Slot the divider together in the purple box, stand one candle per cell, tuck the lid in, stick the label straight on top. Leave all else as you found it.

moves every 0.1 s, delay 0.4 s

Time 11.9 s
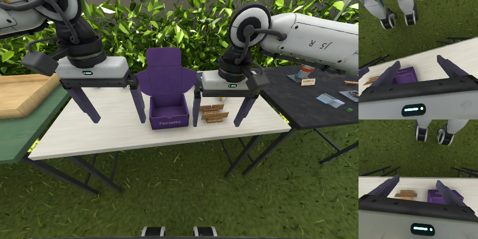C547 R532583314500600500400500501128e600526286 L457573310500600500400500501128e390518278

hold
R500497500 L500497500
R500491500e500491500 L500491500e500491500
R500483500e500482500 L500483500e500482500
R500477500e500477500 L500477500e500478500
R500474500e499477500 L500474500e501477500
R500476500e499479500 L500477500e501479500
R500481500e500482500 L500482500e500482500
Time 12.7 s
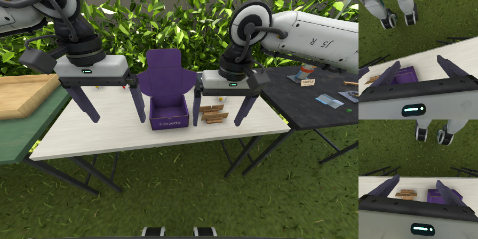C547 R532583314500600500400500501128e600526286 L457572310500600500400500501128e390517278

R500483500e500482500 L500483500e500482500
R500487500e501483500 L500486500e499483500
R500494500e501490500 Le499489500
hold
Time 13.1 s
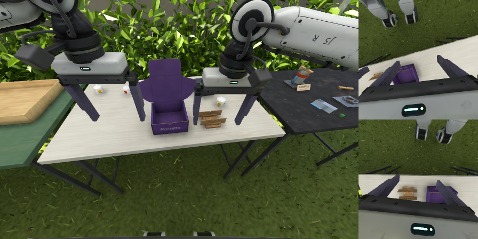C547 R532581314500600500400500501128e600525286 L457571311500600500400500501128e390517278

hold
R500499500
hold
B501500501
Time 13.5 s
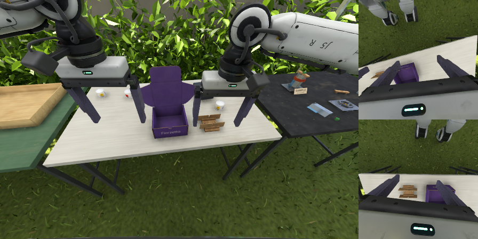C547 R532583314500600500400500501128e600526286 L457573310500600500400500501128e390518278

B509500507
B524500517
B539501527
R499502504 L499502503 B548502533
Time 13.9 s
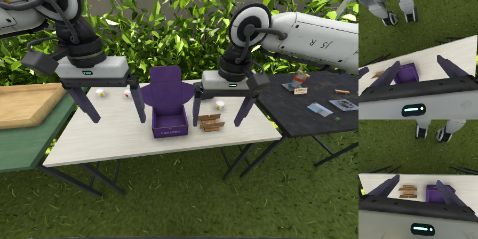C547 R532583314500600500400500502128e600526286 L457573310500600500400500501128e390517278

B548502533
R499500499 B540501528
B525500518
R501499498 L501498498
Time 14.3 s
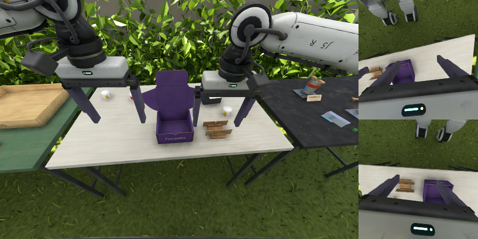C547 R531583314500600500400500502128e600526285 L457573310500600500400500501128e390517278

hold
hold
hold
hold
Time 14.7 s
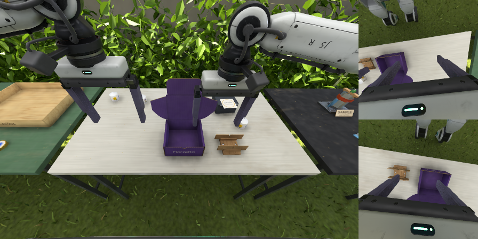C548 R531583314500600499400500501128e600526285 L457573310500600500400500501128e390517277

R500500500
hold
hold
hold
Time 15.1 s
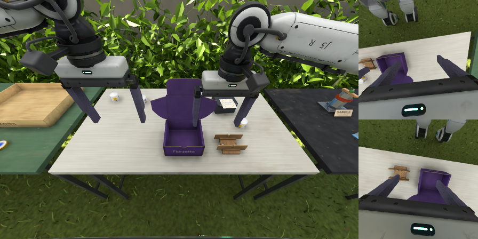C547 R531583314500600500400500501128e600526285 L457573310500600500400500501128e390517278

R504505501500505500460 L506504500498495497460
R508511501500512500460 L513508500495489494460
R513517501499520501460 L520513501491482491460
R517522502499526501500 L526517502488476489500
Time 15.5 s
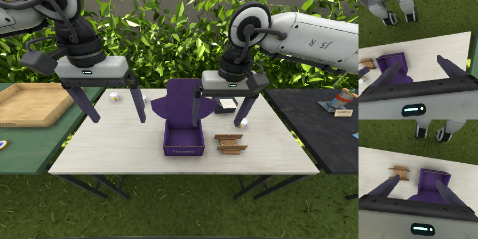C547 R531583314500600500400500501128e600526286 L457572310500600500400500501128e390517278

R518524503499529501460 L529519502487473487500
R518525503499531501460 L530518502487473486460
R518524502499531501460 L530517503487473485460
R518524502499531501460 L530516503486475483460e491520496
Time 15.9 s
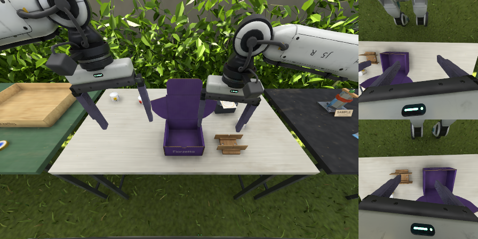C547 R537590315499600499404499529096e605529283 L465578311514598489404511475109e391522281

R518524503499531501460 L528514503486477481473
R518524503499531501460e514508488 L526512504485478479500
R518524502499531501500e513506488 L525510503485480477500
R518524502499531501500 L524508503485483476500
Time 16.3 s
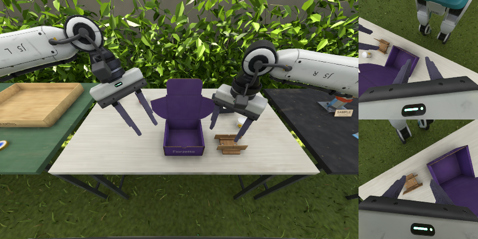C547 R545601316497600499428499570063e611535279 L478586311541589480425520436029e390530281

R518523503499530501500 L521506503485485474500
R518522503499527501500 L518504504485486473500
R514518502500521501500 L516503505486487472500
R509512501500514501500 L515502505487487472500
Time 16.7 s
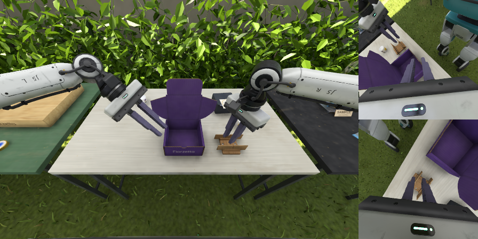C547 R553611317495600499468499595023e617538273 L490590313573564478456521413022e384543277

R505506501500507500500 L514502505487488472500
L512501505487489474500
L508502505490491480500
L505501503494493487500
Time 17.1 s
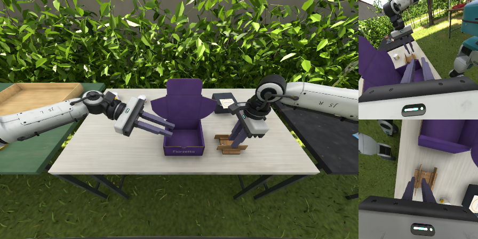C547 R559619318493600500500500600023e620542269 L497592315596525486482513402022e382561270

L503500501497497493500e503509496
hold
hold
hold
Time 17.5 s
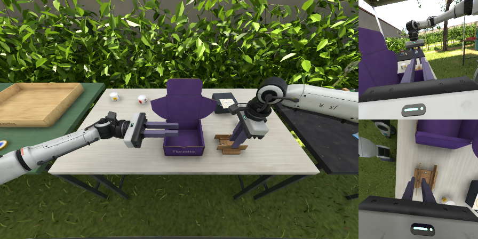C547 R559620318493600500502500600023e621542269 L501592317600493498498501400022e385577264

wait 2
R499508500
R498516500
R498519500
R498517500500499500477
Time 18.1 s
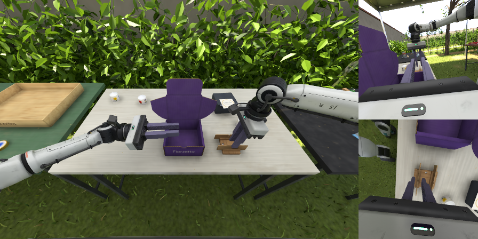C547 R559620318493600500502500600023e620542269 L501592317600491498498500400022e386577264

R499510500
R500504500
R500501500
hold
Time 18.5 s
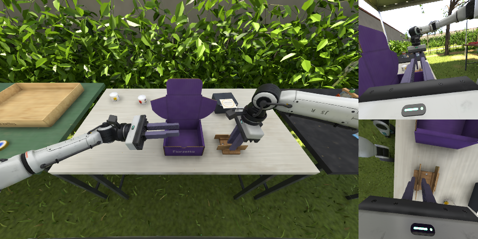C547 R558627318493600500501500600023e619545270 L501592317600491498498500400022e386577264

hold
R500500500
hold
hold
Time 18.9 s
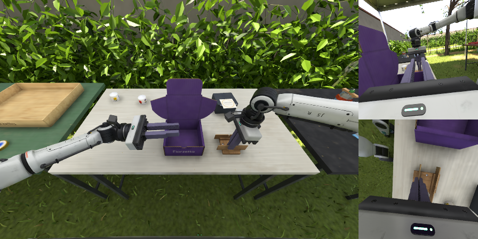C547 R558628318493600500501500600002e619545270 L501592317600491498498500400022e386577264

R500491500
R499482500500501501500
R495473500500501504500
R490468499500500508500
R480469499500499517500
R471474498500500526500
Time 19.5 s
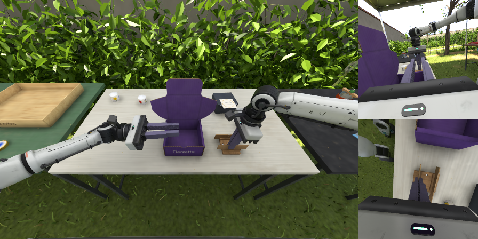C547 R558624318492600500502500600002e620544270 L501592317600491498498500400022e386577264

R467478498499500530500e514505480
R466479498500500532500
R467479499500500533500
R468478499500500533500
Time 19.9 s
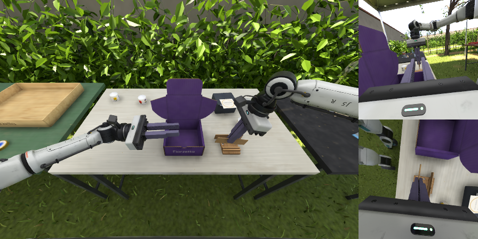C547 R550611318469595501502500600002e624543264 L501592317600491498498500400022e386577264

R469477499500500532500
R470477498500500532500
R470476498500500532500
R471475498500500532500
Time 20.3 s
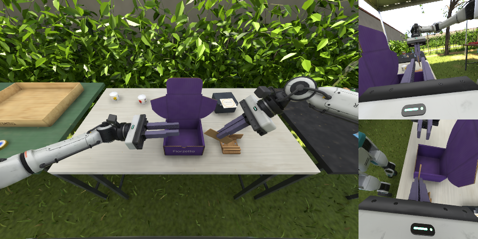C547 R535601317428570501501500600002e628547257 L501592317600491498498500400022e385576264

R472475498500500531500
R475477499500500529500
R481481499500500523500
R488487499500500515500
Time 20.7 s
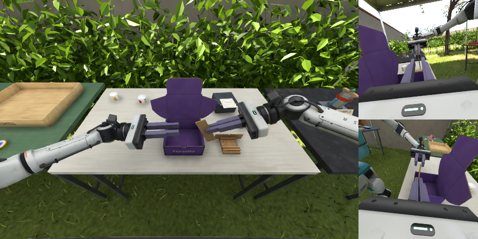C547 R522591316404529501501500600002e628558254 L501592317600491498498500400022e385577264

R494493500500501507500
hold
R500500499500500501500
hold
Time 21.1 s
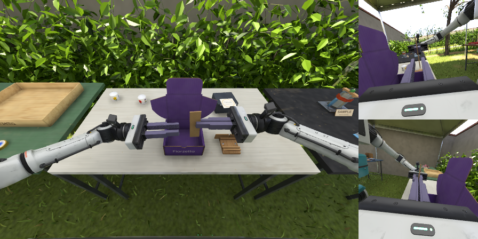C547 R514583316400495501501500600002e623570255 L501592317600491498498500400022e385576264

hold
R499500500 L507499500
L513499500
L519498499
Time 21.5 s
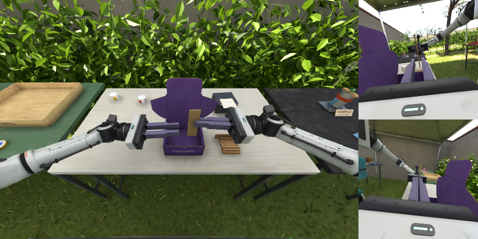C547 R514582316400492502502500600002e622571254 L501592317600491498498500400022e385577264

L522497499
L519497499
L513498500499499501478
L507500500
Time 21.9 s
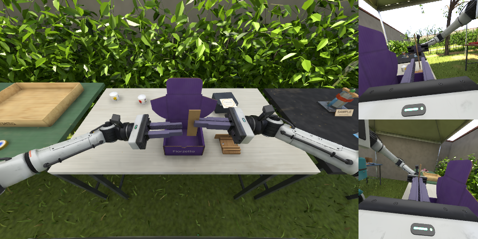C547 R513582316400493502502500600002e622571254 L506591316600491498498500400022e388578266

L503500500500500500500
hold
L500500500
hold
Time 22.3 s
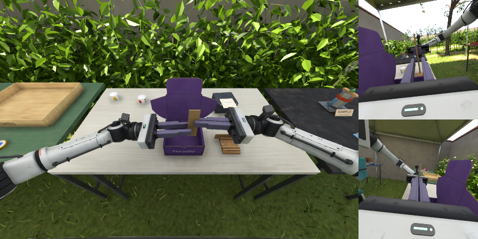C547 R513582316400493502502500600002e622571255 L512590316600492499499499400022e390579268

hold
hold
hold
R500500500500500500520
hold
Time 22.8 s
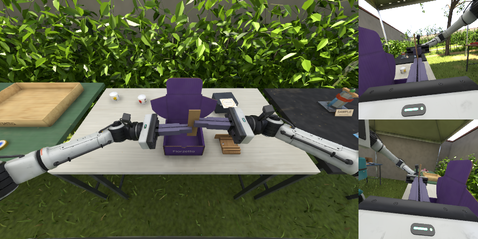C547 R513582316400493501501500600002e622571255 L513590316600492499499499400002e391579268

hold
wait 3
R505500500
R513501500e504493497
R523504501500500498500
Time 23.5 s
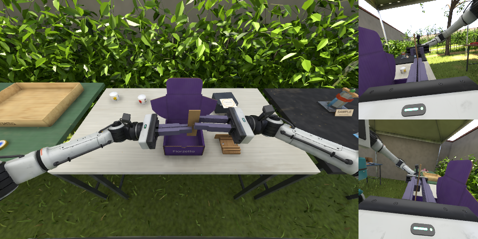C547 R513582316400493501501500600022e622571255 L512590316600492499499500400002e391579268

R532507503500500494500
R535515506500499487500 L496501501500500503500
R534524510500499478500 L489502502500500508500
R531530513500500471500 L480504502500500515500
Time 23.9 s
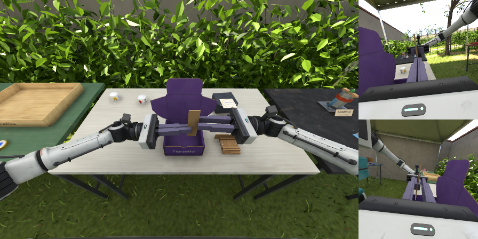C547 R519584316400494502502500600022e624569253 L512591316600492499499500400002e391579268

R530531514500500468500 L470505503500501522500
R530531514500500468500 L463506504500501528500
R530530515500500468500 L460507505500501530500e482438503
R530529514500500468500 L459507505500500531500
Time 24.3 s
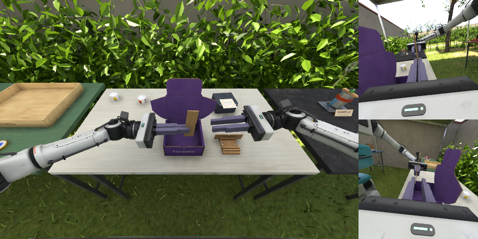C547 R534593320403524501501500600022e628560252 L508592317600504499499500400002e386572268

R532529515501500468500 L457507505500500531500
R533528514501500468500 L456506505500500531500
R532526514500500470500e489486520 L456505506499500531500
R528522512500500474500 L456504506499500531500
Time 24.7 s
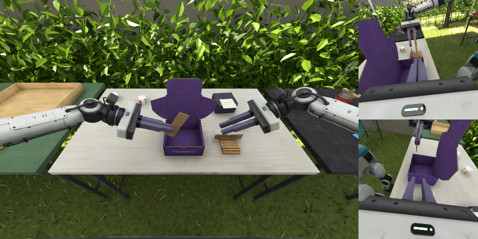C547 R547606326425566500501501600022e627552257 L491595319589545499499500400002e378547269

R521515509501500481500 L457504506500501530500
R512509505501500489500 L463502505500501525500
R505504502 L473500503500500518500
R501501500500500499500 L484500501500500511500
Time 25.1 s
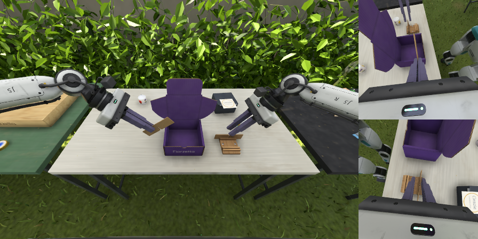C547 R561617332460591500501501600022e623547266 L471597321560580499499499400002e378531270

hold
hold
L501500500
hold
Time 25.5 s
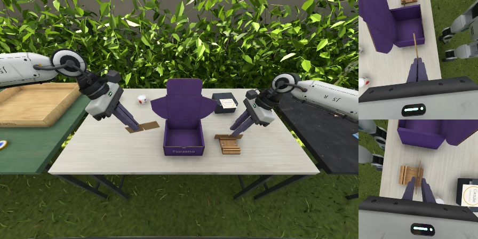C547 R564619333469595501501500600022e621546267 L459598323535594500499500400002e381524272

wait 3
L501501499
hold
L500500500
hold
R499501500
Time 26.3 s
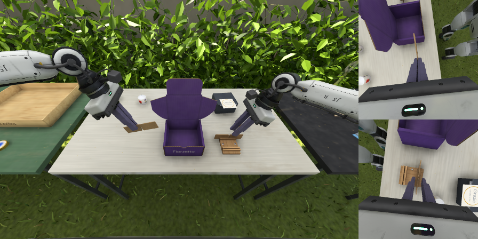C547 R564619333469595501501500600022e622546267 L459598323534594499499500400002e382524272

R497509500
R495517500
R495519500
R495516501500501500478
R496510500
R498504500
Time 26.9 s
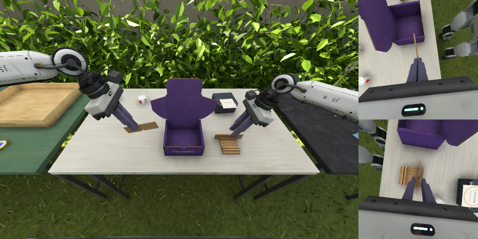C547 R563622333469595500501500600022e621548268 L459598323534594499499500400002e382524272

hold
hold
hold
hold
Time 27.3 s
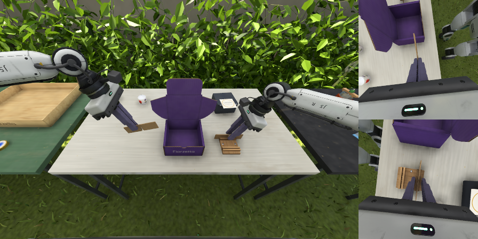C547 R561628333469595501502500600012e620550269 L459598323534594499499500400002e382524272

R501491500
R500480500
R499466500
R496456500499503499500
R487457500498512495500
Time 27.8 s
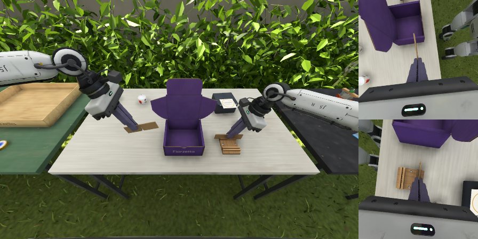C547 R561627333469595501502500600002e620549269 L459598323534594499499500400002e382524272

R477465499496522492500
R471478498496528490500e483482521
R470490498496530490500e477484523
R469497498496531491500e472488525
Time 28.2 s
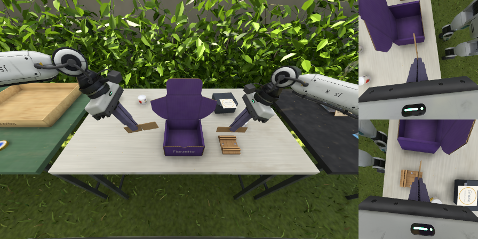C547 R559610333472596502510501599002e620543270 L459598323534594499499500400002e382524272

R467500498497532492500
R465499497499532493500
R462499497501533496500
R459500498504533499500
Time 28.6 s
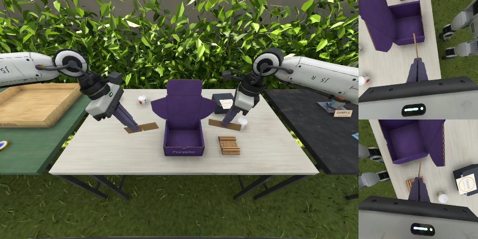C547 R546604332488599505552502585002e610537280 L459599323534594499499500400002e382525272

R457500499507532501500
R455500499510531504500
R456502500512530506500
R461511500512526506500
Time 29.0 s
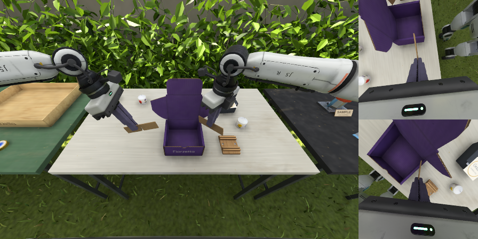C547 R529603332498600509586497551002e596534289 L459598323534594499499500400002e382524272

R469523500510520505500
R483536500506512503500e482516506
R494544500e490519503
R500541500 Le501498500
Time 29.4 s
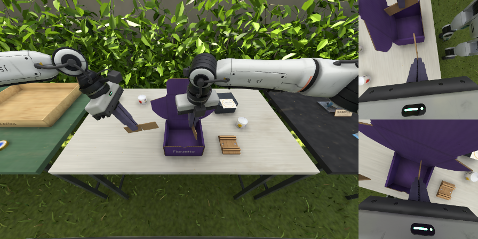C547 R511605332500597526600498509002e583534295 L459598323534594499499500400002e382524272

R500531499
R500518500
R501513500
R500508501
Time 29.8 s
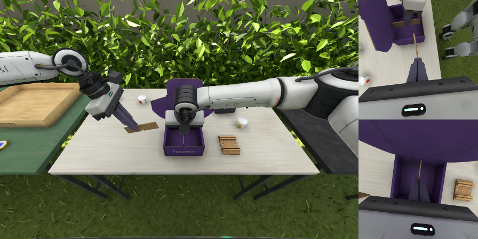C547 R506622332501595531600500498002e578541296 L459598323534594499499500400002e382524272

R500507500500500500516
hold
hold
hold
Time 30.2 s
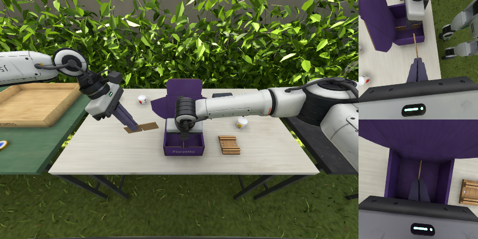C547 R506629332500595531600500498002e577545296 L459598323534594499499500400002e382524272

hold
hold
R500500500
hold
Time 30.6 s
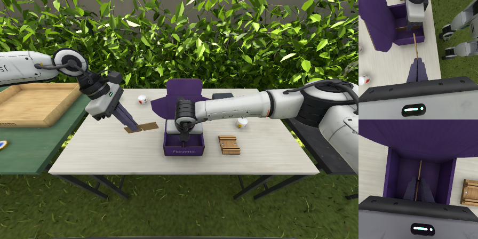C547 R506630332500595531600500498018e577546296 L459598323534594499499500400002e382524272

R500495500
R500486500
R501473500
R501461500
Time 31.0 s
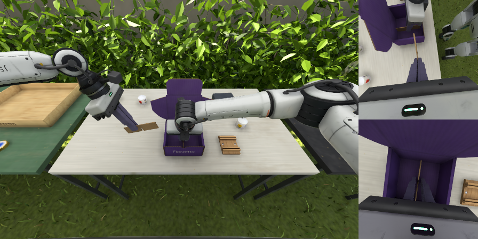C547 R506630332500595531600500498018e577546296 L459598323534594499499500400002e382524272

R510456499 L505501501500500501500
R525460496500501500500 L512502502500500502500
R542471494500502500540 L524504505500500504500
R554485491501502499540 L537505508500500507500
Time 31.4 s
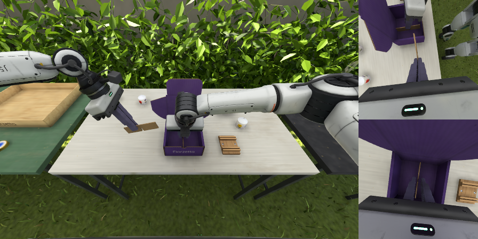C547 R506619332500595531600500498018e579540296 L459598323534594499499500400002e382524272

R560493490501502499540 L547507511500500508500
R562495490501502500540 L552508512501500509500e558489535
R561495491501502500540 L554509512501500510500e566491532
R562495490500502499536 L555509512501500510500e569498527
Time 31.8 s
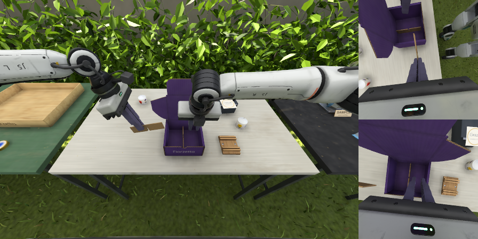C547 R523606329501595532600500496018e595534290 L469600325528596499499499400002e392521281

R562495490500502499500 L546517509501500507500e560506520
R561496490501502499500 L530530506501500504500
R558495491501502499500 L514533503501500502500
R553495492501502499500 L504527501
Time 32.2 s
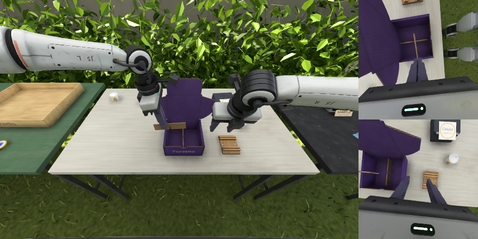C547 R550603324502594534600500494058e617533272 L492604330513599499499499400002e420518295

R543496493500502500500 L500516501
R530498495500502500500 L500507500
R518499498
L499500500
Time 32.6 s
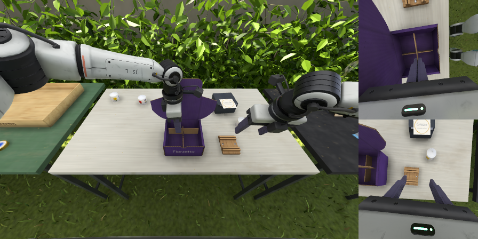C547 R575601320503593535600500491080e632536249 L501616331509600500499500400002e432525298

hold
R500500500
hold
hold
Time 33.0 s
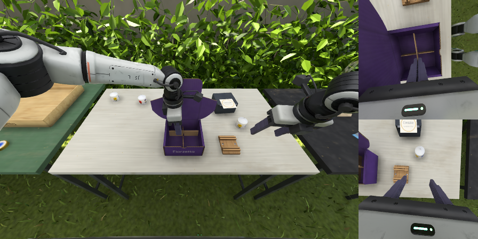C547 R584601318503593535599500490080e635537241 L501618332509600500499500400002e432526299

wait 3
L499505501
L498510501
L499512501500501501500
L500512500
L501512499500500500500
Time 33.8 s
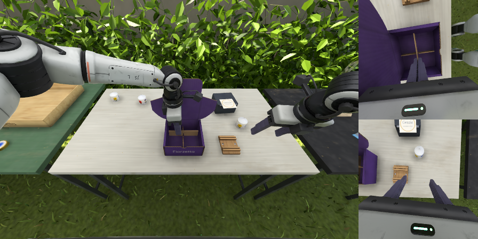C547 R584601318504593535599500489080e635537241 L500618332509600500499500400002e432526299

L501512500
L499513500
L499514500
L499513500
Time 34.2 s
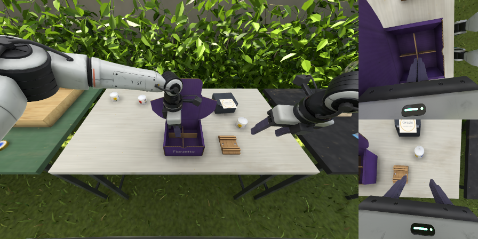C547 R584601318504593535599500489080e635537241 L500623332508600500498500400002e433529299

L499513500
hold
hold
hold
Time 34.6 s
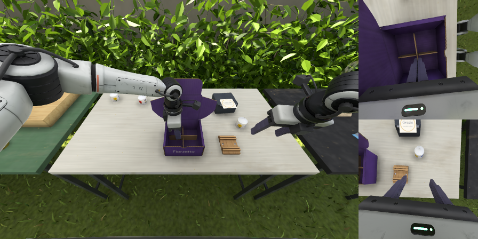C547 R584601318504593535599500489080e635537241 L500628332509600500498500400002e433532300

L500500500500500500500
hold
hold
hold
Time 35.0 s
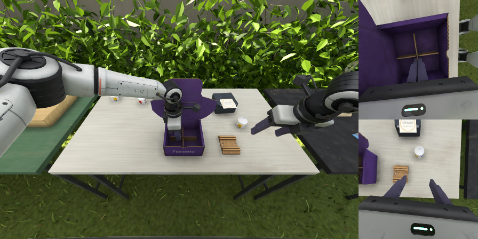C547 R584601318504593535599500489080e635537241 L500630332509600500498500400002e434533300

R500503508501501500500 L500500500500500500516
R500507518502502499500 L500499500
R501512529502504499500 L500493500
R501515540504505499500 L500483500
R501518549505506499500 L501469499499500501500
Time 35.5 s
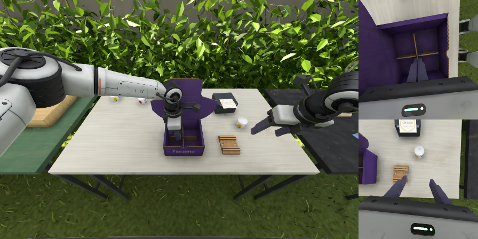C547 R584601319504593536599500489080e635537242 L500630332509600500498500400002e434533300

R502519553505507499500 L499460498500499501500
R502518550505506500500e482505532 L486461497501491499500
R501515543505505500500e483504526 L469469495502482497540
R500510532504504499500e485504521 L455480493503475496540
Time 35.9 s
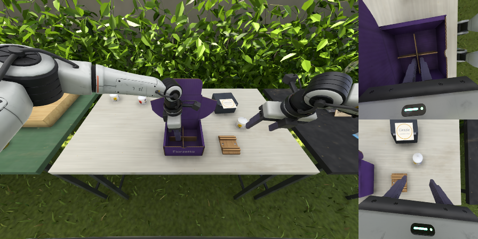C547 R585606333508592539599499483080e630538254 L500625332509600500498500400018e433529299

R500507521503503499500 L448490492504470497540
R501503511 L446494492504468497522
L447495493504468496500e454487470
L447495493504468496500e456492468
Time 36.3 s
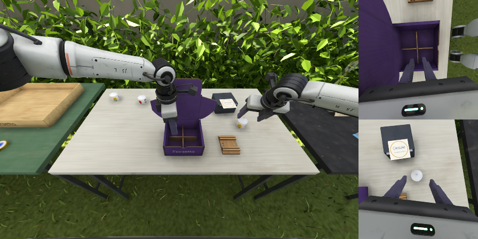C547 R585614353512589543597500474080e623541267 L492609330511599505517503401050e417518294

R500500500 L448495492504468496500e455505467
L447495492504468496500e457512465
L446494493504468496500e459518462
L445494493504468497500e462520460
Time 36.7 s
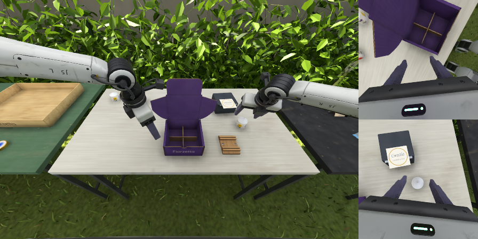C547 R586615357513588545596500472080e621541268 L468606327512598517561506421080e396512281

L445495492504469497500e468522459
L448495492503471497500e473524460
L452495493503474497500e479520462
L464497495502481498500e487512472
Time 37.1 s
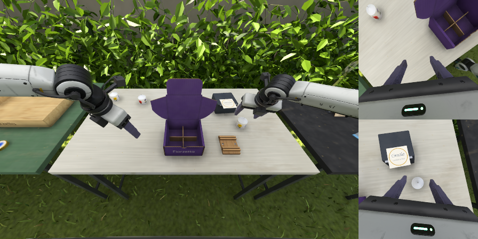C547 R586615357513588545596500472080e621541268 L445604324508596528591505459080e377520264

L477498496501488500500
L489499498500494501500
hold
L499500501500500500500
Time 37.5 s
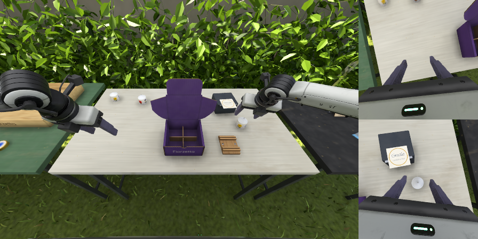C547 R586615357513588545596500472080e622541268 L423601321500594535600500499080e367528247

hold
L500500500
R500501500
R500509500
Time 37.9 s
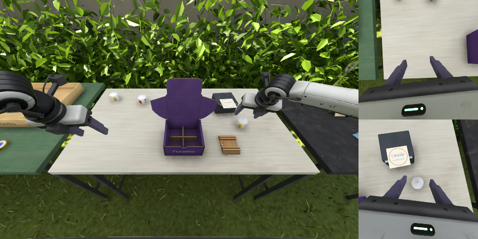C547 R586615357513588545596500472080e621541268 L418601321497594535600501507080e366529246

R500517500
R501520501
R501517501500500500464
R500511500
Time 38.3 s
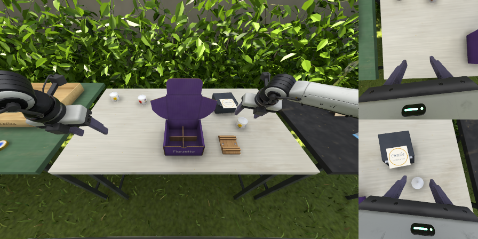C547 R586616357513588545596500472080e621542268 L418601321497594535600500507080e366529246

hold
R499501500
hold
hold
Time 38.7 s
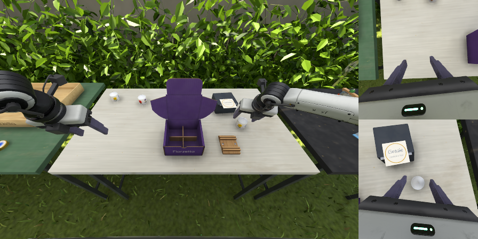C547 R586623357513588545596499472080e621545269 L418601321497594535600500507080e366529246

hold
R500501500500500501494
hold
R500501500500500500500
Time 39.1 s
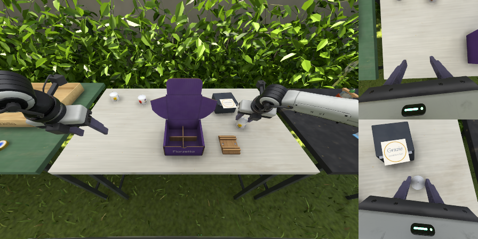C547 R586624358513588545596500472049e620545269 L418601321497594535600500507080e366529246

hold
R500499500
R500491500
R498480499500499500500
R485471494500496500500e502486499
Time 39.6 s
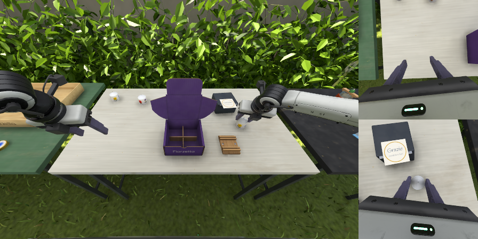C547 R586624358513588545596500472049e621545269 L418601321497594535600500507080e366529246

R470468489501493500500
R456472483500490500500
R446478479500487500500
R441482478500485500500
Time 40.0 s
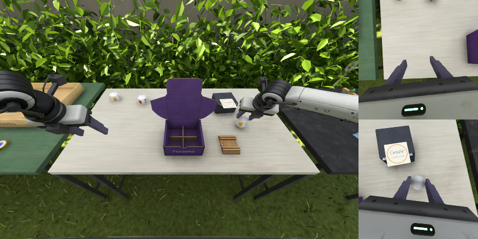C547 R583616356512588545597500475049e621541268 L418601321497594535600500507080e366529246

R440483478499483500500e486492515
R439485479499481501500e484489516
R438487481500478501500
R436490481500475500500
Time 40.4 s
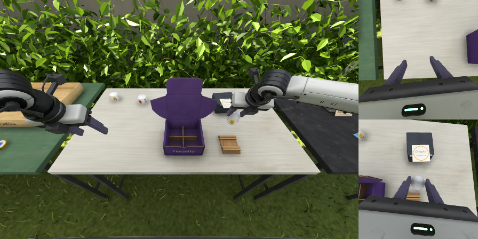C547 R561606348504588548600500493049e619538272 L418600321497594535600500507080e366529246

R435491482500472500500
R435493483500470500500
R436495485500471501500e471496519
R443498495500476501500
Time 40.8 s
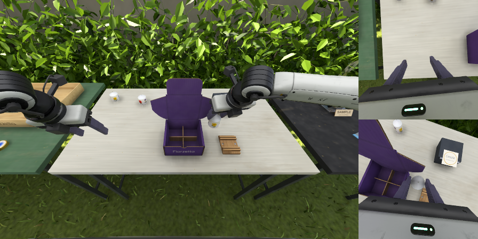C547 R534600340488588546597499526049e610535279 L418601321497594535600500507080e366529246

R452501507500482501500
R469504514500490501500
R484504516
R495502510
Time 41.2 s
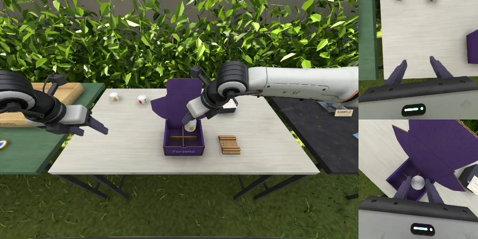C547 R506598335471588537578499563049e598534288 L418601321497594535600500507080e366529246

R499500504
hold
hold
R501507500
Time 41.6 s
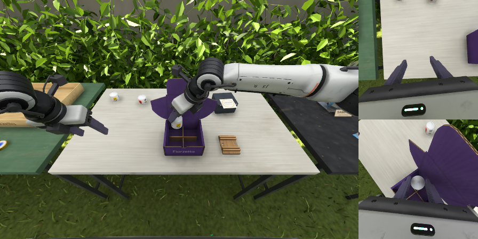C547 R497600340467588534572500570049e590536292 L418601321497594535600500507080e366529246

R502516501499500499500
R502525501
R500532500
R500535500
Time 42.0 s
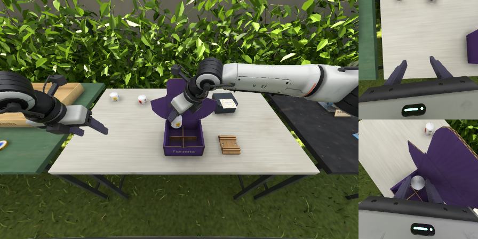C547 R497601340467588534572500570049e590536292 L418601321497594535600500507080e366529246

R500532500
R501524500
R501516500
R500510500
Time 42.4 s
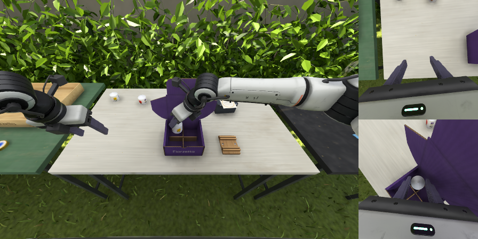C547 R497614341468589533572500570049e589543293 L418601321497594535600500507080e366529246

R500508499500500500510
R500504500500500500506
hold
hold
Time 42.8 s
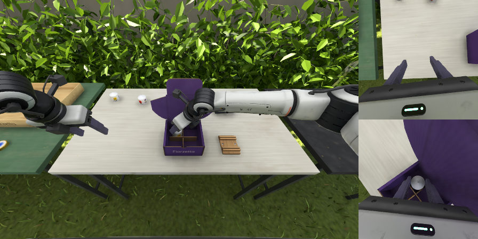C547 R497622341468589533572500570049e588548292 L418601321497594535600500507080e366529246

hold
hold
hold
hold
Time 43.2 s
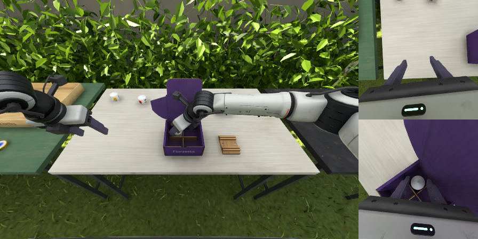C547 R497623341468589533572500570055e588548292 L418601321497594535600500507080e366529246

R501491499 L493501504501498500500
R503481497e506486499 L483501509501495500500
R509470495500501500500 L472502515501492501500
R518465492499504500500 L462503521502489501500
R536473490499510500500 L454504525502487501500
R552486488498515499500 L449503528503486501500
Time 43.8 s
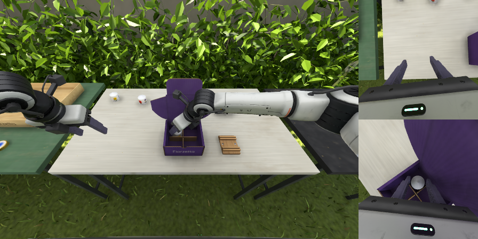C547 R498619340468588533572500570055e589546292 L415601323496593536599500510080e366530245

R561493487497517499500 L448503529503485502500
R562495487497518499500e539492471 L447503529503485502500
R562495487497519499500e536492469 L447504528503485502500
R562495486497519499500e534495466 L447504528503485502500
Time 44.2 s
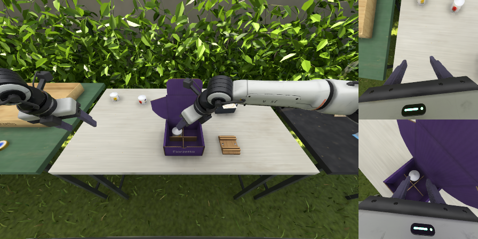C547 R513608336473589536581501559055e602539286 L396603334488592537596501529080e366531245

R563494486497518499500 L448503528503485502500e507501519
R563495486497518498500 L449504528503486502500e509503521
R562495486497519498500 L453503526503487501500
R561495486497519499500 L459502523503488502500
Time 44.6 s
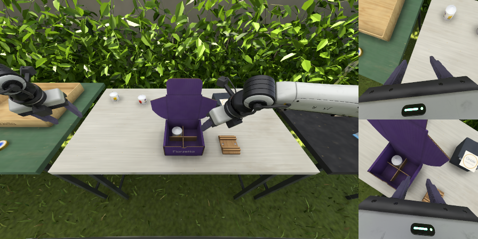C547 R540606330484591539594502535055e619537272 L373605346478591536587501550080e368531251

R557495486497517499500 L471502516502491502500
R550496488497514499500 L482501511502495501500
R537497492498510499500 L491500506
R524498495499507499500
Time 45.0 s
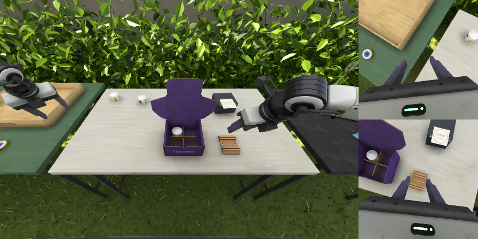C547 R567603323496592539600502507055e631537253 L352606357470589534575500566080e372531261

R511499497
R503500499
L500500500500499500500
hold
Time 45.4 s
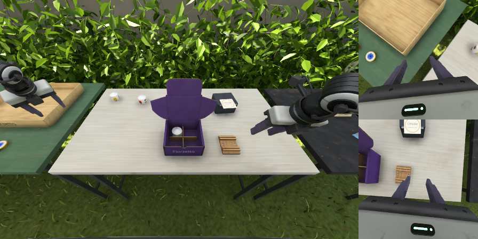C547 R583601319502593536600501491055e635538241 L347606360467588534572500569080e374532264

hold
B501500499
B507500489
B517500473
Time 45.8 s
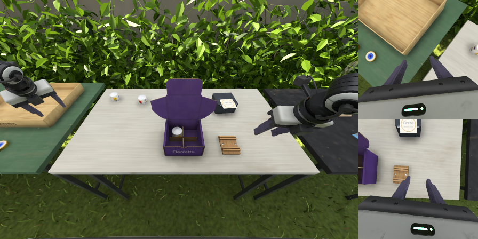C547 R584601318503593536600501490055e635538241 L347606360467588534571500570080e374532264

R501501501 L502501503 B527499455
R502502501 L502501504 B535498444
R502501500500501500500 L502500502 B538498440
B535498445
B527499456
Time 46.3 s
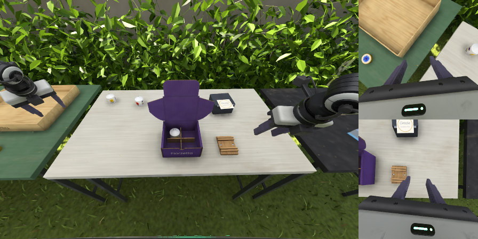C547 R584601319503593536600500490055e636538240 L347606361467588534571499570080e376532269

B516499474
R499499499 L498499497
R498499500 L497499497
hold
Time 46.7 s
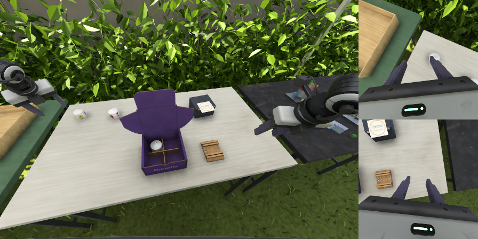C547 R584601318503593536599500490055e636538239 L348607361467588534571500570080e375532267

hold
hold
hold
hold
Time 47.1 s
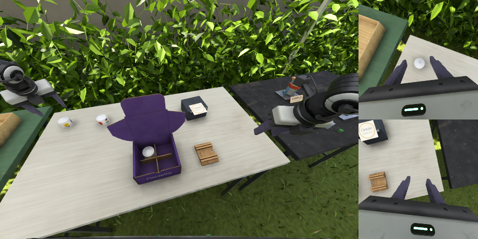C547 R584601319503593536599500490055e635538241 L347606361467588534571500570080e374532264

L500509501
L499520503
L499530504500501500500
L499535503
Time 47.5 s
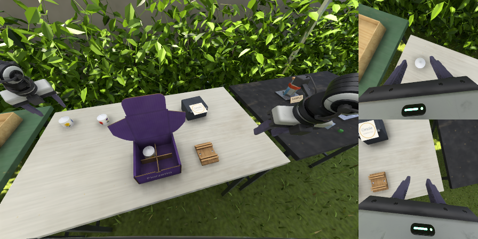C547 R584601319503593536599500490055e635538241 L347606361467588534571500570080e374532264

L499530502
L500521501500500500464
L500510500
L500504500
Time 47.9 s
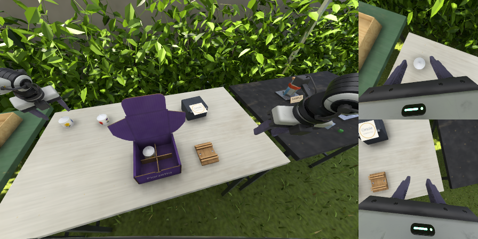C547 R584601319503593536599500490055e635538241 L347618362467588534572500569080e376537267

hold
hold
hold
L500500500500500500494
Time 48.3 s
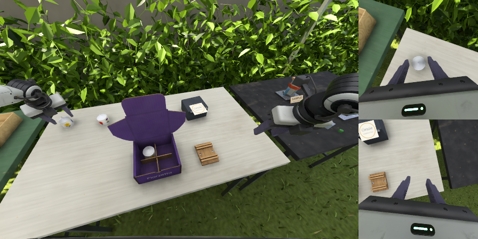C547 R584601319503593536599500490055e635538241 L347624362468588534572500569049e377539269

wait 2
L500491500
L502481498500501500500
L511472491500507500500
L522469481500513500500
L534473471500520500500
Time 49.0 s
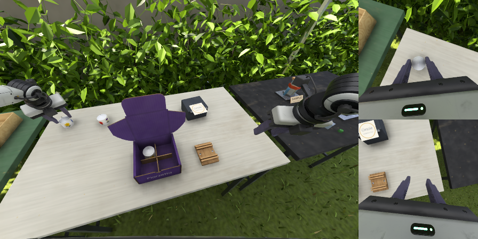C547 R584601319503593536599500490055e635538241 L347623362467588534572500569049e377539268

L543480464500525499500
L547483461499528499500
L548483460499529499500
L550485460499529499500
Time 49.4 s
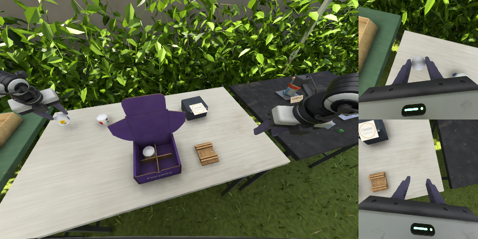C547 R584601319503593536599500490055e635538241 L356611354474588540584500555049e369534255

L551487460499528499500
L552489462500528500500
L554491464500528500500
L556494465499527499500e502510481
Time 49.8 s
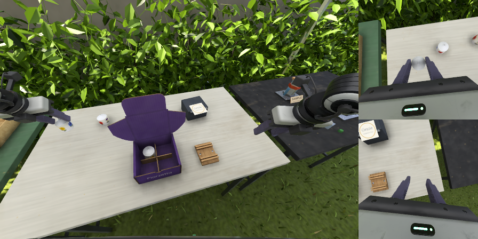C547 R584601319503593536599500490055e635538241 L376603337492588547599500516049e362538233

L558497467499527499500e501508488
L560499470499526499500e500503496
L561501472499524499500e500498505
L562502477499520500500
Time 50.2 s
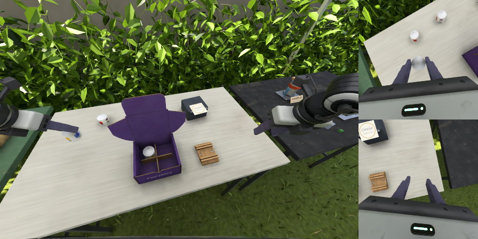C547 R584601319503593536599500490055e635538241 L399599321511588546597501476049e362543220

L562501482499515500500
L563500488499509499500
L563499494500505499500e508474555
L562498500500500499500e518469568
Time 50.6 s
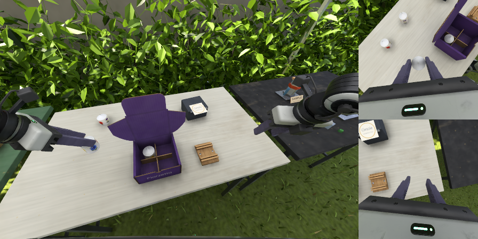C547 R584601319503593536599500490055e635538241 L425599309526588539583501444049e362542223

L561496504500495499500
L561497506500493499500
L559497509500492499500
L551499517500493499500e551484557
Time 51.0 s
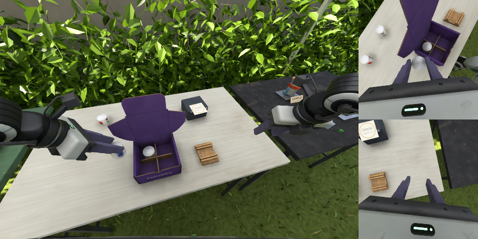C547 R584601319504593536599500490055e635538241 L452599305529589537578501438049e366531247

L539502524501495499500e544491540
L523504524
L509504520
L501502512
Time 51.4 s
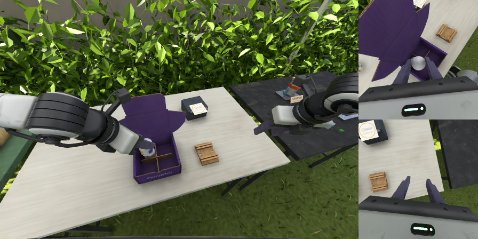C547 R584601319504593536599500489055e635538241 L477598309525589539584500446049e387521277

L500501504500500500500
hold
hold
L499507501
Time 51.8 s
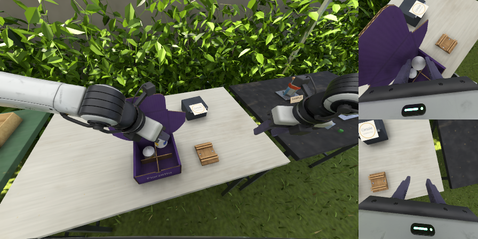C547 R584601319504593536599500490055e635538241 L484600317525588540585500448049e395522283

L498515501
L498525500
L499532500e503517506
L500535500e506518507
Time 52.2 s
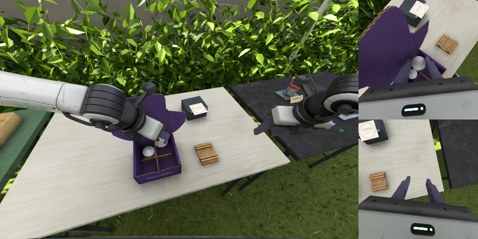C547 R584601319503593536599500490055e635538241 L484601318524588540585500448049e395522284

L500532500e505517506
L500524500e503515504
L500516500
L500511500
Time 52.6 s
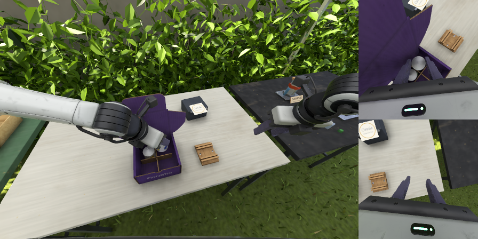C547 R584601319503593536599500490055e635538241 L483614318524588540585500448049e396529286

L500507500500500500510
L500504500500500500506
hold
hold
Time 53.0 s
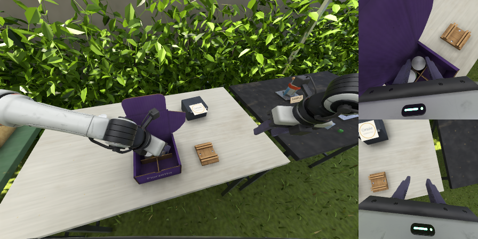C547 R584602319503593536599500490055e635538241 L483623318525588540585500448049e397535288

hold
hold
hold
hold
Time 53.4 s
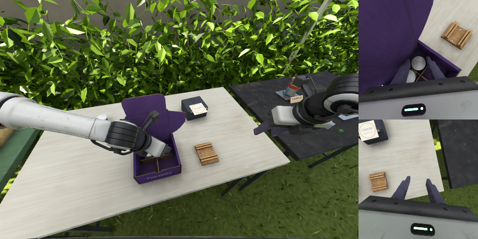C547 R584602319503593536599500490055e635538241 L483624318525588540585500448055e397536288

L499490498
L498479496
L494467492498501500500
L487460487495502500525e481471481
L473462478490504500500e469472467
L461468469486507500500
L453472467484507500500
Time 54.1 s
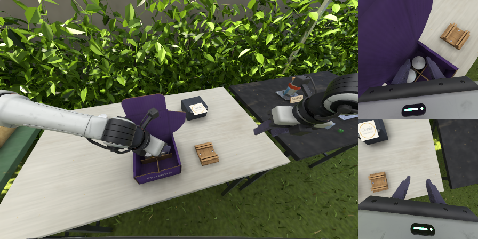C547 R584602319503593536599500490055e635538241 L483617316525588540585500448055e394531285

L449477470483505500500
L445487484487499500500
L441498499492492501500
L440509515497485503500
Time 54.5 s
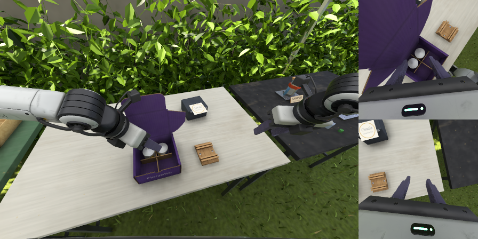C547 R584601319503593536599501490055e635538241 L469601306527593524581491442080e378523267

L442517526502480505500e490512475
L445523534505478506500e494509484
L448525539507476505500e497508491
L450526541507475505500
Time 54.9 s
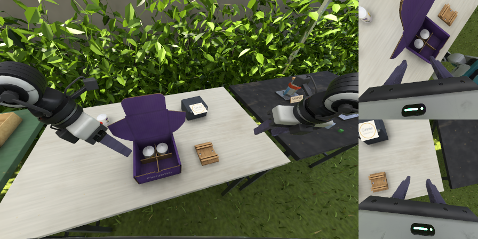C547 R584601319503593536599501490055e635538241 L445597302526596511584483449080e367530248

L451525544508475506500
L454523547507475506500
L458520549506475505500
L464515554505476504500e515493537
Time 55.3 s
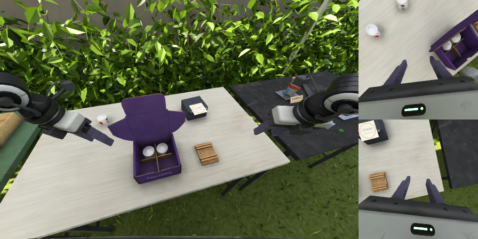C547 R584601319503593536599500490055e635538241 L422606317514596525597491479080e365533244

L471509557503477503500
L481502556501479502500
L490498551499482501500
L495497538499487501500
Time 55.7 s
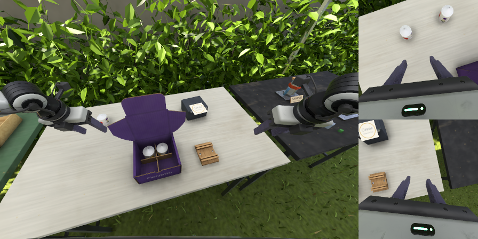C547 R584601319503593536599500490055e635538241 L404615338497594535599498515080e369533255

L497498525500491501500
L498499513
hold
L500500501500500500500
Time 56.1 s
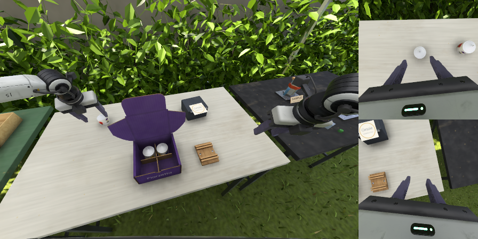C547 R584601318504593536599500490055e635538241 L397616361485593532590500543080e381532273

L500500500
hold
hold
hold
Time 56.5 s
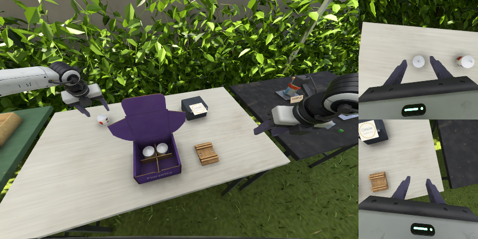C547 R584601319503593536599500490055e635538241 L397616365483593531588500548080e384532276

hold
L499501500
hold
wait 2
L499509500
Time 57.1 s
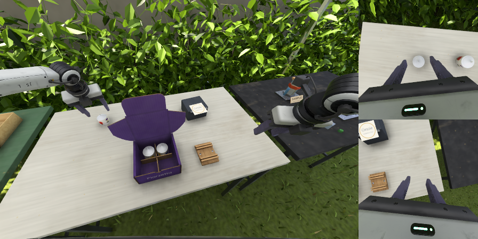C547 R584601319503593536599500490055e635538241 L396616365483593531588500548080e384532276

L499517501
L499520502
L499517502501500500464
L500510500
L500504500
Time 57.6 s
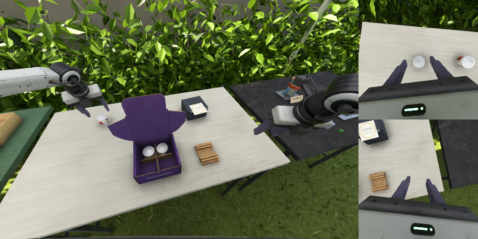C547 R584601319503593536599500490055e635538241 L396618365483593531588500548080e384534277

hold
hold
hold
hold
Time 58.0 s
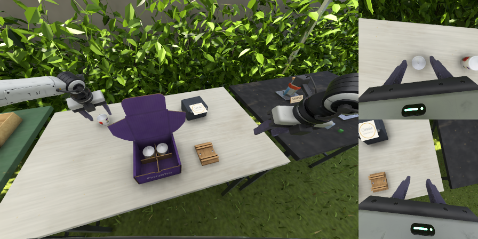C547 R584601319503593536599500490055e635538241 L396624366483593532588500548078e385536277

L500500500500500500494
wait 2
L500491500
L501481498500501500500
L510474490500507500500
L520474478500514500500e484486480
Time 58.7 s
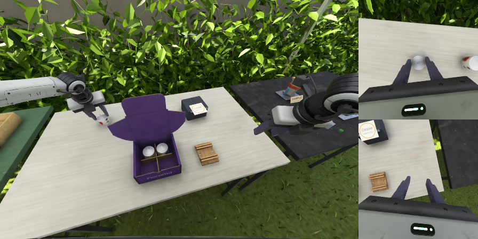C547 R584601319503593536599500490055e635538241 L396624366483593532588500548049e385536278

L530481466500523500500e479489472
L537489456499529500500e478493468
L538492451499531500500
L535491448499532499500
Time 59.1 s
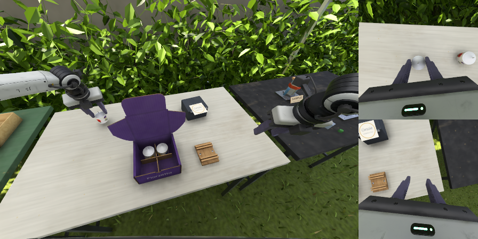C547 R584601319503593536599500490055e635538241 L400615361486593534592500538049e380531272

L528488445499532499500
L522484443499530500500
L516481442499529500500
L514480442499529500500
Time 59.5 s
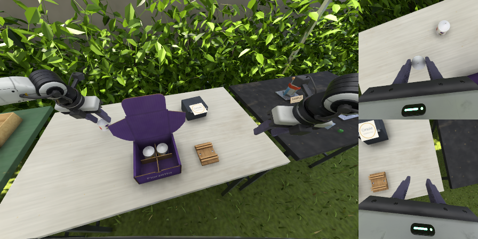C547 R584602319503593536599500490055e635538241 L415610340502593537600501494049e370531257

L526483449499529499500
L541486458499529500500
L553492471498527500500
L560496484499524500500e510477541
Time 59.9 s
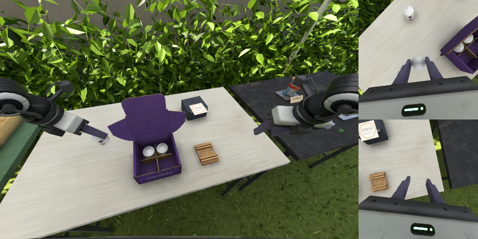C547 R584602319503593536599501490055e635538241 L423602315517593532587501451049e363536236

L563500493499520499500e517474554
L562501498500518499500e525476558
L563503500500517499500e533478560
L562503502500516499500e540482558
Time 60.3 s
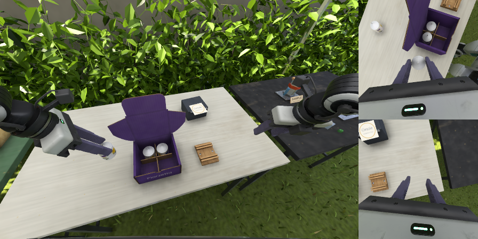C547 R584601319504593536599500490055e635538241 L444598302528593522561501421049e365532243

L558503502500515499500e542488551
L551502502500513499500e539493541
L538501502500509499500e530497528
L526500502500506499500e520499517
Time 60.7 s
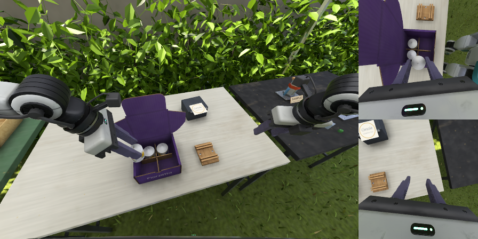C547 R584601319504593536599500490055e635538241 L471599301532594514539500408049e379522268

L513500501
L504500500
L500500500
hold
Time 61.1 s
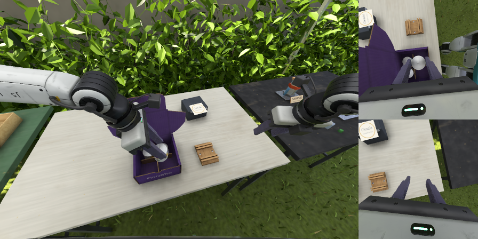C547 R584601319504593536599500490055e635538241 L488600301534594508524500403049e393520282

L499501500
L497507500
L496515500
L497525500
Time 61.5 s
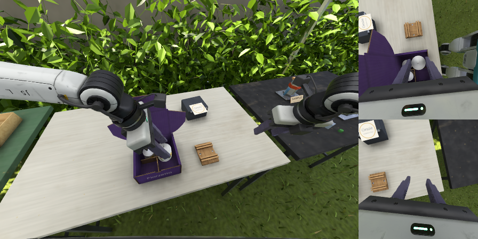C547 R584601319503593536599500490055e635538241 L489600301535593508524500403049e394520282

L499532499
L499534500501501499500
L500532500e502515505
L500525500500500500500e506510506
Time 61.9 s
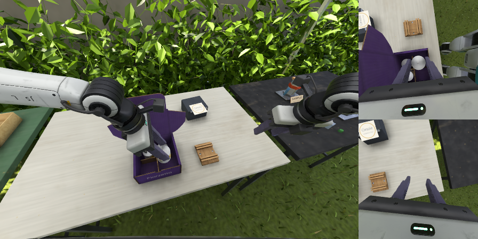C547 R584601319503593536599500490055e635538241 L488607301534594508524500403049e393523283

L500516500
L500511500
L499508500500500500510
L500504500500500500506
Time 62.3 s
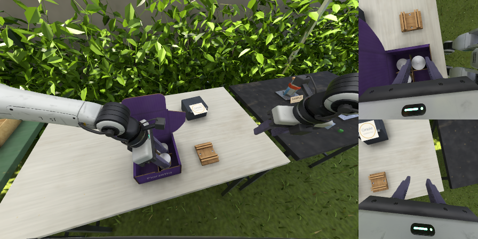C547 R584602319503593536599500490055e635538241 L488621301535593508523500403049e395530285

hold
hold
hold
hold
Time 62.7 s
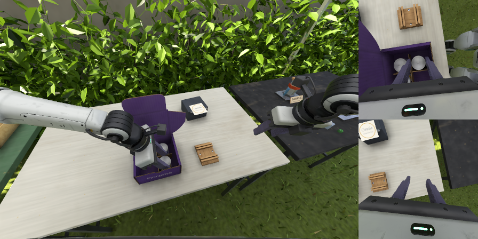C547 R584602319503593536599500490055e635538241 L488624301535593508523500403049e395533286

L499490500
L496479501
L490469501500498501500
L481465500500496501525
L462476498500492503500e470486470
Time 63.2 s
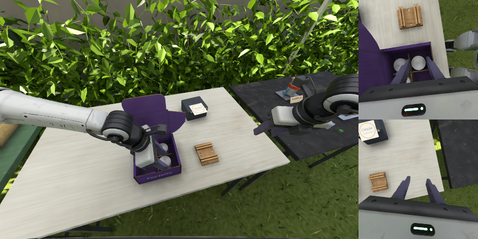C547 R584602319503593536599500490055e635538241 L488624301535593508523500403055e395532286

L444491497499487505500e464494461
L436499495499485506500e463503455
L435501496499484506500e463508450
L435501498499484505500e469513448
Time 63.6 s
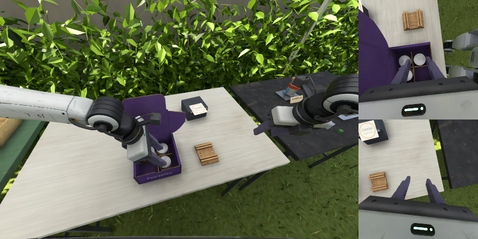C547 R584602319503593536599501490055e635538241 L481611301534594510528501404055e386525277

L435502502499483505500e474517449
L436504511500482505500e482516457
L439505521500480503500
L449505536501480500500
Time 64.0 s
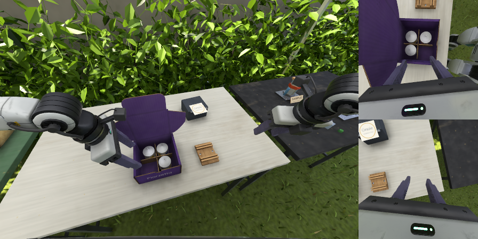C547 R584601319503593536599501490055e635538241 L454609300523596516549503413080e370528255

L461506548503480498500
L476507557504481497500
L489507563504482497500e513488538
L501506565504483497500e520487548
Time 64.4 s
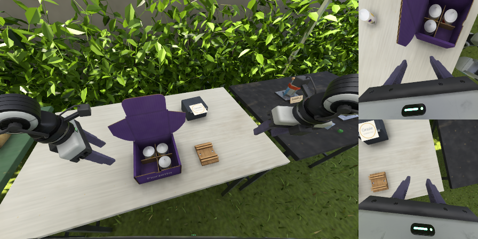C547 R584602319503593536599501490055e635538241 L427611307515597521571504430080e364535241

L509504565504483497500e525490550
L517504562503483498500e531493552
L523503560502484499500e537496552
L529502558502485499500e543500551
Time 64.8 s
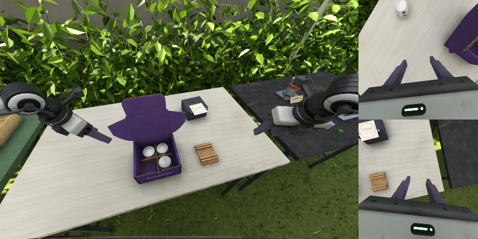C547 R584601319504593536599500490055e635538241 L419613332513595529588503452080e370531255

L531502556501485499500e548502547
L531502551501486500500
L528502545501488500500
L521501534501491500500
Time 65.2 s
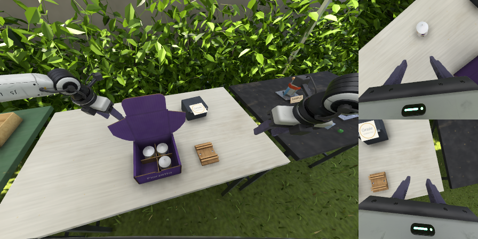C547 R584601319504593536599500490055e635538241 L427615358508594534597501475080e386529277

L514501522501495500500
L508501511501498500500
hold
hold
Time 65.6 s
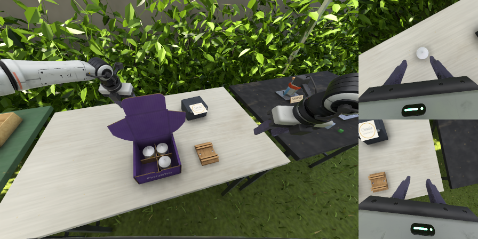C547 R584601319504593536599500490055e635538241 L439615379502594535600500495080e405532292

L501500500501500500500
hold
hold
L500509501
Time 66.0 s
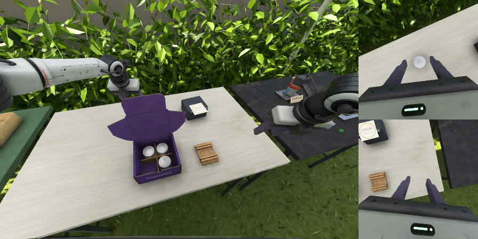C547 R584601319503593536599500490055e635538241 L441616383501594535600500498080e409533294

L500517501
L501520501
L501517501500500500464
L500511500
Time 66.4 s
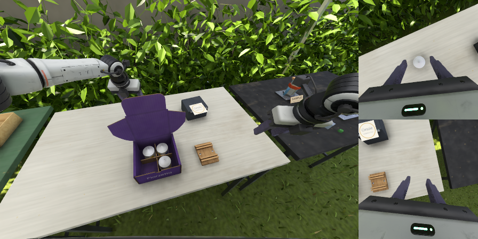C547 R584601319503593536599500490055e635538241 L441616383501593536600500498080e409534294

L500505500
hold
hold
hold
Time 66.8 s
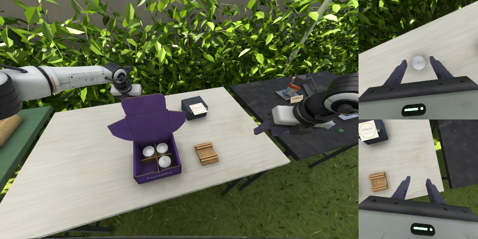C547 R584601319503593536599500490055e635538241 L442624383501593536600500498080e411538295

hold
hold
L500500500500500500494
hold
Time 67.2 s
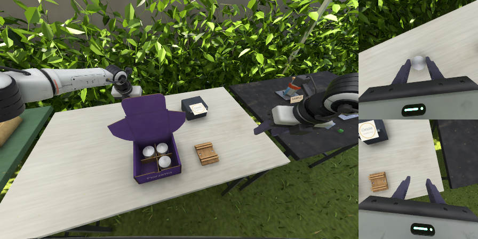C547 R584601319503593536599500490055e635538241 L442624383501593536600500498049e411538295

hold
L500494500
L500489500
L500482500
L500479500
L500482500
L500488500
L500494500
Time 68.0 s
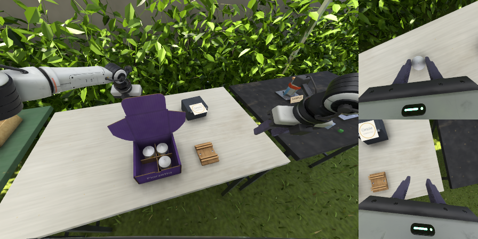C547 R584601319503593536599500490055e635538241 L442621383501593536600500498049e410536294

hold
hold
hold
hold
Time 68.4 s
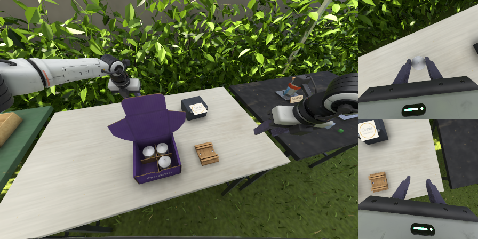C547 R584601319503593536599500490055e635538241 L442615383501593536600500498049e409533294

B497500505
B488500518
L499499499 B477499536
R498498499 L497498498 B468498551
B463498559
B464499558
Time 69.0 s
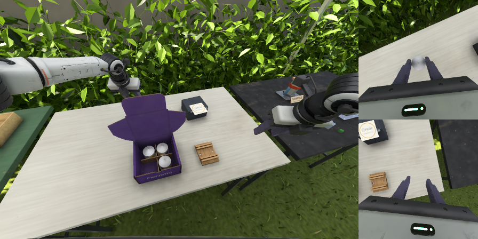C547 R584601318503593536599500490055e634538241 L442615383501593536600500498049e408533291

B469499550
L501500500 B478499536
B490499517
R502502500 L502501501
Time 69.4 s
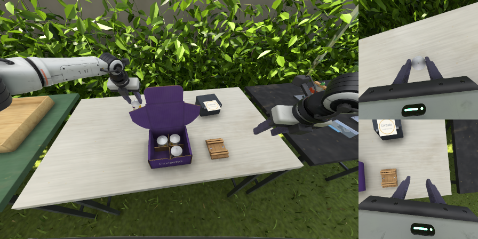C547 R584601319503593536599500490055e634538242 L441614383501593536600500498049e407533290

L502501502
hold
hold
R500499500
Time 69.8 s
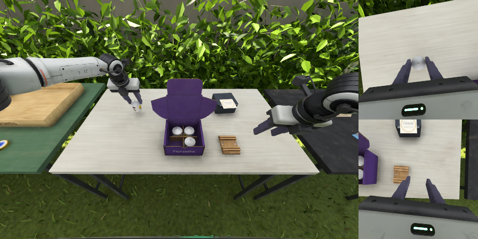C547 R584601319504593536599500489055e635538242 L442614383501593536600500498049e409533294

hold
L500500500
hold
hold
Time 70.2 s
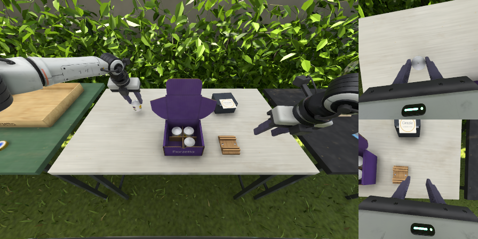C547 R584601319503593536599500490055e635538241 L442614383501593536600500498049e409533294

L504497491500503500500
L509494481500507500500
L514490468500512500500
L518488457499517500500
L521485448499521500500
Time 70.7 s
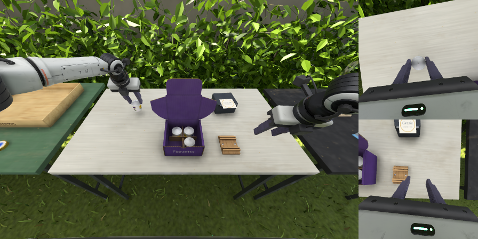C547 R584601319503593536599500490055e635538241 L442614382501593536600500496049e408532293

L523483443499524500500
L527482443499525500500e477488479
L532484446499525500500e486489485
L542488454499520500500e498491496
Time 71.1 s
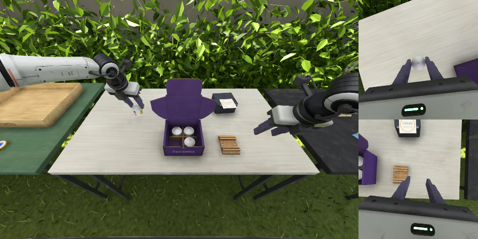C547 R584601319503593536599500490055e635538241 L450609364509593535596501473049e396526285

L550492462499515499500e512492508
L557495469499511500500
L559496474499508500500
L555498478499507500500
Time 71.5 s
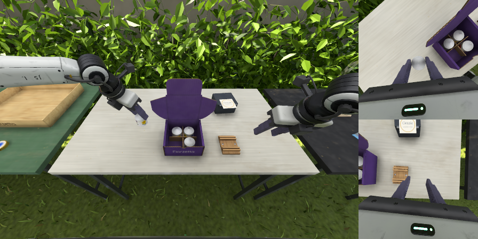C547 R584601319503593536599500490055e635538241 L463602341521593530581501442049e390522279

L548499481500505499500
L535499486500503499500e526494511
L523499491500503499500
L511499497
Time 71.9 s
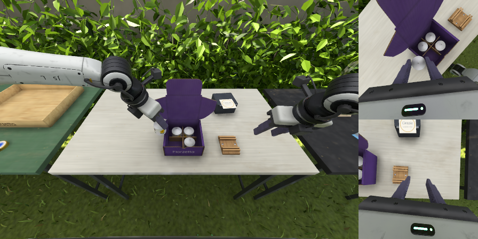C547 R584602319503593536599500490055e635538241 L488601329524594526572501431049e403519288

hold
L500500500
hold
hold
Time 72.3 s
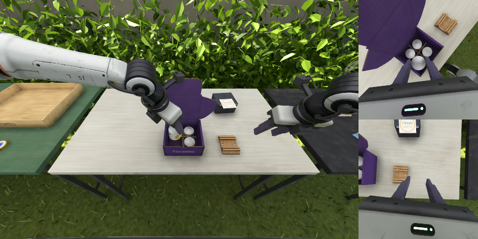C547 R584601319503593536599500490055e635538241 L499600325526593525570500428049e411517291

hold
L500499500
L500499501
hold
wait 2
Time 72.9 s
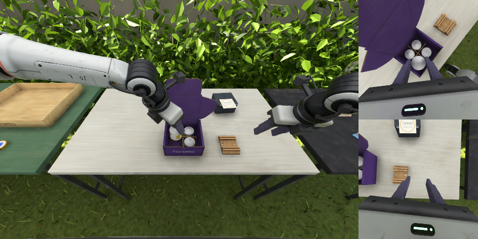C547 R584601319503593536599500490055e635538241 L499600325526593525570500428049e411517291

L500507500
L499516499
L499526499
L499532500
L500534500
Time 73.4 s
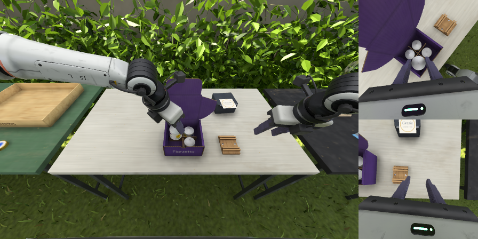C547 R584601319503593536599500490055e635538241 L499600325526593525570500428049e411518291

L500532500
L500525500e506510504
L499516500e506506503
L500510500
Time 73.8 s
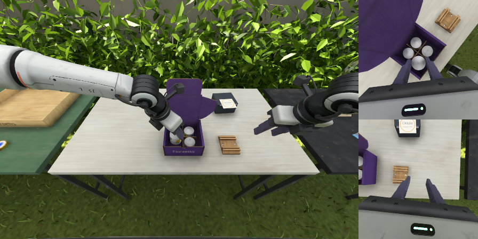C547 R584601319503593536599500490055e635538241 L499612325526593525570500428049e412524294

L500508500500499500510
L500504500500500500506
L500501500
hold
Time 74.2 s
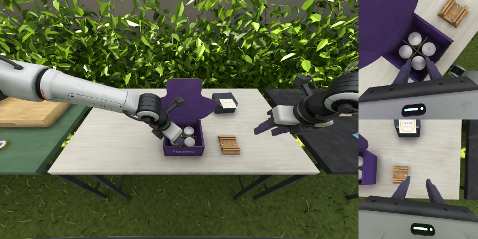C547 R584601319503593536599500490055e635538241 L499622325526593525570500428049e414529295

hold
hold
hold
hold
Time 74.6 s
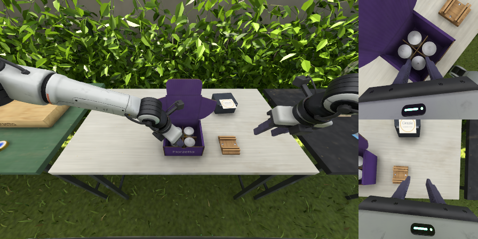C547 R584602319503593536599500490055e635538241 L499624325526593525570500428057e414529295

R494497503496503504469 L500490500
R486494506491506509500 L501479501
R478491510486509515500 L502466503499500500500
R472488512482512520500 L503455505497501500469
R469486513480514522500 L502448511492504498500
R468485512480514523500 L498445516488507496500
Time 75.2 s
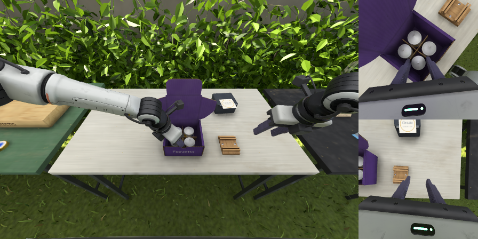C547 R582601320500595532599504486053e634537245 L499621325526593525570500428055e413527295

R469485512479514523500 L487446519489513496500
R471484513479514523500 L475452521493520498500
R471484513480515523500 L462462523500526499500
R472484513480515523500 L455471524505529500500
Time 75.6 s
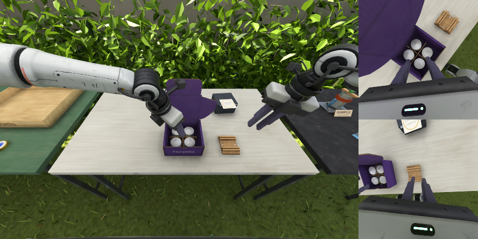C547 R570595325475596508590526464024e628536258 L499601328528594516567493426055e411521292

R472483513479514523500 L456481526508530502500
R473482514479514523500 L464489527509530503500
R473481516479515523500 L480500524508523503500
R473481517480515523500 L494507519506515503500
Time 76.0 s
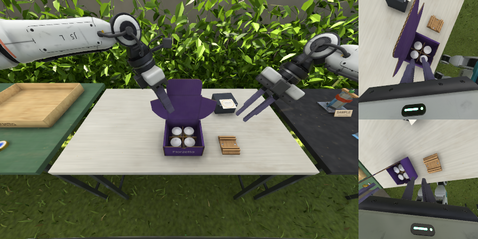C547 R557588330442581489567539436024e621539268 L487582338534594500540486409024e405521290

R473480518480514523500 L500507511504508503500
R473479519479514523500
R473479519480514523500
R474480520481514521500
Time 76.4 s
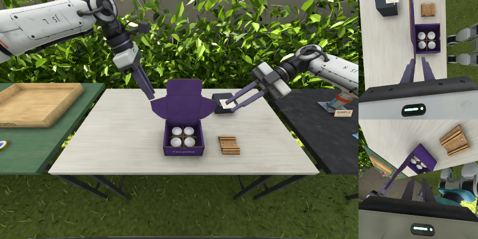C547 R545580337415551483537533413024e615546275 L474578349531595499503498400024e408523292

R480484516485511516500
R486489512490507511500
R493494506496504506500
R498499502499501502500
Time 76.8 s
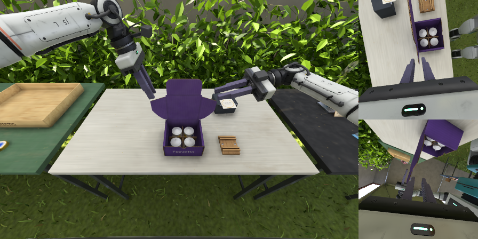C547 R534571346401515493509512401024e612555276 L475579351529596500499500400024e409523292

R501500500
hold
R499500500
R493500500
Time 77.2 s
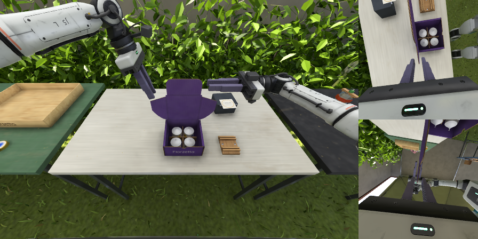C547 R529567350400500501499500400024e611558276 L475579351529596500499500400024e409523292

R486500500e499496501
R479500499e497498503
R476500499
R479500500501501500500
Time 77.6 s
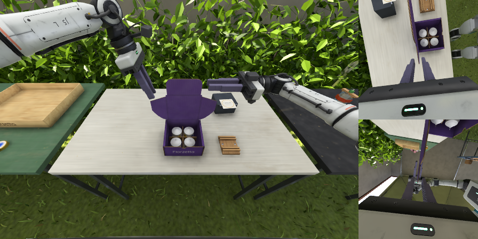C547 R528567350400500501499500400024e611558276 L475579351529596500499500400024e409523292

R486500500501501499476
R493500500
R497500500500500500500
R499501500
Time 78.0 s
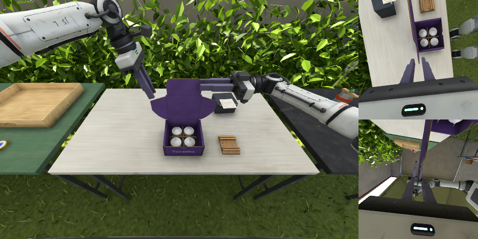C547 R518567350400500502498500400024e609558278 L475579351529596500499500400024e409523292

hold
hold
L499500500
hold
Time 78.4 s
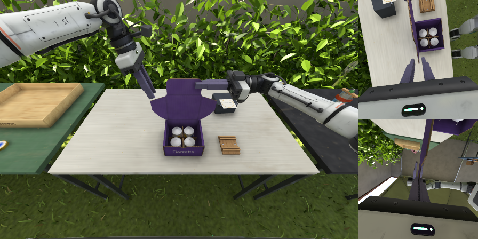C547 R516567350400501502498501400002e608558278 L475579351529596500499500400024e409523292

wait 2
R499501497506500500500
R499502494514500500500
R499503489523500500500
R500504486531500500500
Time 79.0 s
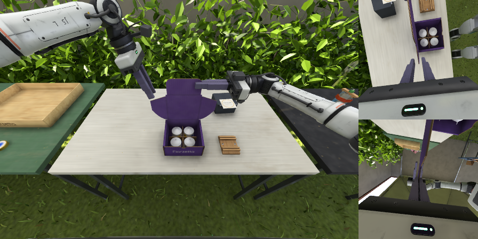C547 R516567350400501502498501400002e608558278 L474579351529596500499500400024e409523292

R500507484537500500500
R500510485540500500500
R500512486542500500500
R500514487542500500500
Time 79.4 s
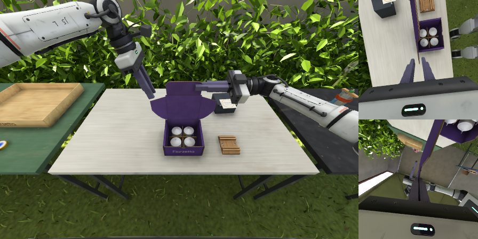C547 R516567346400500502498532405002e611560275 L474579351529596500499500400024e409523292

R500515489541500499500
R500516490541499499500
R500517493541499499500
R499517495541499499500e497512495
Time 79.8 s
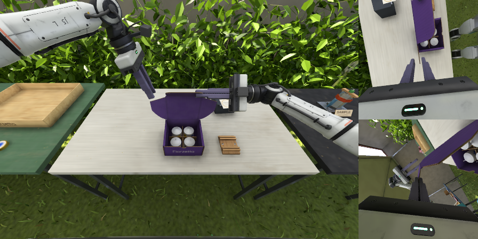C547 R516572339400500502499581441002e614567269 L474579351529596500499500400024e409523292

R499517498541500500500
R500517500541500499500
R500516503541500499500
R500515505540500499500
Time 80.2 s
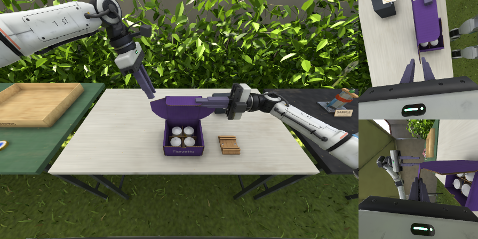C547 R516579336400500502500600498002e613573266 L474579351529596500499500400024e409523292

R500512506538500499500
R500510507534501499500
R500507506526501500500
R500504504516500500500
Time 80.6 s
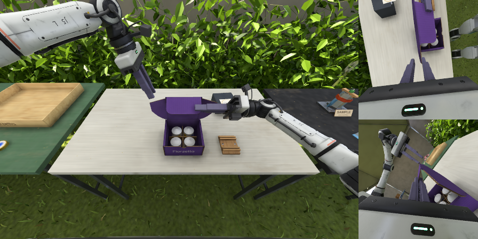C547 R516586336400500501500583556002e609580265 L474579351529596500499500400024e409523292

R499500501503500499500
R499497499492500499500
R500494497481500500500
R500491496472500500500
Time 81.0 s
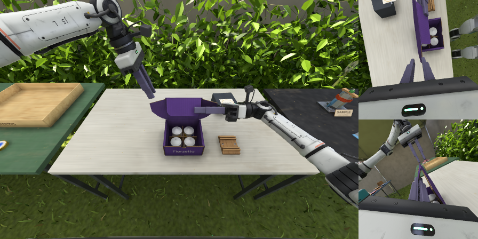C547 R516589339400500501501556583002e605583266 L474579351529596500499500400024e409523292

R500489496467500500500
R500487497464500499500
R500486500463500500500
R500486502464500500500e508483505
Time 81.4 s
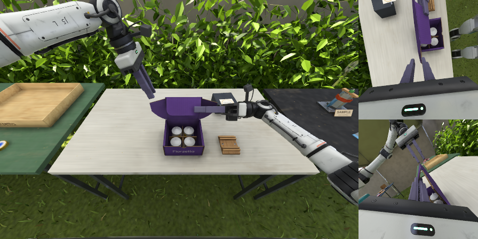C547 R516587338400500502501575566002e608581266 L474579351529596500499500400024e409523292

R500486502466500500500
R500488503470500499500
R500491503478500500500
R500495502486500500522
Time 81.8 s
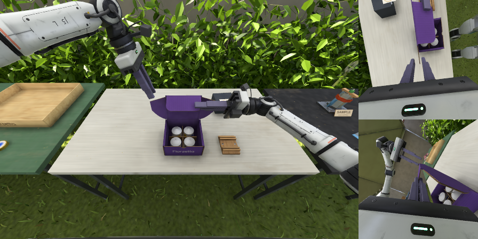C547 R516581338400500502500599516002e611575267 L474579351529596500499500400024e409523292

R500498501493500500500
hold
hold
hold
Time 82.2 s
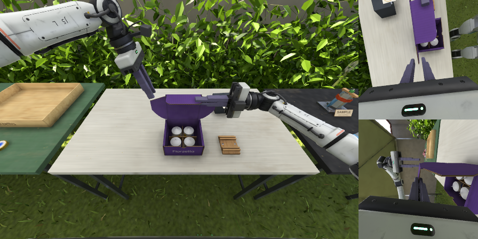C547 R516576339400500502499598481002e613571268 L474579351529596500499500400024e409523292

hold
hold
R509499500
R519498500499499499500
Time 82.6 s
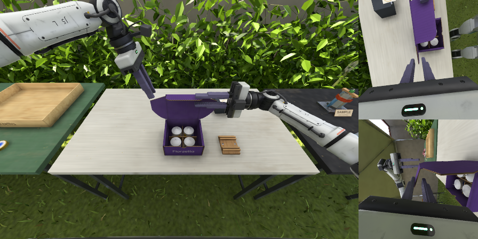C547 R516576339400500502499598479024e613571268 L474579351529596500499500400024e409523292

R530498498500498498500
R535497493504495497500
R533495483512490494500
R527495474519485490500
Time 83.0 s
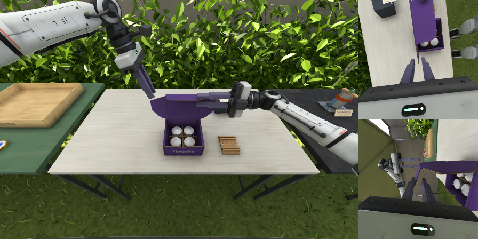C547 R520576339400501502500598479024e614570267 L474579351529596500499500400024e409523292

R522495470523483488500 L500500500
R520495470525483487500
R518496474525483487500
R516498480524482487500
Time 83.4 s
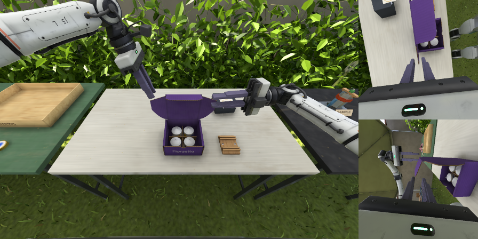C547 R534574332401511489511599496024e618564266 L474579351529596500499500400024e409523292

R512499489524482487500
R508501496524482487500
R505503505524482486500
R501504513523483486500
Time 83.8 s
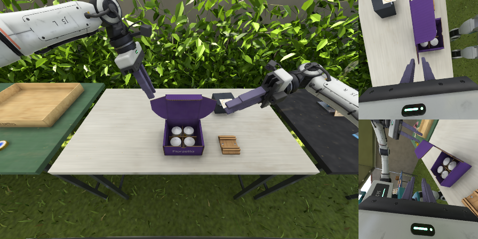C547 R542573320411538474527589537024e621557266 L474579351529596500499500400024e409523292

R497505521523484486500
R494507528524484485500
R492507535524483485500
R490508538523483485500e471481523
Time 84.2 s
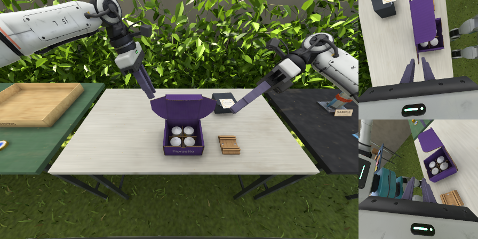C547 R544573322430565471528563573024e616550274 L474579351529596500499500400024e409523292

R489508539523485486500e474482519
R490506538522486487500
R492504530517489490500
R495503520511493493500
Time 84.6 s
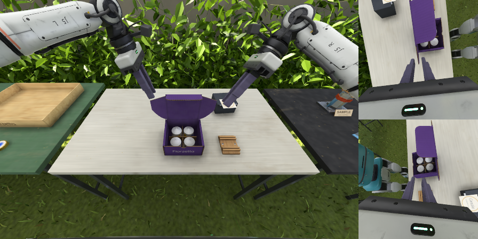C547 R541577336454587482516528595024e604543284 L475579351529596500499500400024e409523292

R498502510506497496500
R499501503
hold
hold
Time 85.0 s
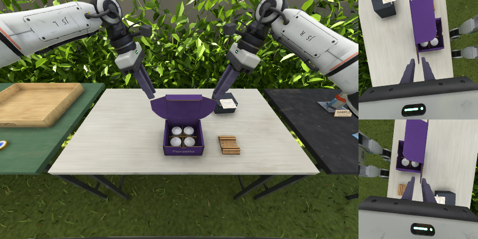C547 R538579349470595499502502600024e596538289 L475579351529596500499500400024e409523292

R498506500500501501500 L502506501
R496512500 L504512501500501499500
R494519500500501501500 L505519501
R493521500 L506521501e502506502
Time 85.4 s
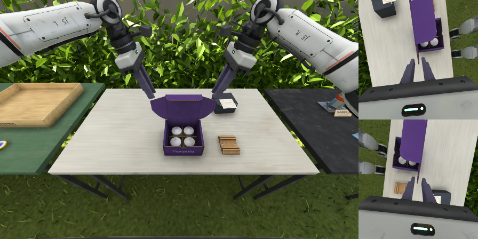C547 R538579350472596501501500600024e596538290 L475579351529596500499500400024e409523292

R494518500 L506518500
R496513500501500500494 L504512500500500500494
R498507500 L502507500
R500503500 L501503500
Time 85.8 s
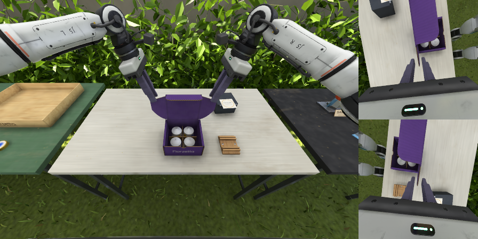C547 R535586350470596501502500600024e596542289 L477586351530596500498500400024e410526293

L500501500
R500500500500500500494 L499500500500500500494
L499500500
R499500500500500500496 L500500500500500500496
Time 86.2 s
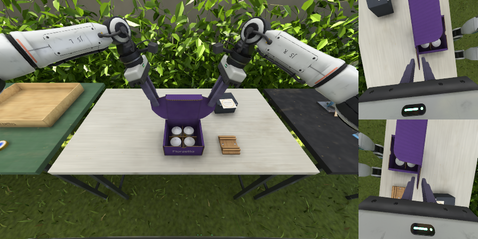C547 R534590350470596502502499600018e596543289 L478590351530596500498500400018e410527293

hold
R500500500500500500497 L500500500500500500497
L500500500
hold
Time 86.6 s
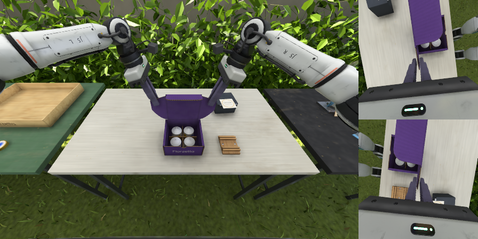C547 R534590350470596502502499600006e596543289 L478590351530596500498500400006e410527293

hold
hold
R500500500500500500504
R501500501
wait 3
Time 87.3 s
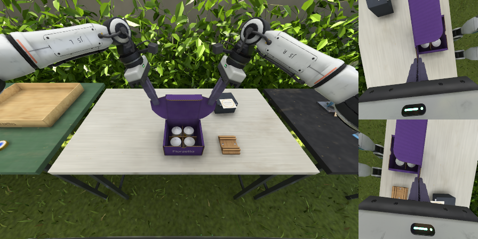C547 R534590350470596501502499600002e596543289 L478590351530596500498500400002e410527293

hold
R500500498499506501500 L500500498499495500500
R500500496497512501500 L501500495497489500500
R499500494495516501500 L501500493496484499500
R499500493495518502500 L501500492495482499500
R498500491495518503500 L502500492495481498500
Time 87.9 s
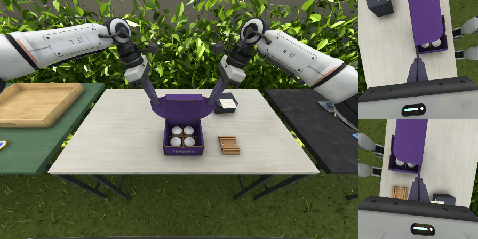C547 R534590350470596501503500600002e596543289 L478590351530596500499500400002e410527293

R497500490495519504500 L503500491495481497500
R496501489495519505500 L504501490495481495500
R495501489495519506500 L505501489496480494500
R494502490496519507500 L506502489496480493500
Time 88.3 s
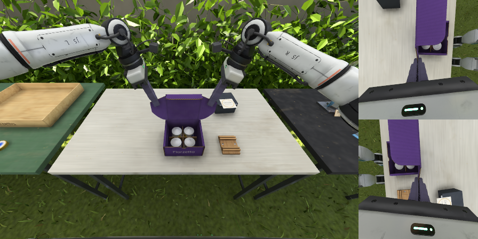C547 R534590348470595503527505596002e599544287 L478590348529596502523495403002e407526292

R493503490496519508500 L506503489496481492500
R492503489496519509504 L507503489496481491504
R492504490497518510500 L508504489497482490500e483501489
R491505491497518511504 L508505490497482489504e484501489
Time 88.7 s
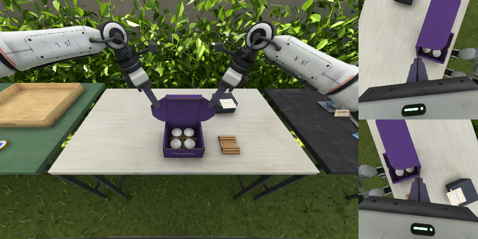C547 R533590344468594508553511584003e605546284 L479590344532595507550490414003e402525289

R491505492497518512500 L509505491497482488500
R491505493498517513504 L509505492498482488504
R490506494499517513504 L509506493499483487504
R490506495500517513504 L509506495499483487504
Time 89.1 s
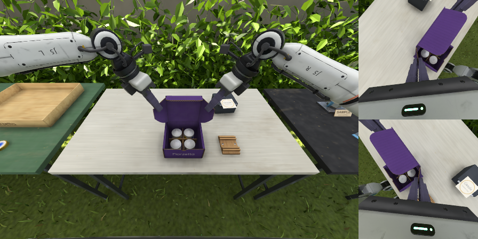C547 R530590340462591517573518566006e611548279 L482590340538591516571483431006e395524285

R490506496500517513504 L509506495499483487504
R490507497501516513504 L509507496501483487504
R491507497502516513504 L509507496502484488504
R492509496505515512500 L508509495504485488500
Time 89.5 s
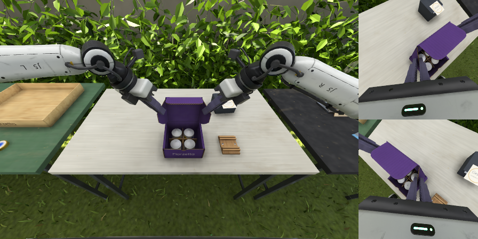C547 R527590337455584529584529545010e616552273 L485590337545585528583471452010e390524281

R493511494507512511504 L507511493506487489504
R495513491510506508500e511512480 L505513490510494492500
R498516490513500503504 L502516489513500496504
R500517491513497501500 L500517490513503499500
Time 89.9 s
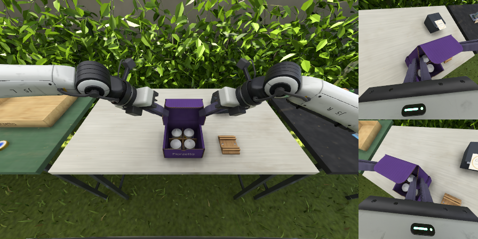C547 R524591335452575546588540526013e621556267 L488591335549575544587460471013e386527278

R500516492512497500500 L500516491512503500500
R500514494510497499500 L504513492510504500500e493545487
R499511496506498500500 L507509494506504499500e495559481
R499508497503498500500 L503507497503503500500e497560475
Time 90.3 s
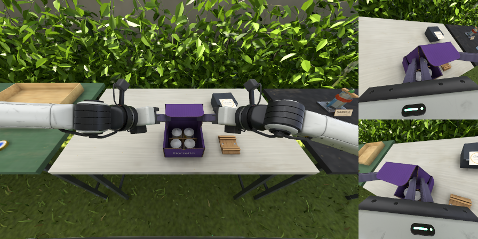C547 R522595330451560563587541529014e625561257 L490595330551560562586459470014e383540276

R498507497502497500500 L503506498502503500500e501558471
R497507498502497500500e499510492 L506505498503504500500e508557469
R498507498502498500500e498517489 L504505499503503500500e513557465
R498507498501498500500e498515490 L498506500502502500500e513547465
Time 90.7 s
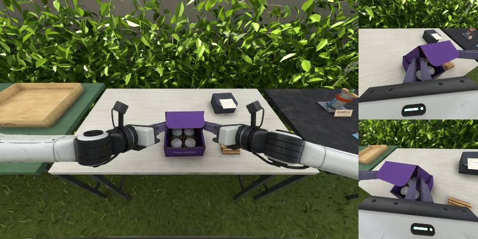C547 R523598328450550571587535536013e627565252 L490598327552551569585465462014e381562269

L497505501501501500500e507524479
Le501507493
hold
hold
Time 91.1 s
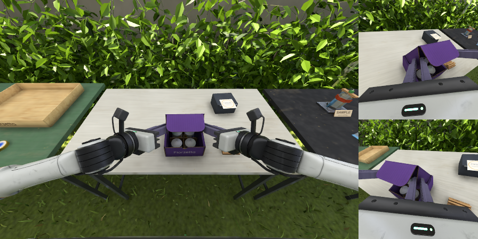C547 R523600327450547573587532539013e626571247 L490600326552548570585468459014e385585254

R499503501498499501508 L499503502499500499510
L499503502499500499509
hold
hold
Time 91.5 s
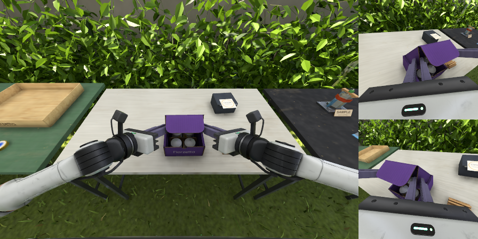C547 R523600326450547573586531539013e625571247 L489600326552548571585469458014e386587253

L498499499
R499503501 L494495493500501500500
L490490490499504501500
L486485494496511504500e473457505
L483481499494516507500e471443510
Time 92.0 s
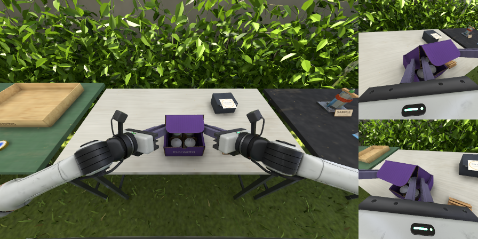C547 R523600326449547572586532539014e626571247 L489601326553548570585468458023e385587252

L487480504493519508500
L495479507492521508500
L504480508492522508540
L519482509492526510540
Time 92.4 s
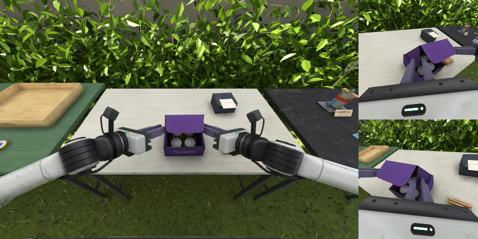C547 R523600326449547572586532539014e626571247 L484595323558553563581470450023e375571254

L532484511492529511540
L537487510492529512540
L535491508491529512533
R499503501500499500500 L530496506489528511500
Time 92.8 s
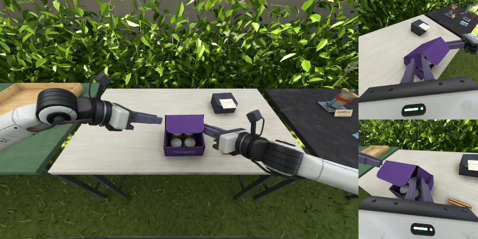C547 R523600326449547572586532539014e626571247 L483587327566566537566473430023e379561267

L525500505488527511500
L520502503489524510500
L517503502491521509500
L513508500493516507500
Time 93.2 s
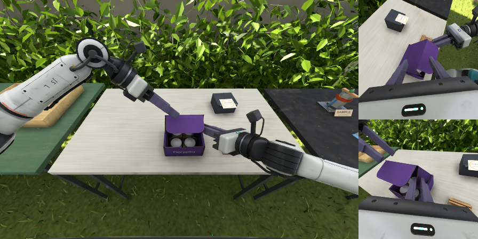C547 R523600326449547572586532539014e626571247 L498581330560580497534471411077e406554291

L509515496494512506500
L505519494497507504500
L502518493
L500513495
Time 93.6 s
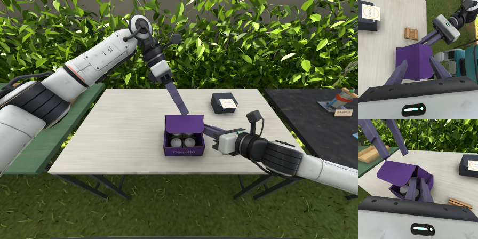C547 R523600326449547572586532540014e626571247 L507582331542584465506459409077e434545300

hold
hold
hold
R500500500500500500500
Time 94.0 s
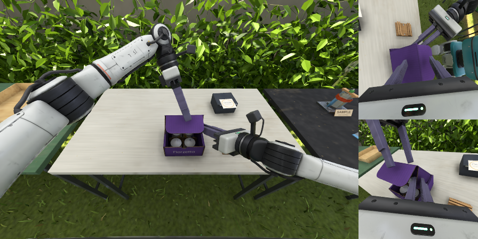C547 R523600326449547572586532540014e626571247 L509589328534584458500456410077e438547300

hold
hold
hold
hold
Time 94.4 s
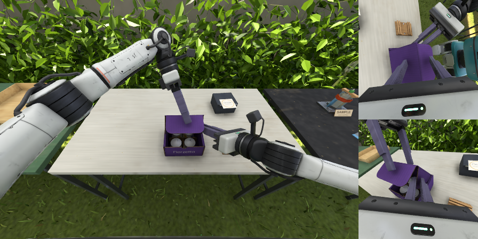C547 R523600326449547572586532540014e626571247 L509590328535584459501456410077e438547300

R500500501500500500510
R500500501500500500508
hold
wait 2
R499501500
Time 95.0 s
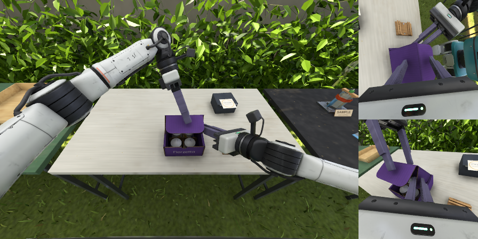C547 R523600326450547572586531539014e626571247 L509590328535584459501456410077e438547300

R501499498500499501500
R504497493499499501500
R513494490 L500502499501500500496
R525492491 L500504497505500500500
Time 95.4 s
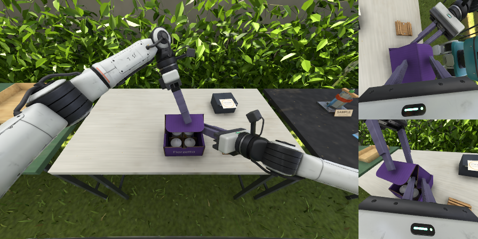C547 R523600326450547572586532539022e626571247 L509590328535584459501456410077e438547300

R537491494 L500507494509500500500
R546491497 L499508494510500500500
R548492500 L499508493510500500500
R544493501 L500508494510500501500
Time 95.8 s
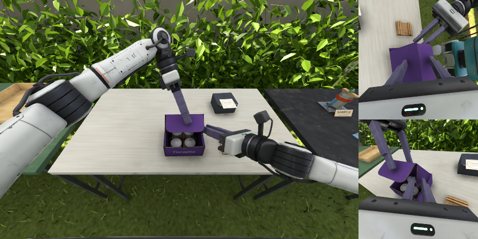C547 R529598323449547572586533540022e631564241 L509590327535586462501459409077e435548299

R535494501 L500509494510500501500
R524496501 L500509495510500500500
R514498501 L500509495509500500497
R506499501 L500509495509500500500
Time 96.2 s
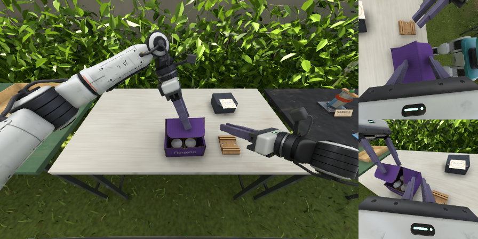C547 R548594322449547572586533540022e637543225 L509594325535591476501475403073e426551298

L500509496510500501489
L500507498510500501500
L500505500510500500500
L500505500510501500500
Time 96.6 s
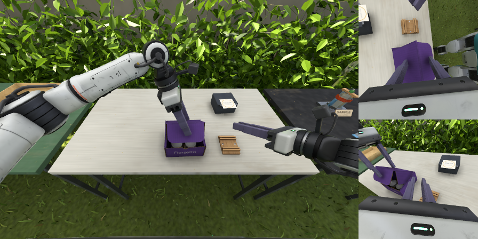C547 R556593322449547572586533540022e638536221 L509597322535593491501490400073e420553297

L499505502510501500490
L500504503510500500500
L500504502510500501497
L500504503509500501500
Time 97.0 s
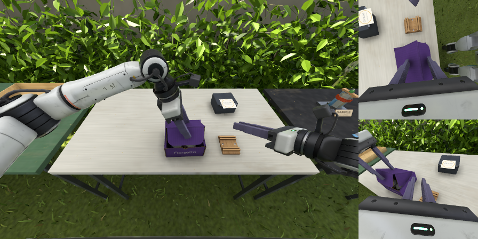C547 R556593322449547572586533540022e638536221 L509600322534594506501506400062e416553295

L500503503507500500500
hold
hold
hold
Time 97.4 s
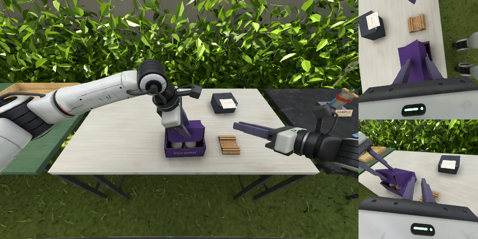C547 R556593322449547572586533540022e638536221 L509601323534592520500521402049e414554295

L500500501500500500503
hold
R500501500
hold
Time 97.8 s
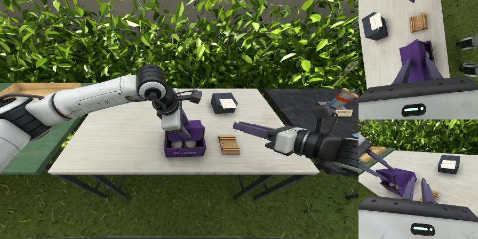C547 R556593322449547572586533540022e638536221 L509601323534591523500524403049e413554294

L500500501501500500503
hold
hold
L500501500
hold
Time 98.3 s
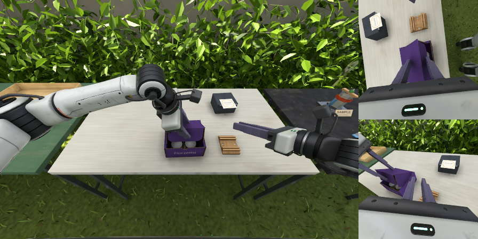C547 R556593322449547572586533540022e638536221 L509601323534591523500524403053e414554294

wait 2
L501505498504499500500
L501509495509498501500
L501511494511499501500
L502512493511499500497
L502513494511500500508
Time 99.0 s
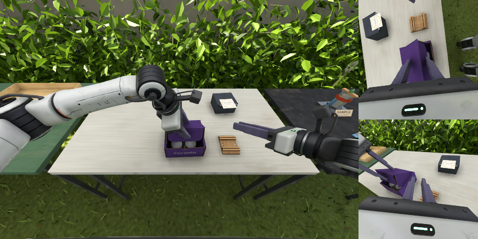C547 R556593322449547572586533540022e638536221 L509601323534591524501525403053e413554294

L501513494509500500517
L501509494499500500500
L501504494488500500500
L500499496483500499500
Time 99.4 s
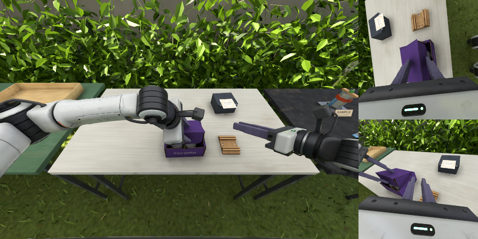C547 R556593322449547572586533540022e638536221 L510606321533585540503541409053e413558293

L500499495482501499500
L500501494483501499500
L500503494486500500500
L500509495491500500500
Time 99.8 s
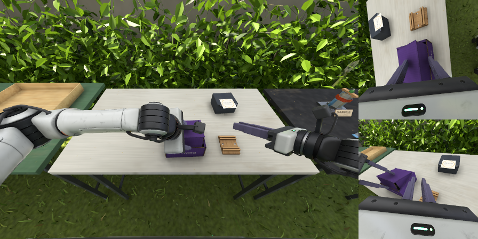C547 R556593322449547572586533540022e638536221 L510609318533587536503537407070e413558293

L501514496
L501515497
L500513498
L500511499
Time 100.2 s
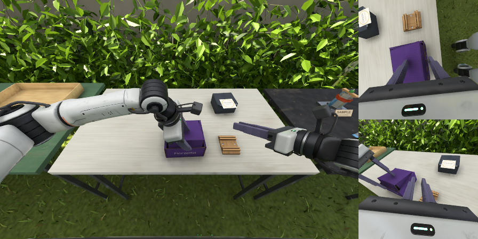C547 R556593322449547572586533540022e638536221 L510609316534593515502515401070e414559293

L500508499
L500504500
hold
hold
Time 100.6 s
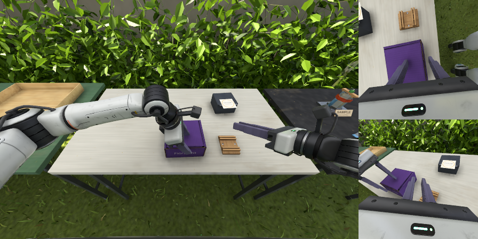C547 R556593322449547572586533540022e638536221 L510615315534593513502514401070e414561292

R504503508497502503534 L500495500
R508505519494506506500 L499488501
R514509532489511510500 L492480507498500501500
R520513542484515514500 L482478513497499502460
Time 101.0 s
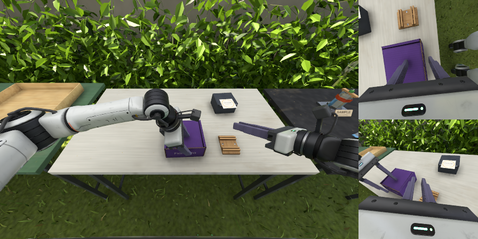C547 R556593322449547572586533540022e638536221 L510616315534593514502514401070e414562292

R524515549482516517500 L472482522495499503460
R526516552481516519500e491530532 L464488527493499504460
R527518552480515521500 L465490526493499504500
R526518551480513522500 L470492522494500503460
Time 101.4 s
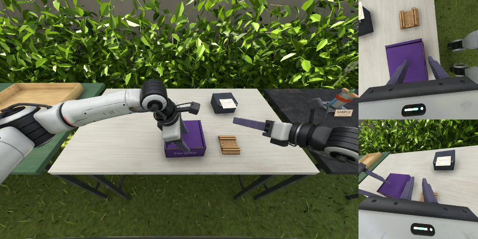C547 R562597335452551571584550520049e637546227 L506609318533594512503512401070e412557293

R525517546482511522500 L479494516496500502470
R522515540484509520500 L486496510498499502500
R517511529489507515500 L493498505
R512507519493505510500
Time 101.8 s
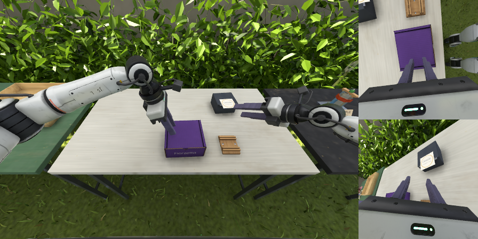C547 R573604357450556566565575485056e632559242 L492604329528596502503501400030e408553292

R507504509
R502502503499501501500
hold
hold
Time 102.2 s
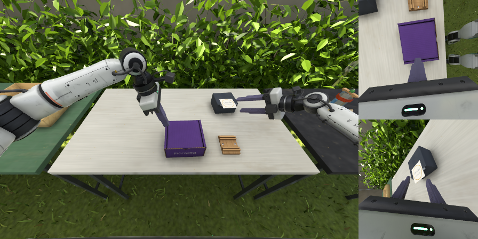C547 R581609370442554561542584466056e624567254 L488603332526597501504500400000e408552292

R497504504
R492508508
R490509510500501499500
R491508509
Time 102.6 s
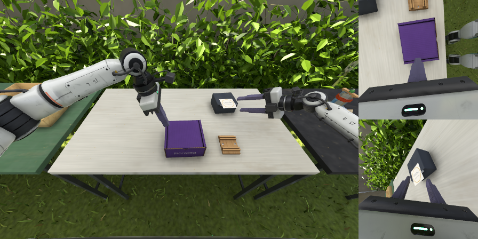C547 R581610371442554561541584465056e624567255 L488603332526597501504500400000e408552292

R495505505
R498502502
hold
R500500500500500500460
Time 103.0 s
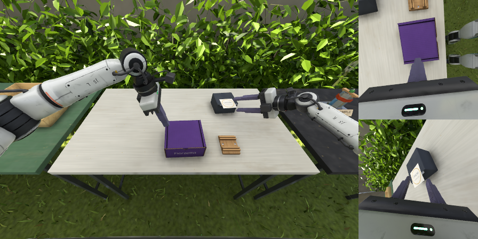C547 R578613375443554561542584465056e621569259 L488603332526597501504500400000e408552292

R500500500500500500460
R500500500500500500460
hold
R500500500500500500460
hold
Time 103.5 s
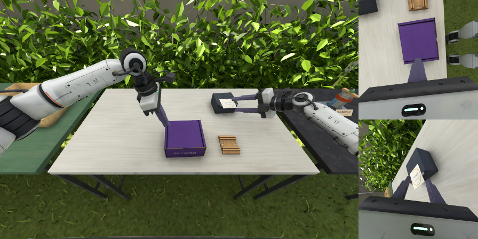C547 R577614376443554561542584465056e620570259 L488603332526597501504500400000e408552292

hold
hold
R501500503
R501498503
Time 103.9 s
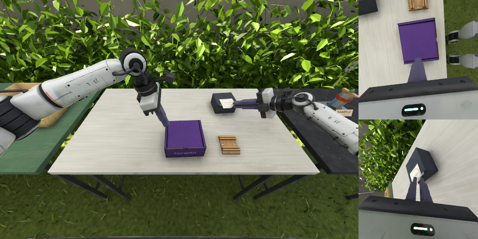C547 R577613375443555561542584464000e620570260 L488603332526597501504500400000e408552293

R501496503
hold
R500499501
hold
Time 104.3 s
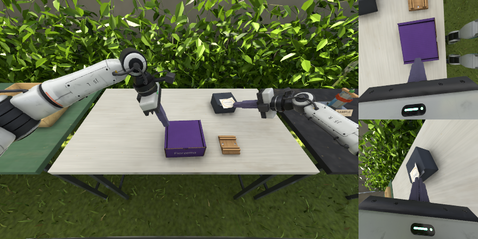C547 R577613375442555561542583464000e620569260 L488603332526597501504500400000e408552292

hold
R500491500
R500481500
R500470499
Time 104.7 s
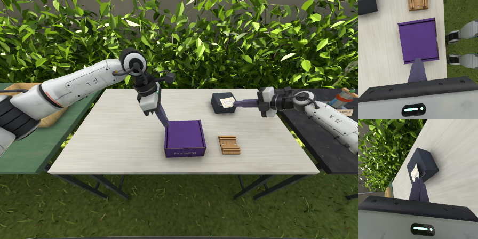C547 R577612376443555561542584465000e620569259 L488603332526597501504500400000e408552292

R497464497
R488464491498501498500
R476470483497501495500
R465479476497502493500
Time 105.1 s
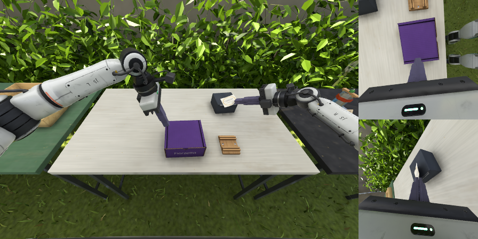C547 R577605375443555561542584465000e622566259 L488603332526597501504500400000e408552292

R457488470496503493500
R453492467495503493500
R452493467495503493500
R452495467496503494500
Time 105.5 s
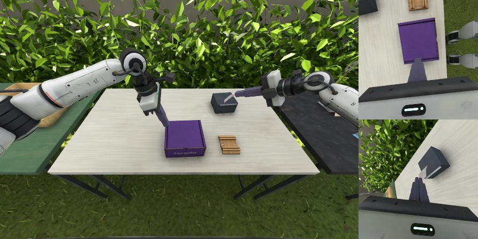C547 R567592369448560561547579461000e626558257 L488603332526597501504500400000e408552292

R452497467497502495500
R452500467497502496500
R451502468498502498500
R450504468
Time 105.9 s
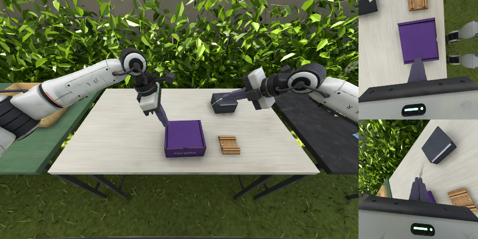C547 R546589354458569559553571454000e625555260 L488603332526597501504500400000e408552292

R451506468500501501500e475510523
R455508470501501501500
R461509473501501501500
R476515479500501501500
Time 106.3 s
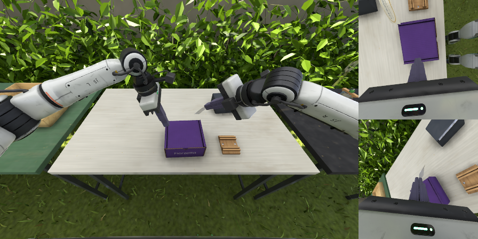C547 R525589340462572558554568451000e617558270 L488603332526597501504500400000e408552292

R491522485
R502525489
R507526491e510509488
R507522493
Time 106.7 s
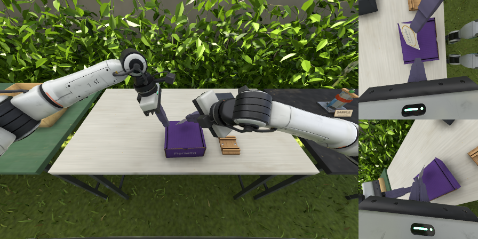C547 R509594329463571560552569451000e606565278 L488604332526597501504500400000e408552292

R507519494
R505515495
R504511497
R502506499
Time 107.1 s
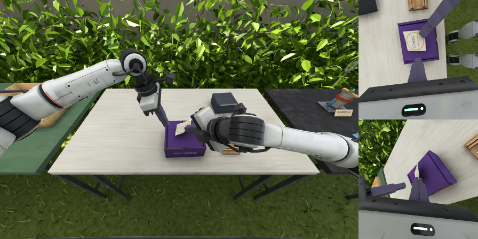C547 R510604325462571560552570451000e609569273 L488603332526597501504500400000e408552292

hold
R500501500
hold
L501500500
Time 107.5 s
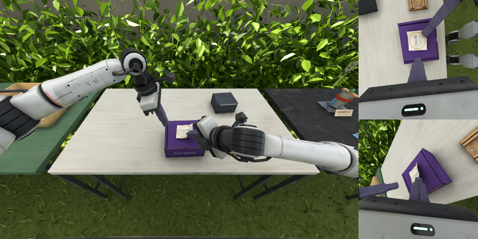C547 R512609323462571560552570451000e611571270 L488603332526597501504500400000e408552292

R500502500 L507502500
R499504500 L515505501
R499505501 L525509501
R499505501 L533512501500501500500
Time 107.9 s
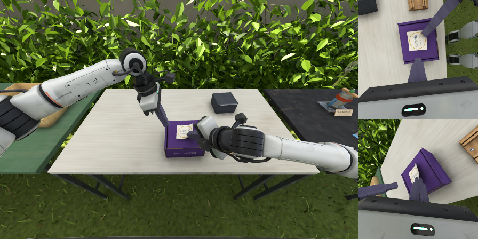C547 R512610323462571560552569450000e611571270 L488603332526597501504500400000e408552292

R500503500 L535515501
L530517501
L518516501
L506514500
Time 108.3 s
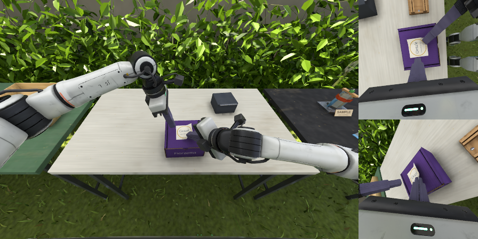C547 R512611324463571560552569450000e610572270 L499607332526597500503500400000e416553295

L501510500
L499507500
L499504500
hold
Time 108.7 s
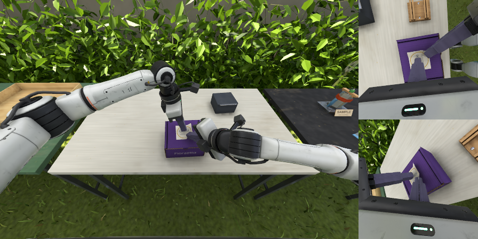C547 R512612324463571560552570451000e610572270 L507614332526597500503499400000e424556297

hold
R500501500500499500514
hold
hold
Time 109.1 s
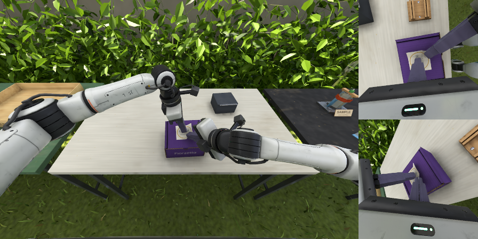C547 R512612324463571560552570451000e610573270 L507615332526597501503500400000e423557297

hold
hold
hold
R502497497
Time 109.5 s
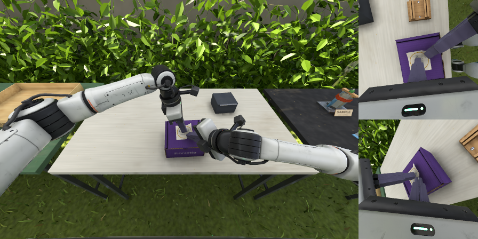C547 R512612324462570560552570451004e611573270 L507615332526597501503500400000e423557297

R506494491
R513492488
R520492489e519487486
R530494496e527480478 L500500500
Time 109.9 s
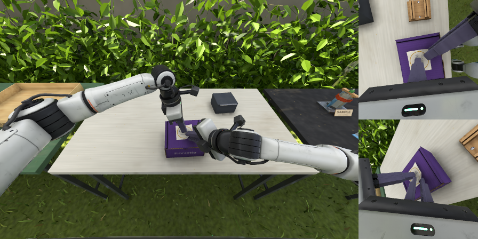C547 R512611323462571560552570451014e611572269 L507615332526597501503500400000e423557297

R542496506e534474467 L500494500
R549497511e535470460 L504489498
R549497512 L511489494
R542498511 L517495491
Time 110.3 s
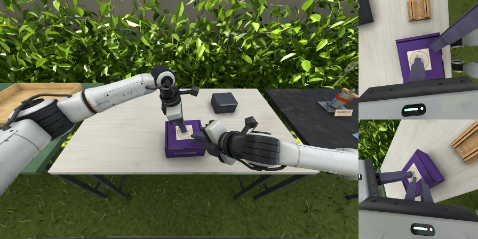C547 R521608319462571560552570451014e619567263 L507615332526597501503500400000e424557297

R530499508 L518500491
R517500505 L514505493
R507500502 L507510496
L502511498
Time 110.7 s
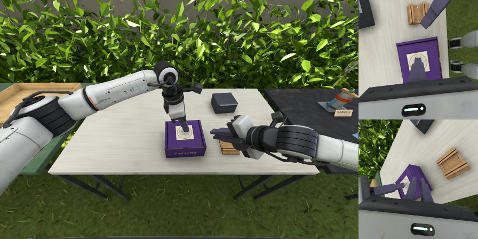C547 R541607323462571560552570451014e632555246 L511611330526597500503500400000e426555297

L500509500
L499506501
hold
hold
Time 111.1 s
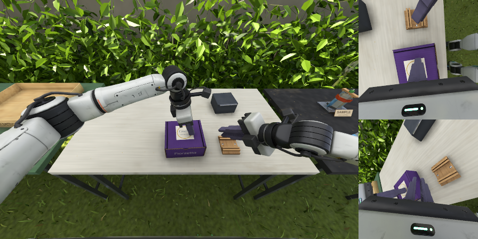C547 R546607324462571560552570451014e633553242 L515615327526597500503500400000e429557297

R507498505500500500540 L500494500
R515495509500500500540 L497484500500500500540
R525491514500500500540 L487473500500500500540
R530489516500500500540 L472469499500500500540
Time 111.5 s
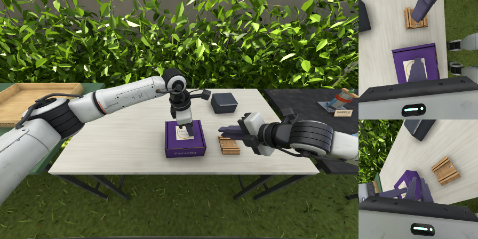C547 R545607325462571560552570451014e633553243 L515615328526597501503500400000e429557298

R526491515500500500540 L455475498500500500540
R518494511500500500538 L443484498500500500540
R509497506 L438489497499500500540
L438490497499500500525
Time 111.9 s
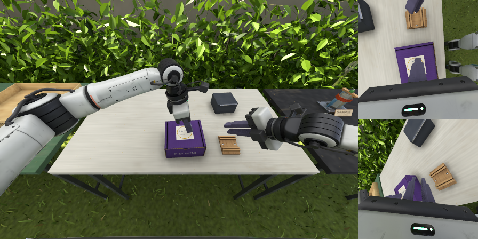C547 R555604330462571560552570451042e635549238 L509605327526597501503500400015e423552297

L442491497
L449492497
L463494498
L476496499
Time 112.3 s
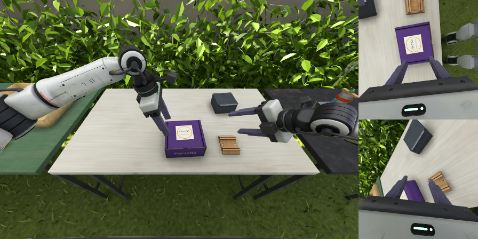C547 R560602333462571560552570451080e636547236 L483599327526596501503500400080e402550289

L488498500
hold
hold
hold
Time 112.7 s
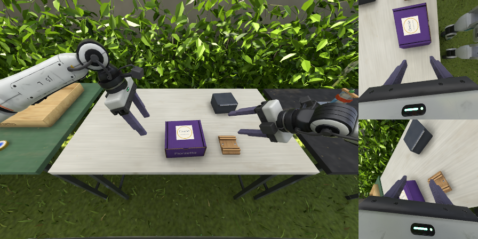C547 R560602333462571560552570451080e636547236 L466596326526596501503500400080e390549282

hold
hold
hold
hold
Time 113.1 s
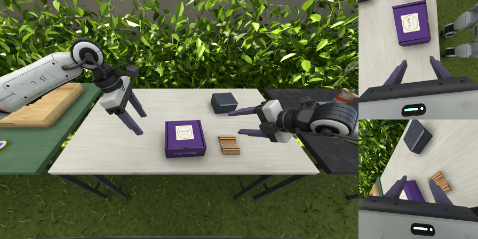C547 R560602332462571560552570451080e636547236 L465596326526597500503500400080e390549281

hold
hold
hold
hold
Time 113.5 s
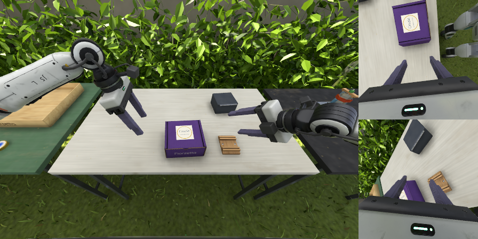C547 R560602332462571560552570451080e636547236 L465596326526597500503500400080e390549281

hold
hold
hold
hold
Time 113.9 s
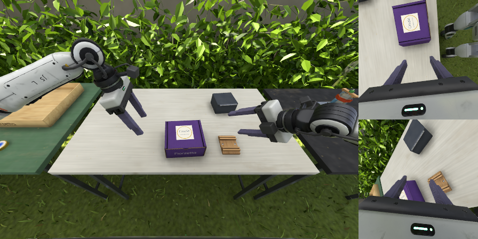C547 R560602332462571560552570451080e636547236 L465596326526597500503500400080e390549281

done
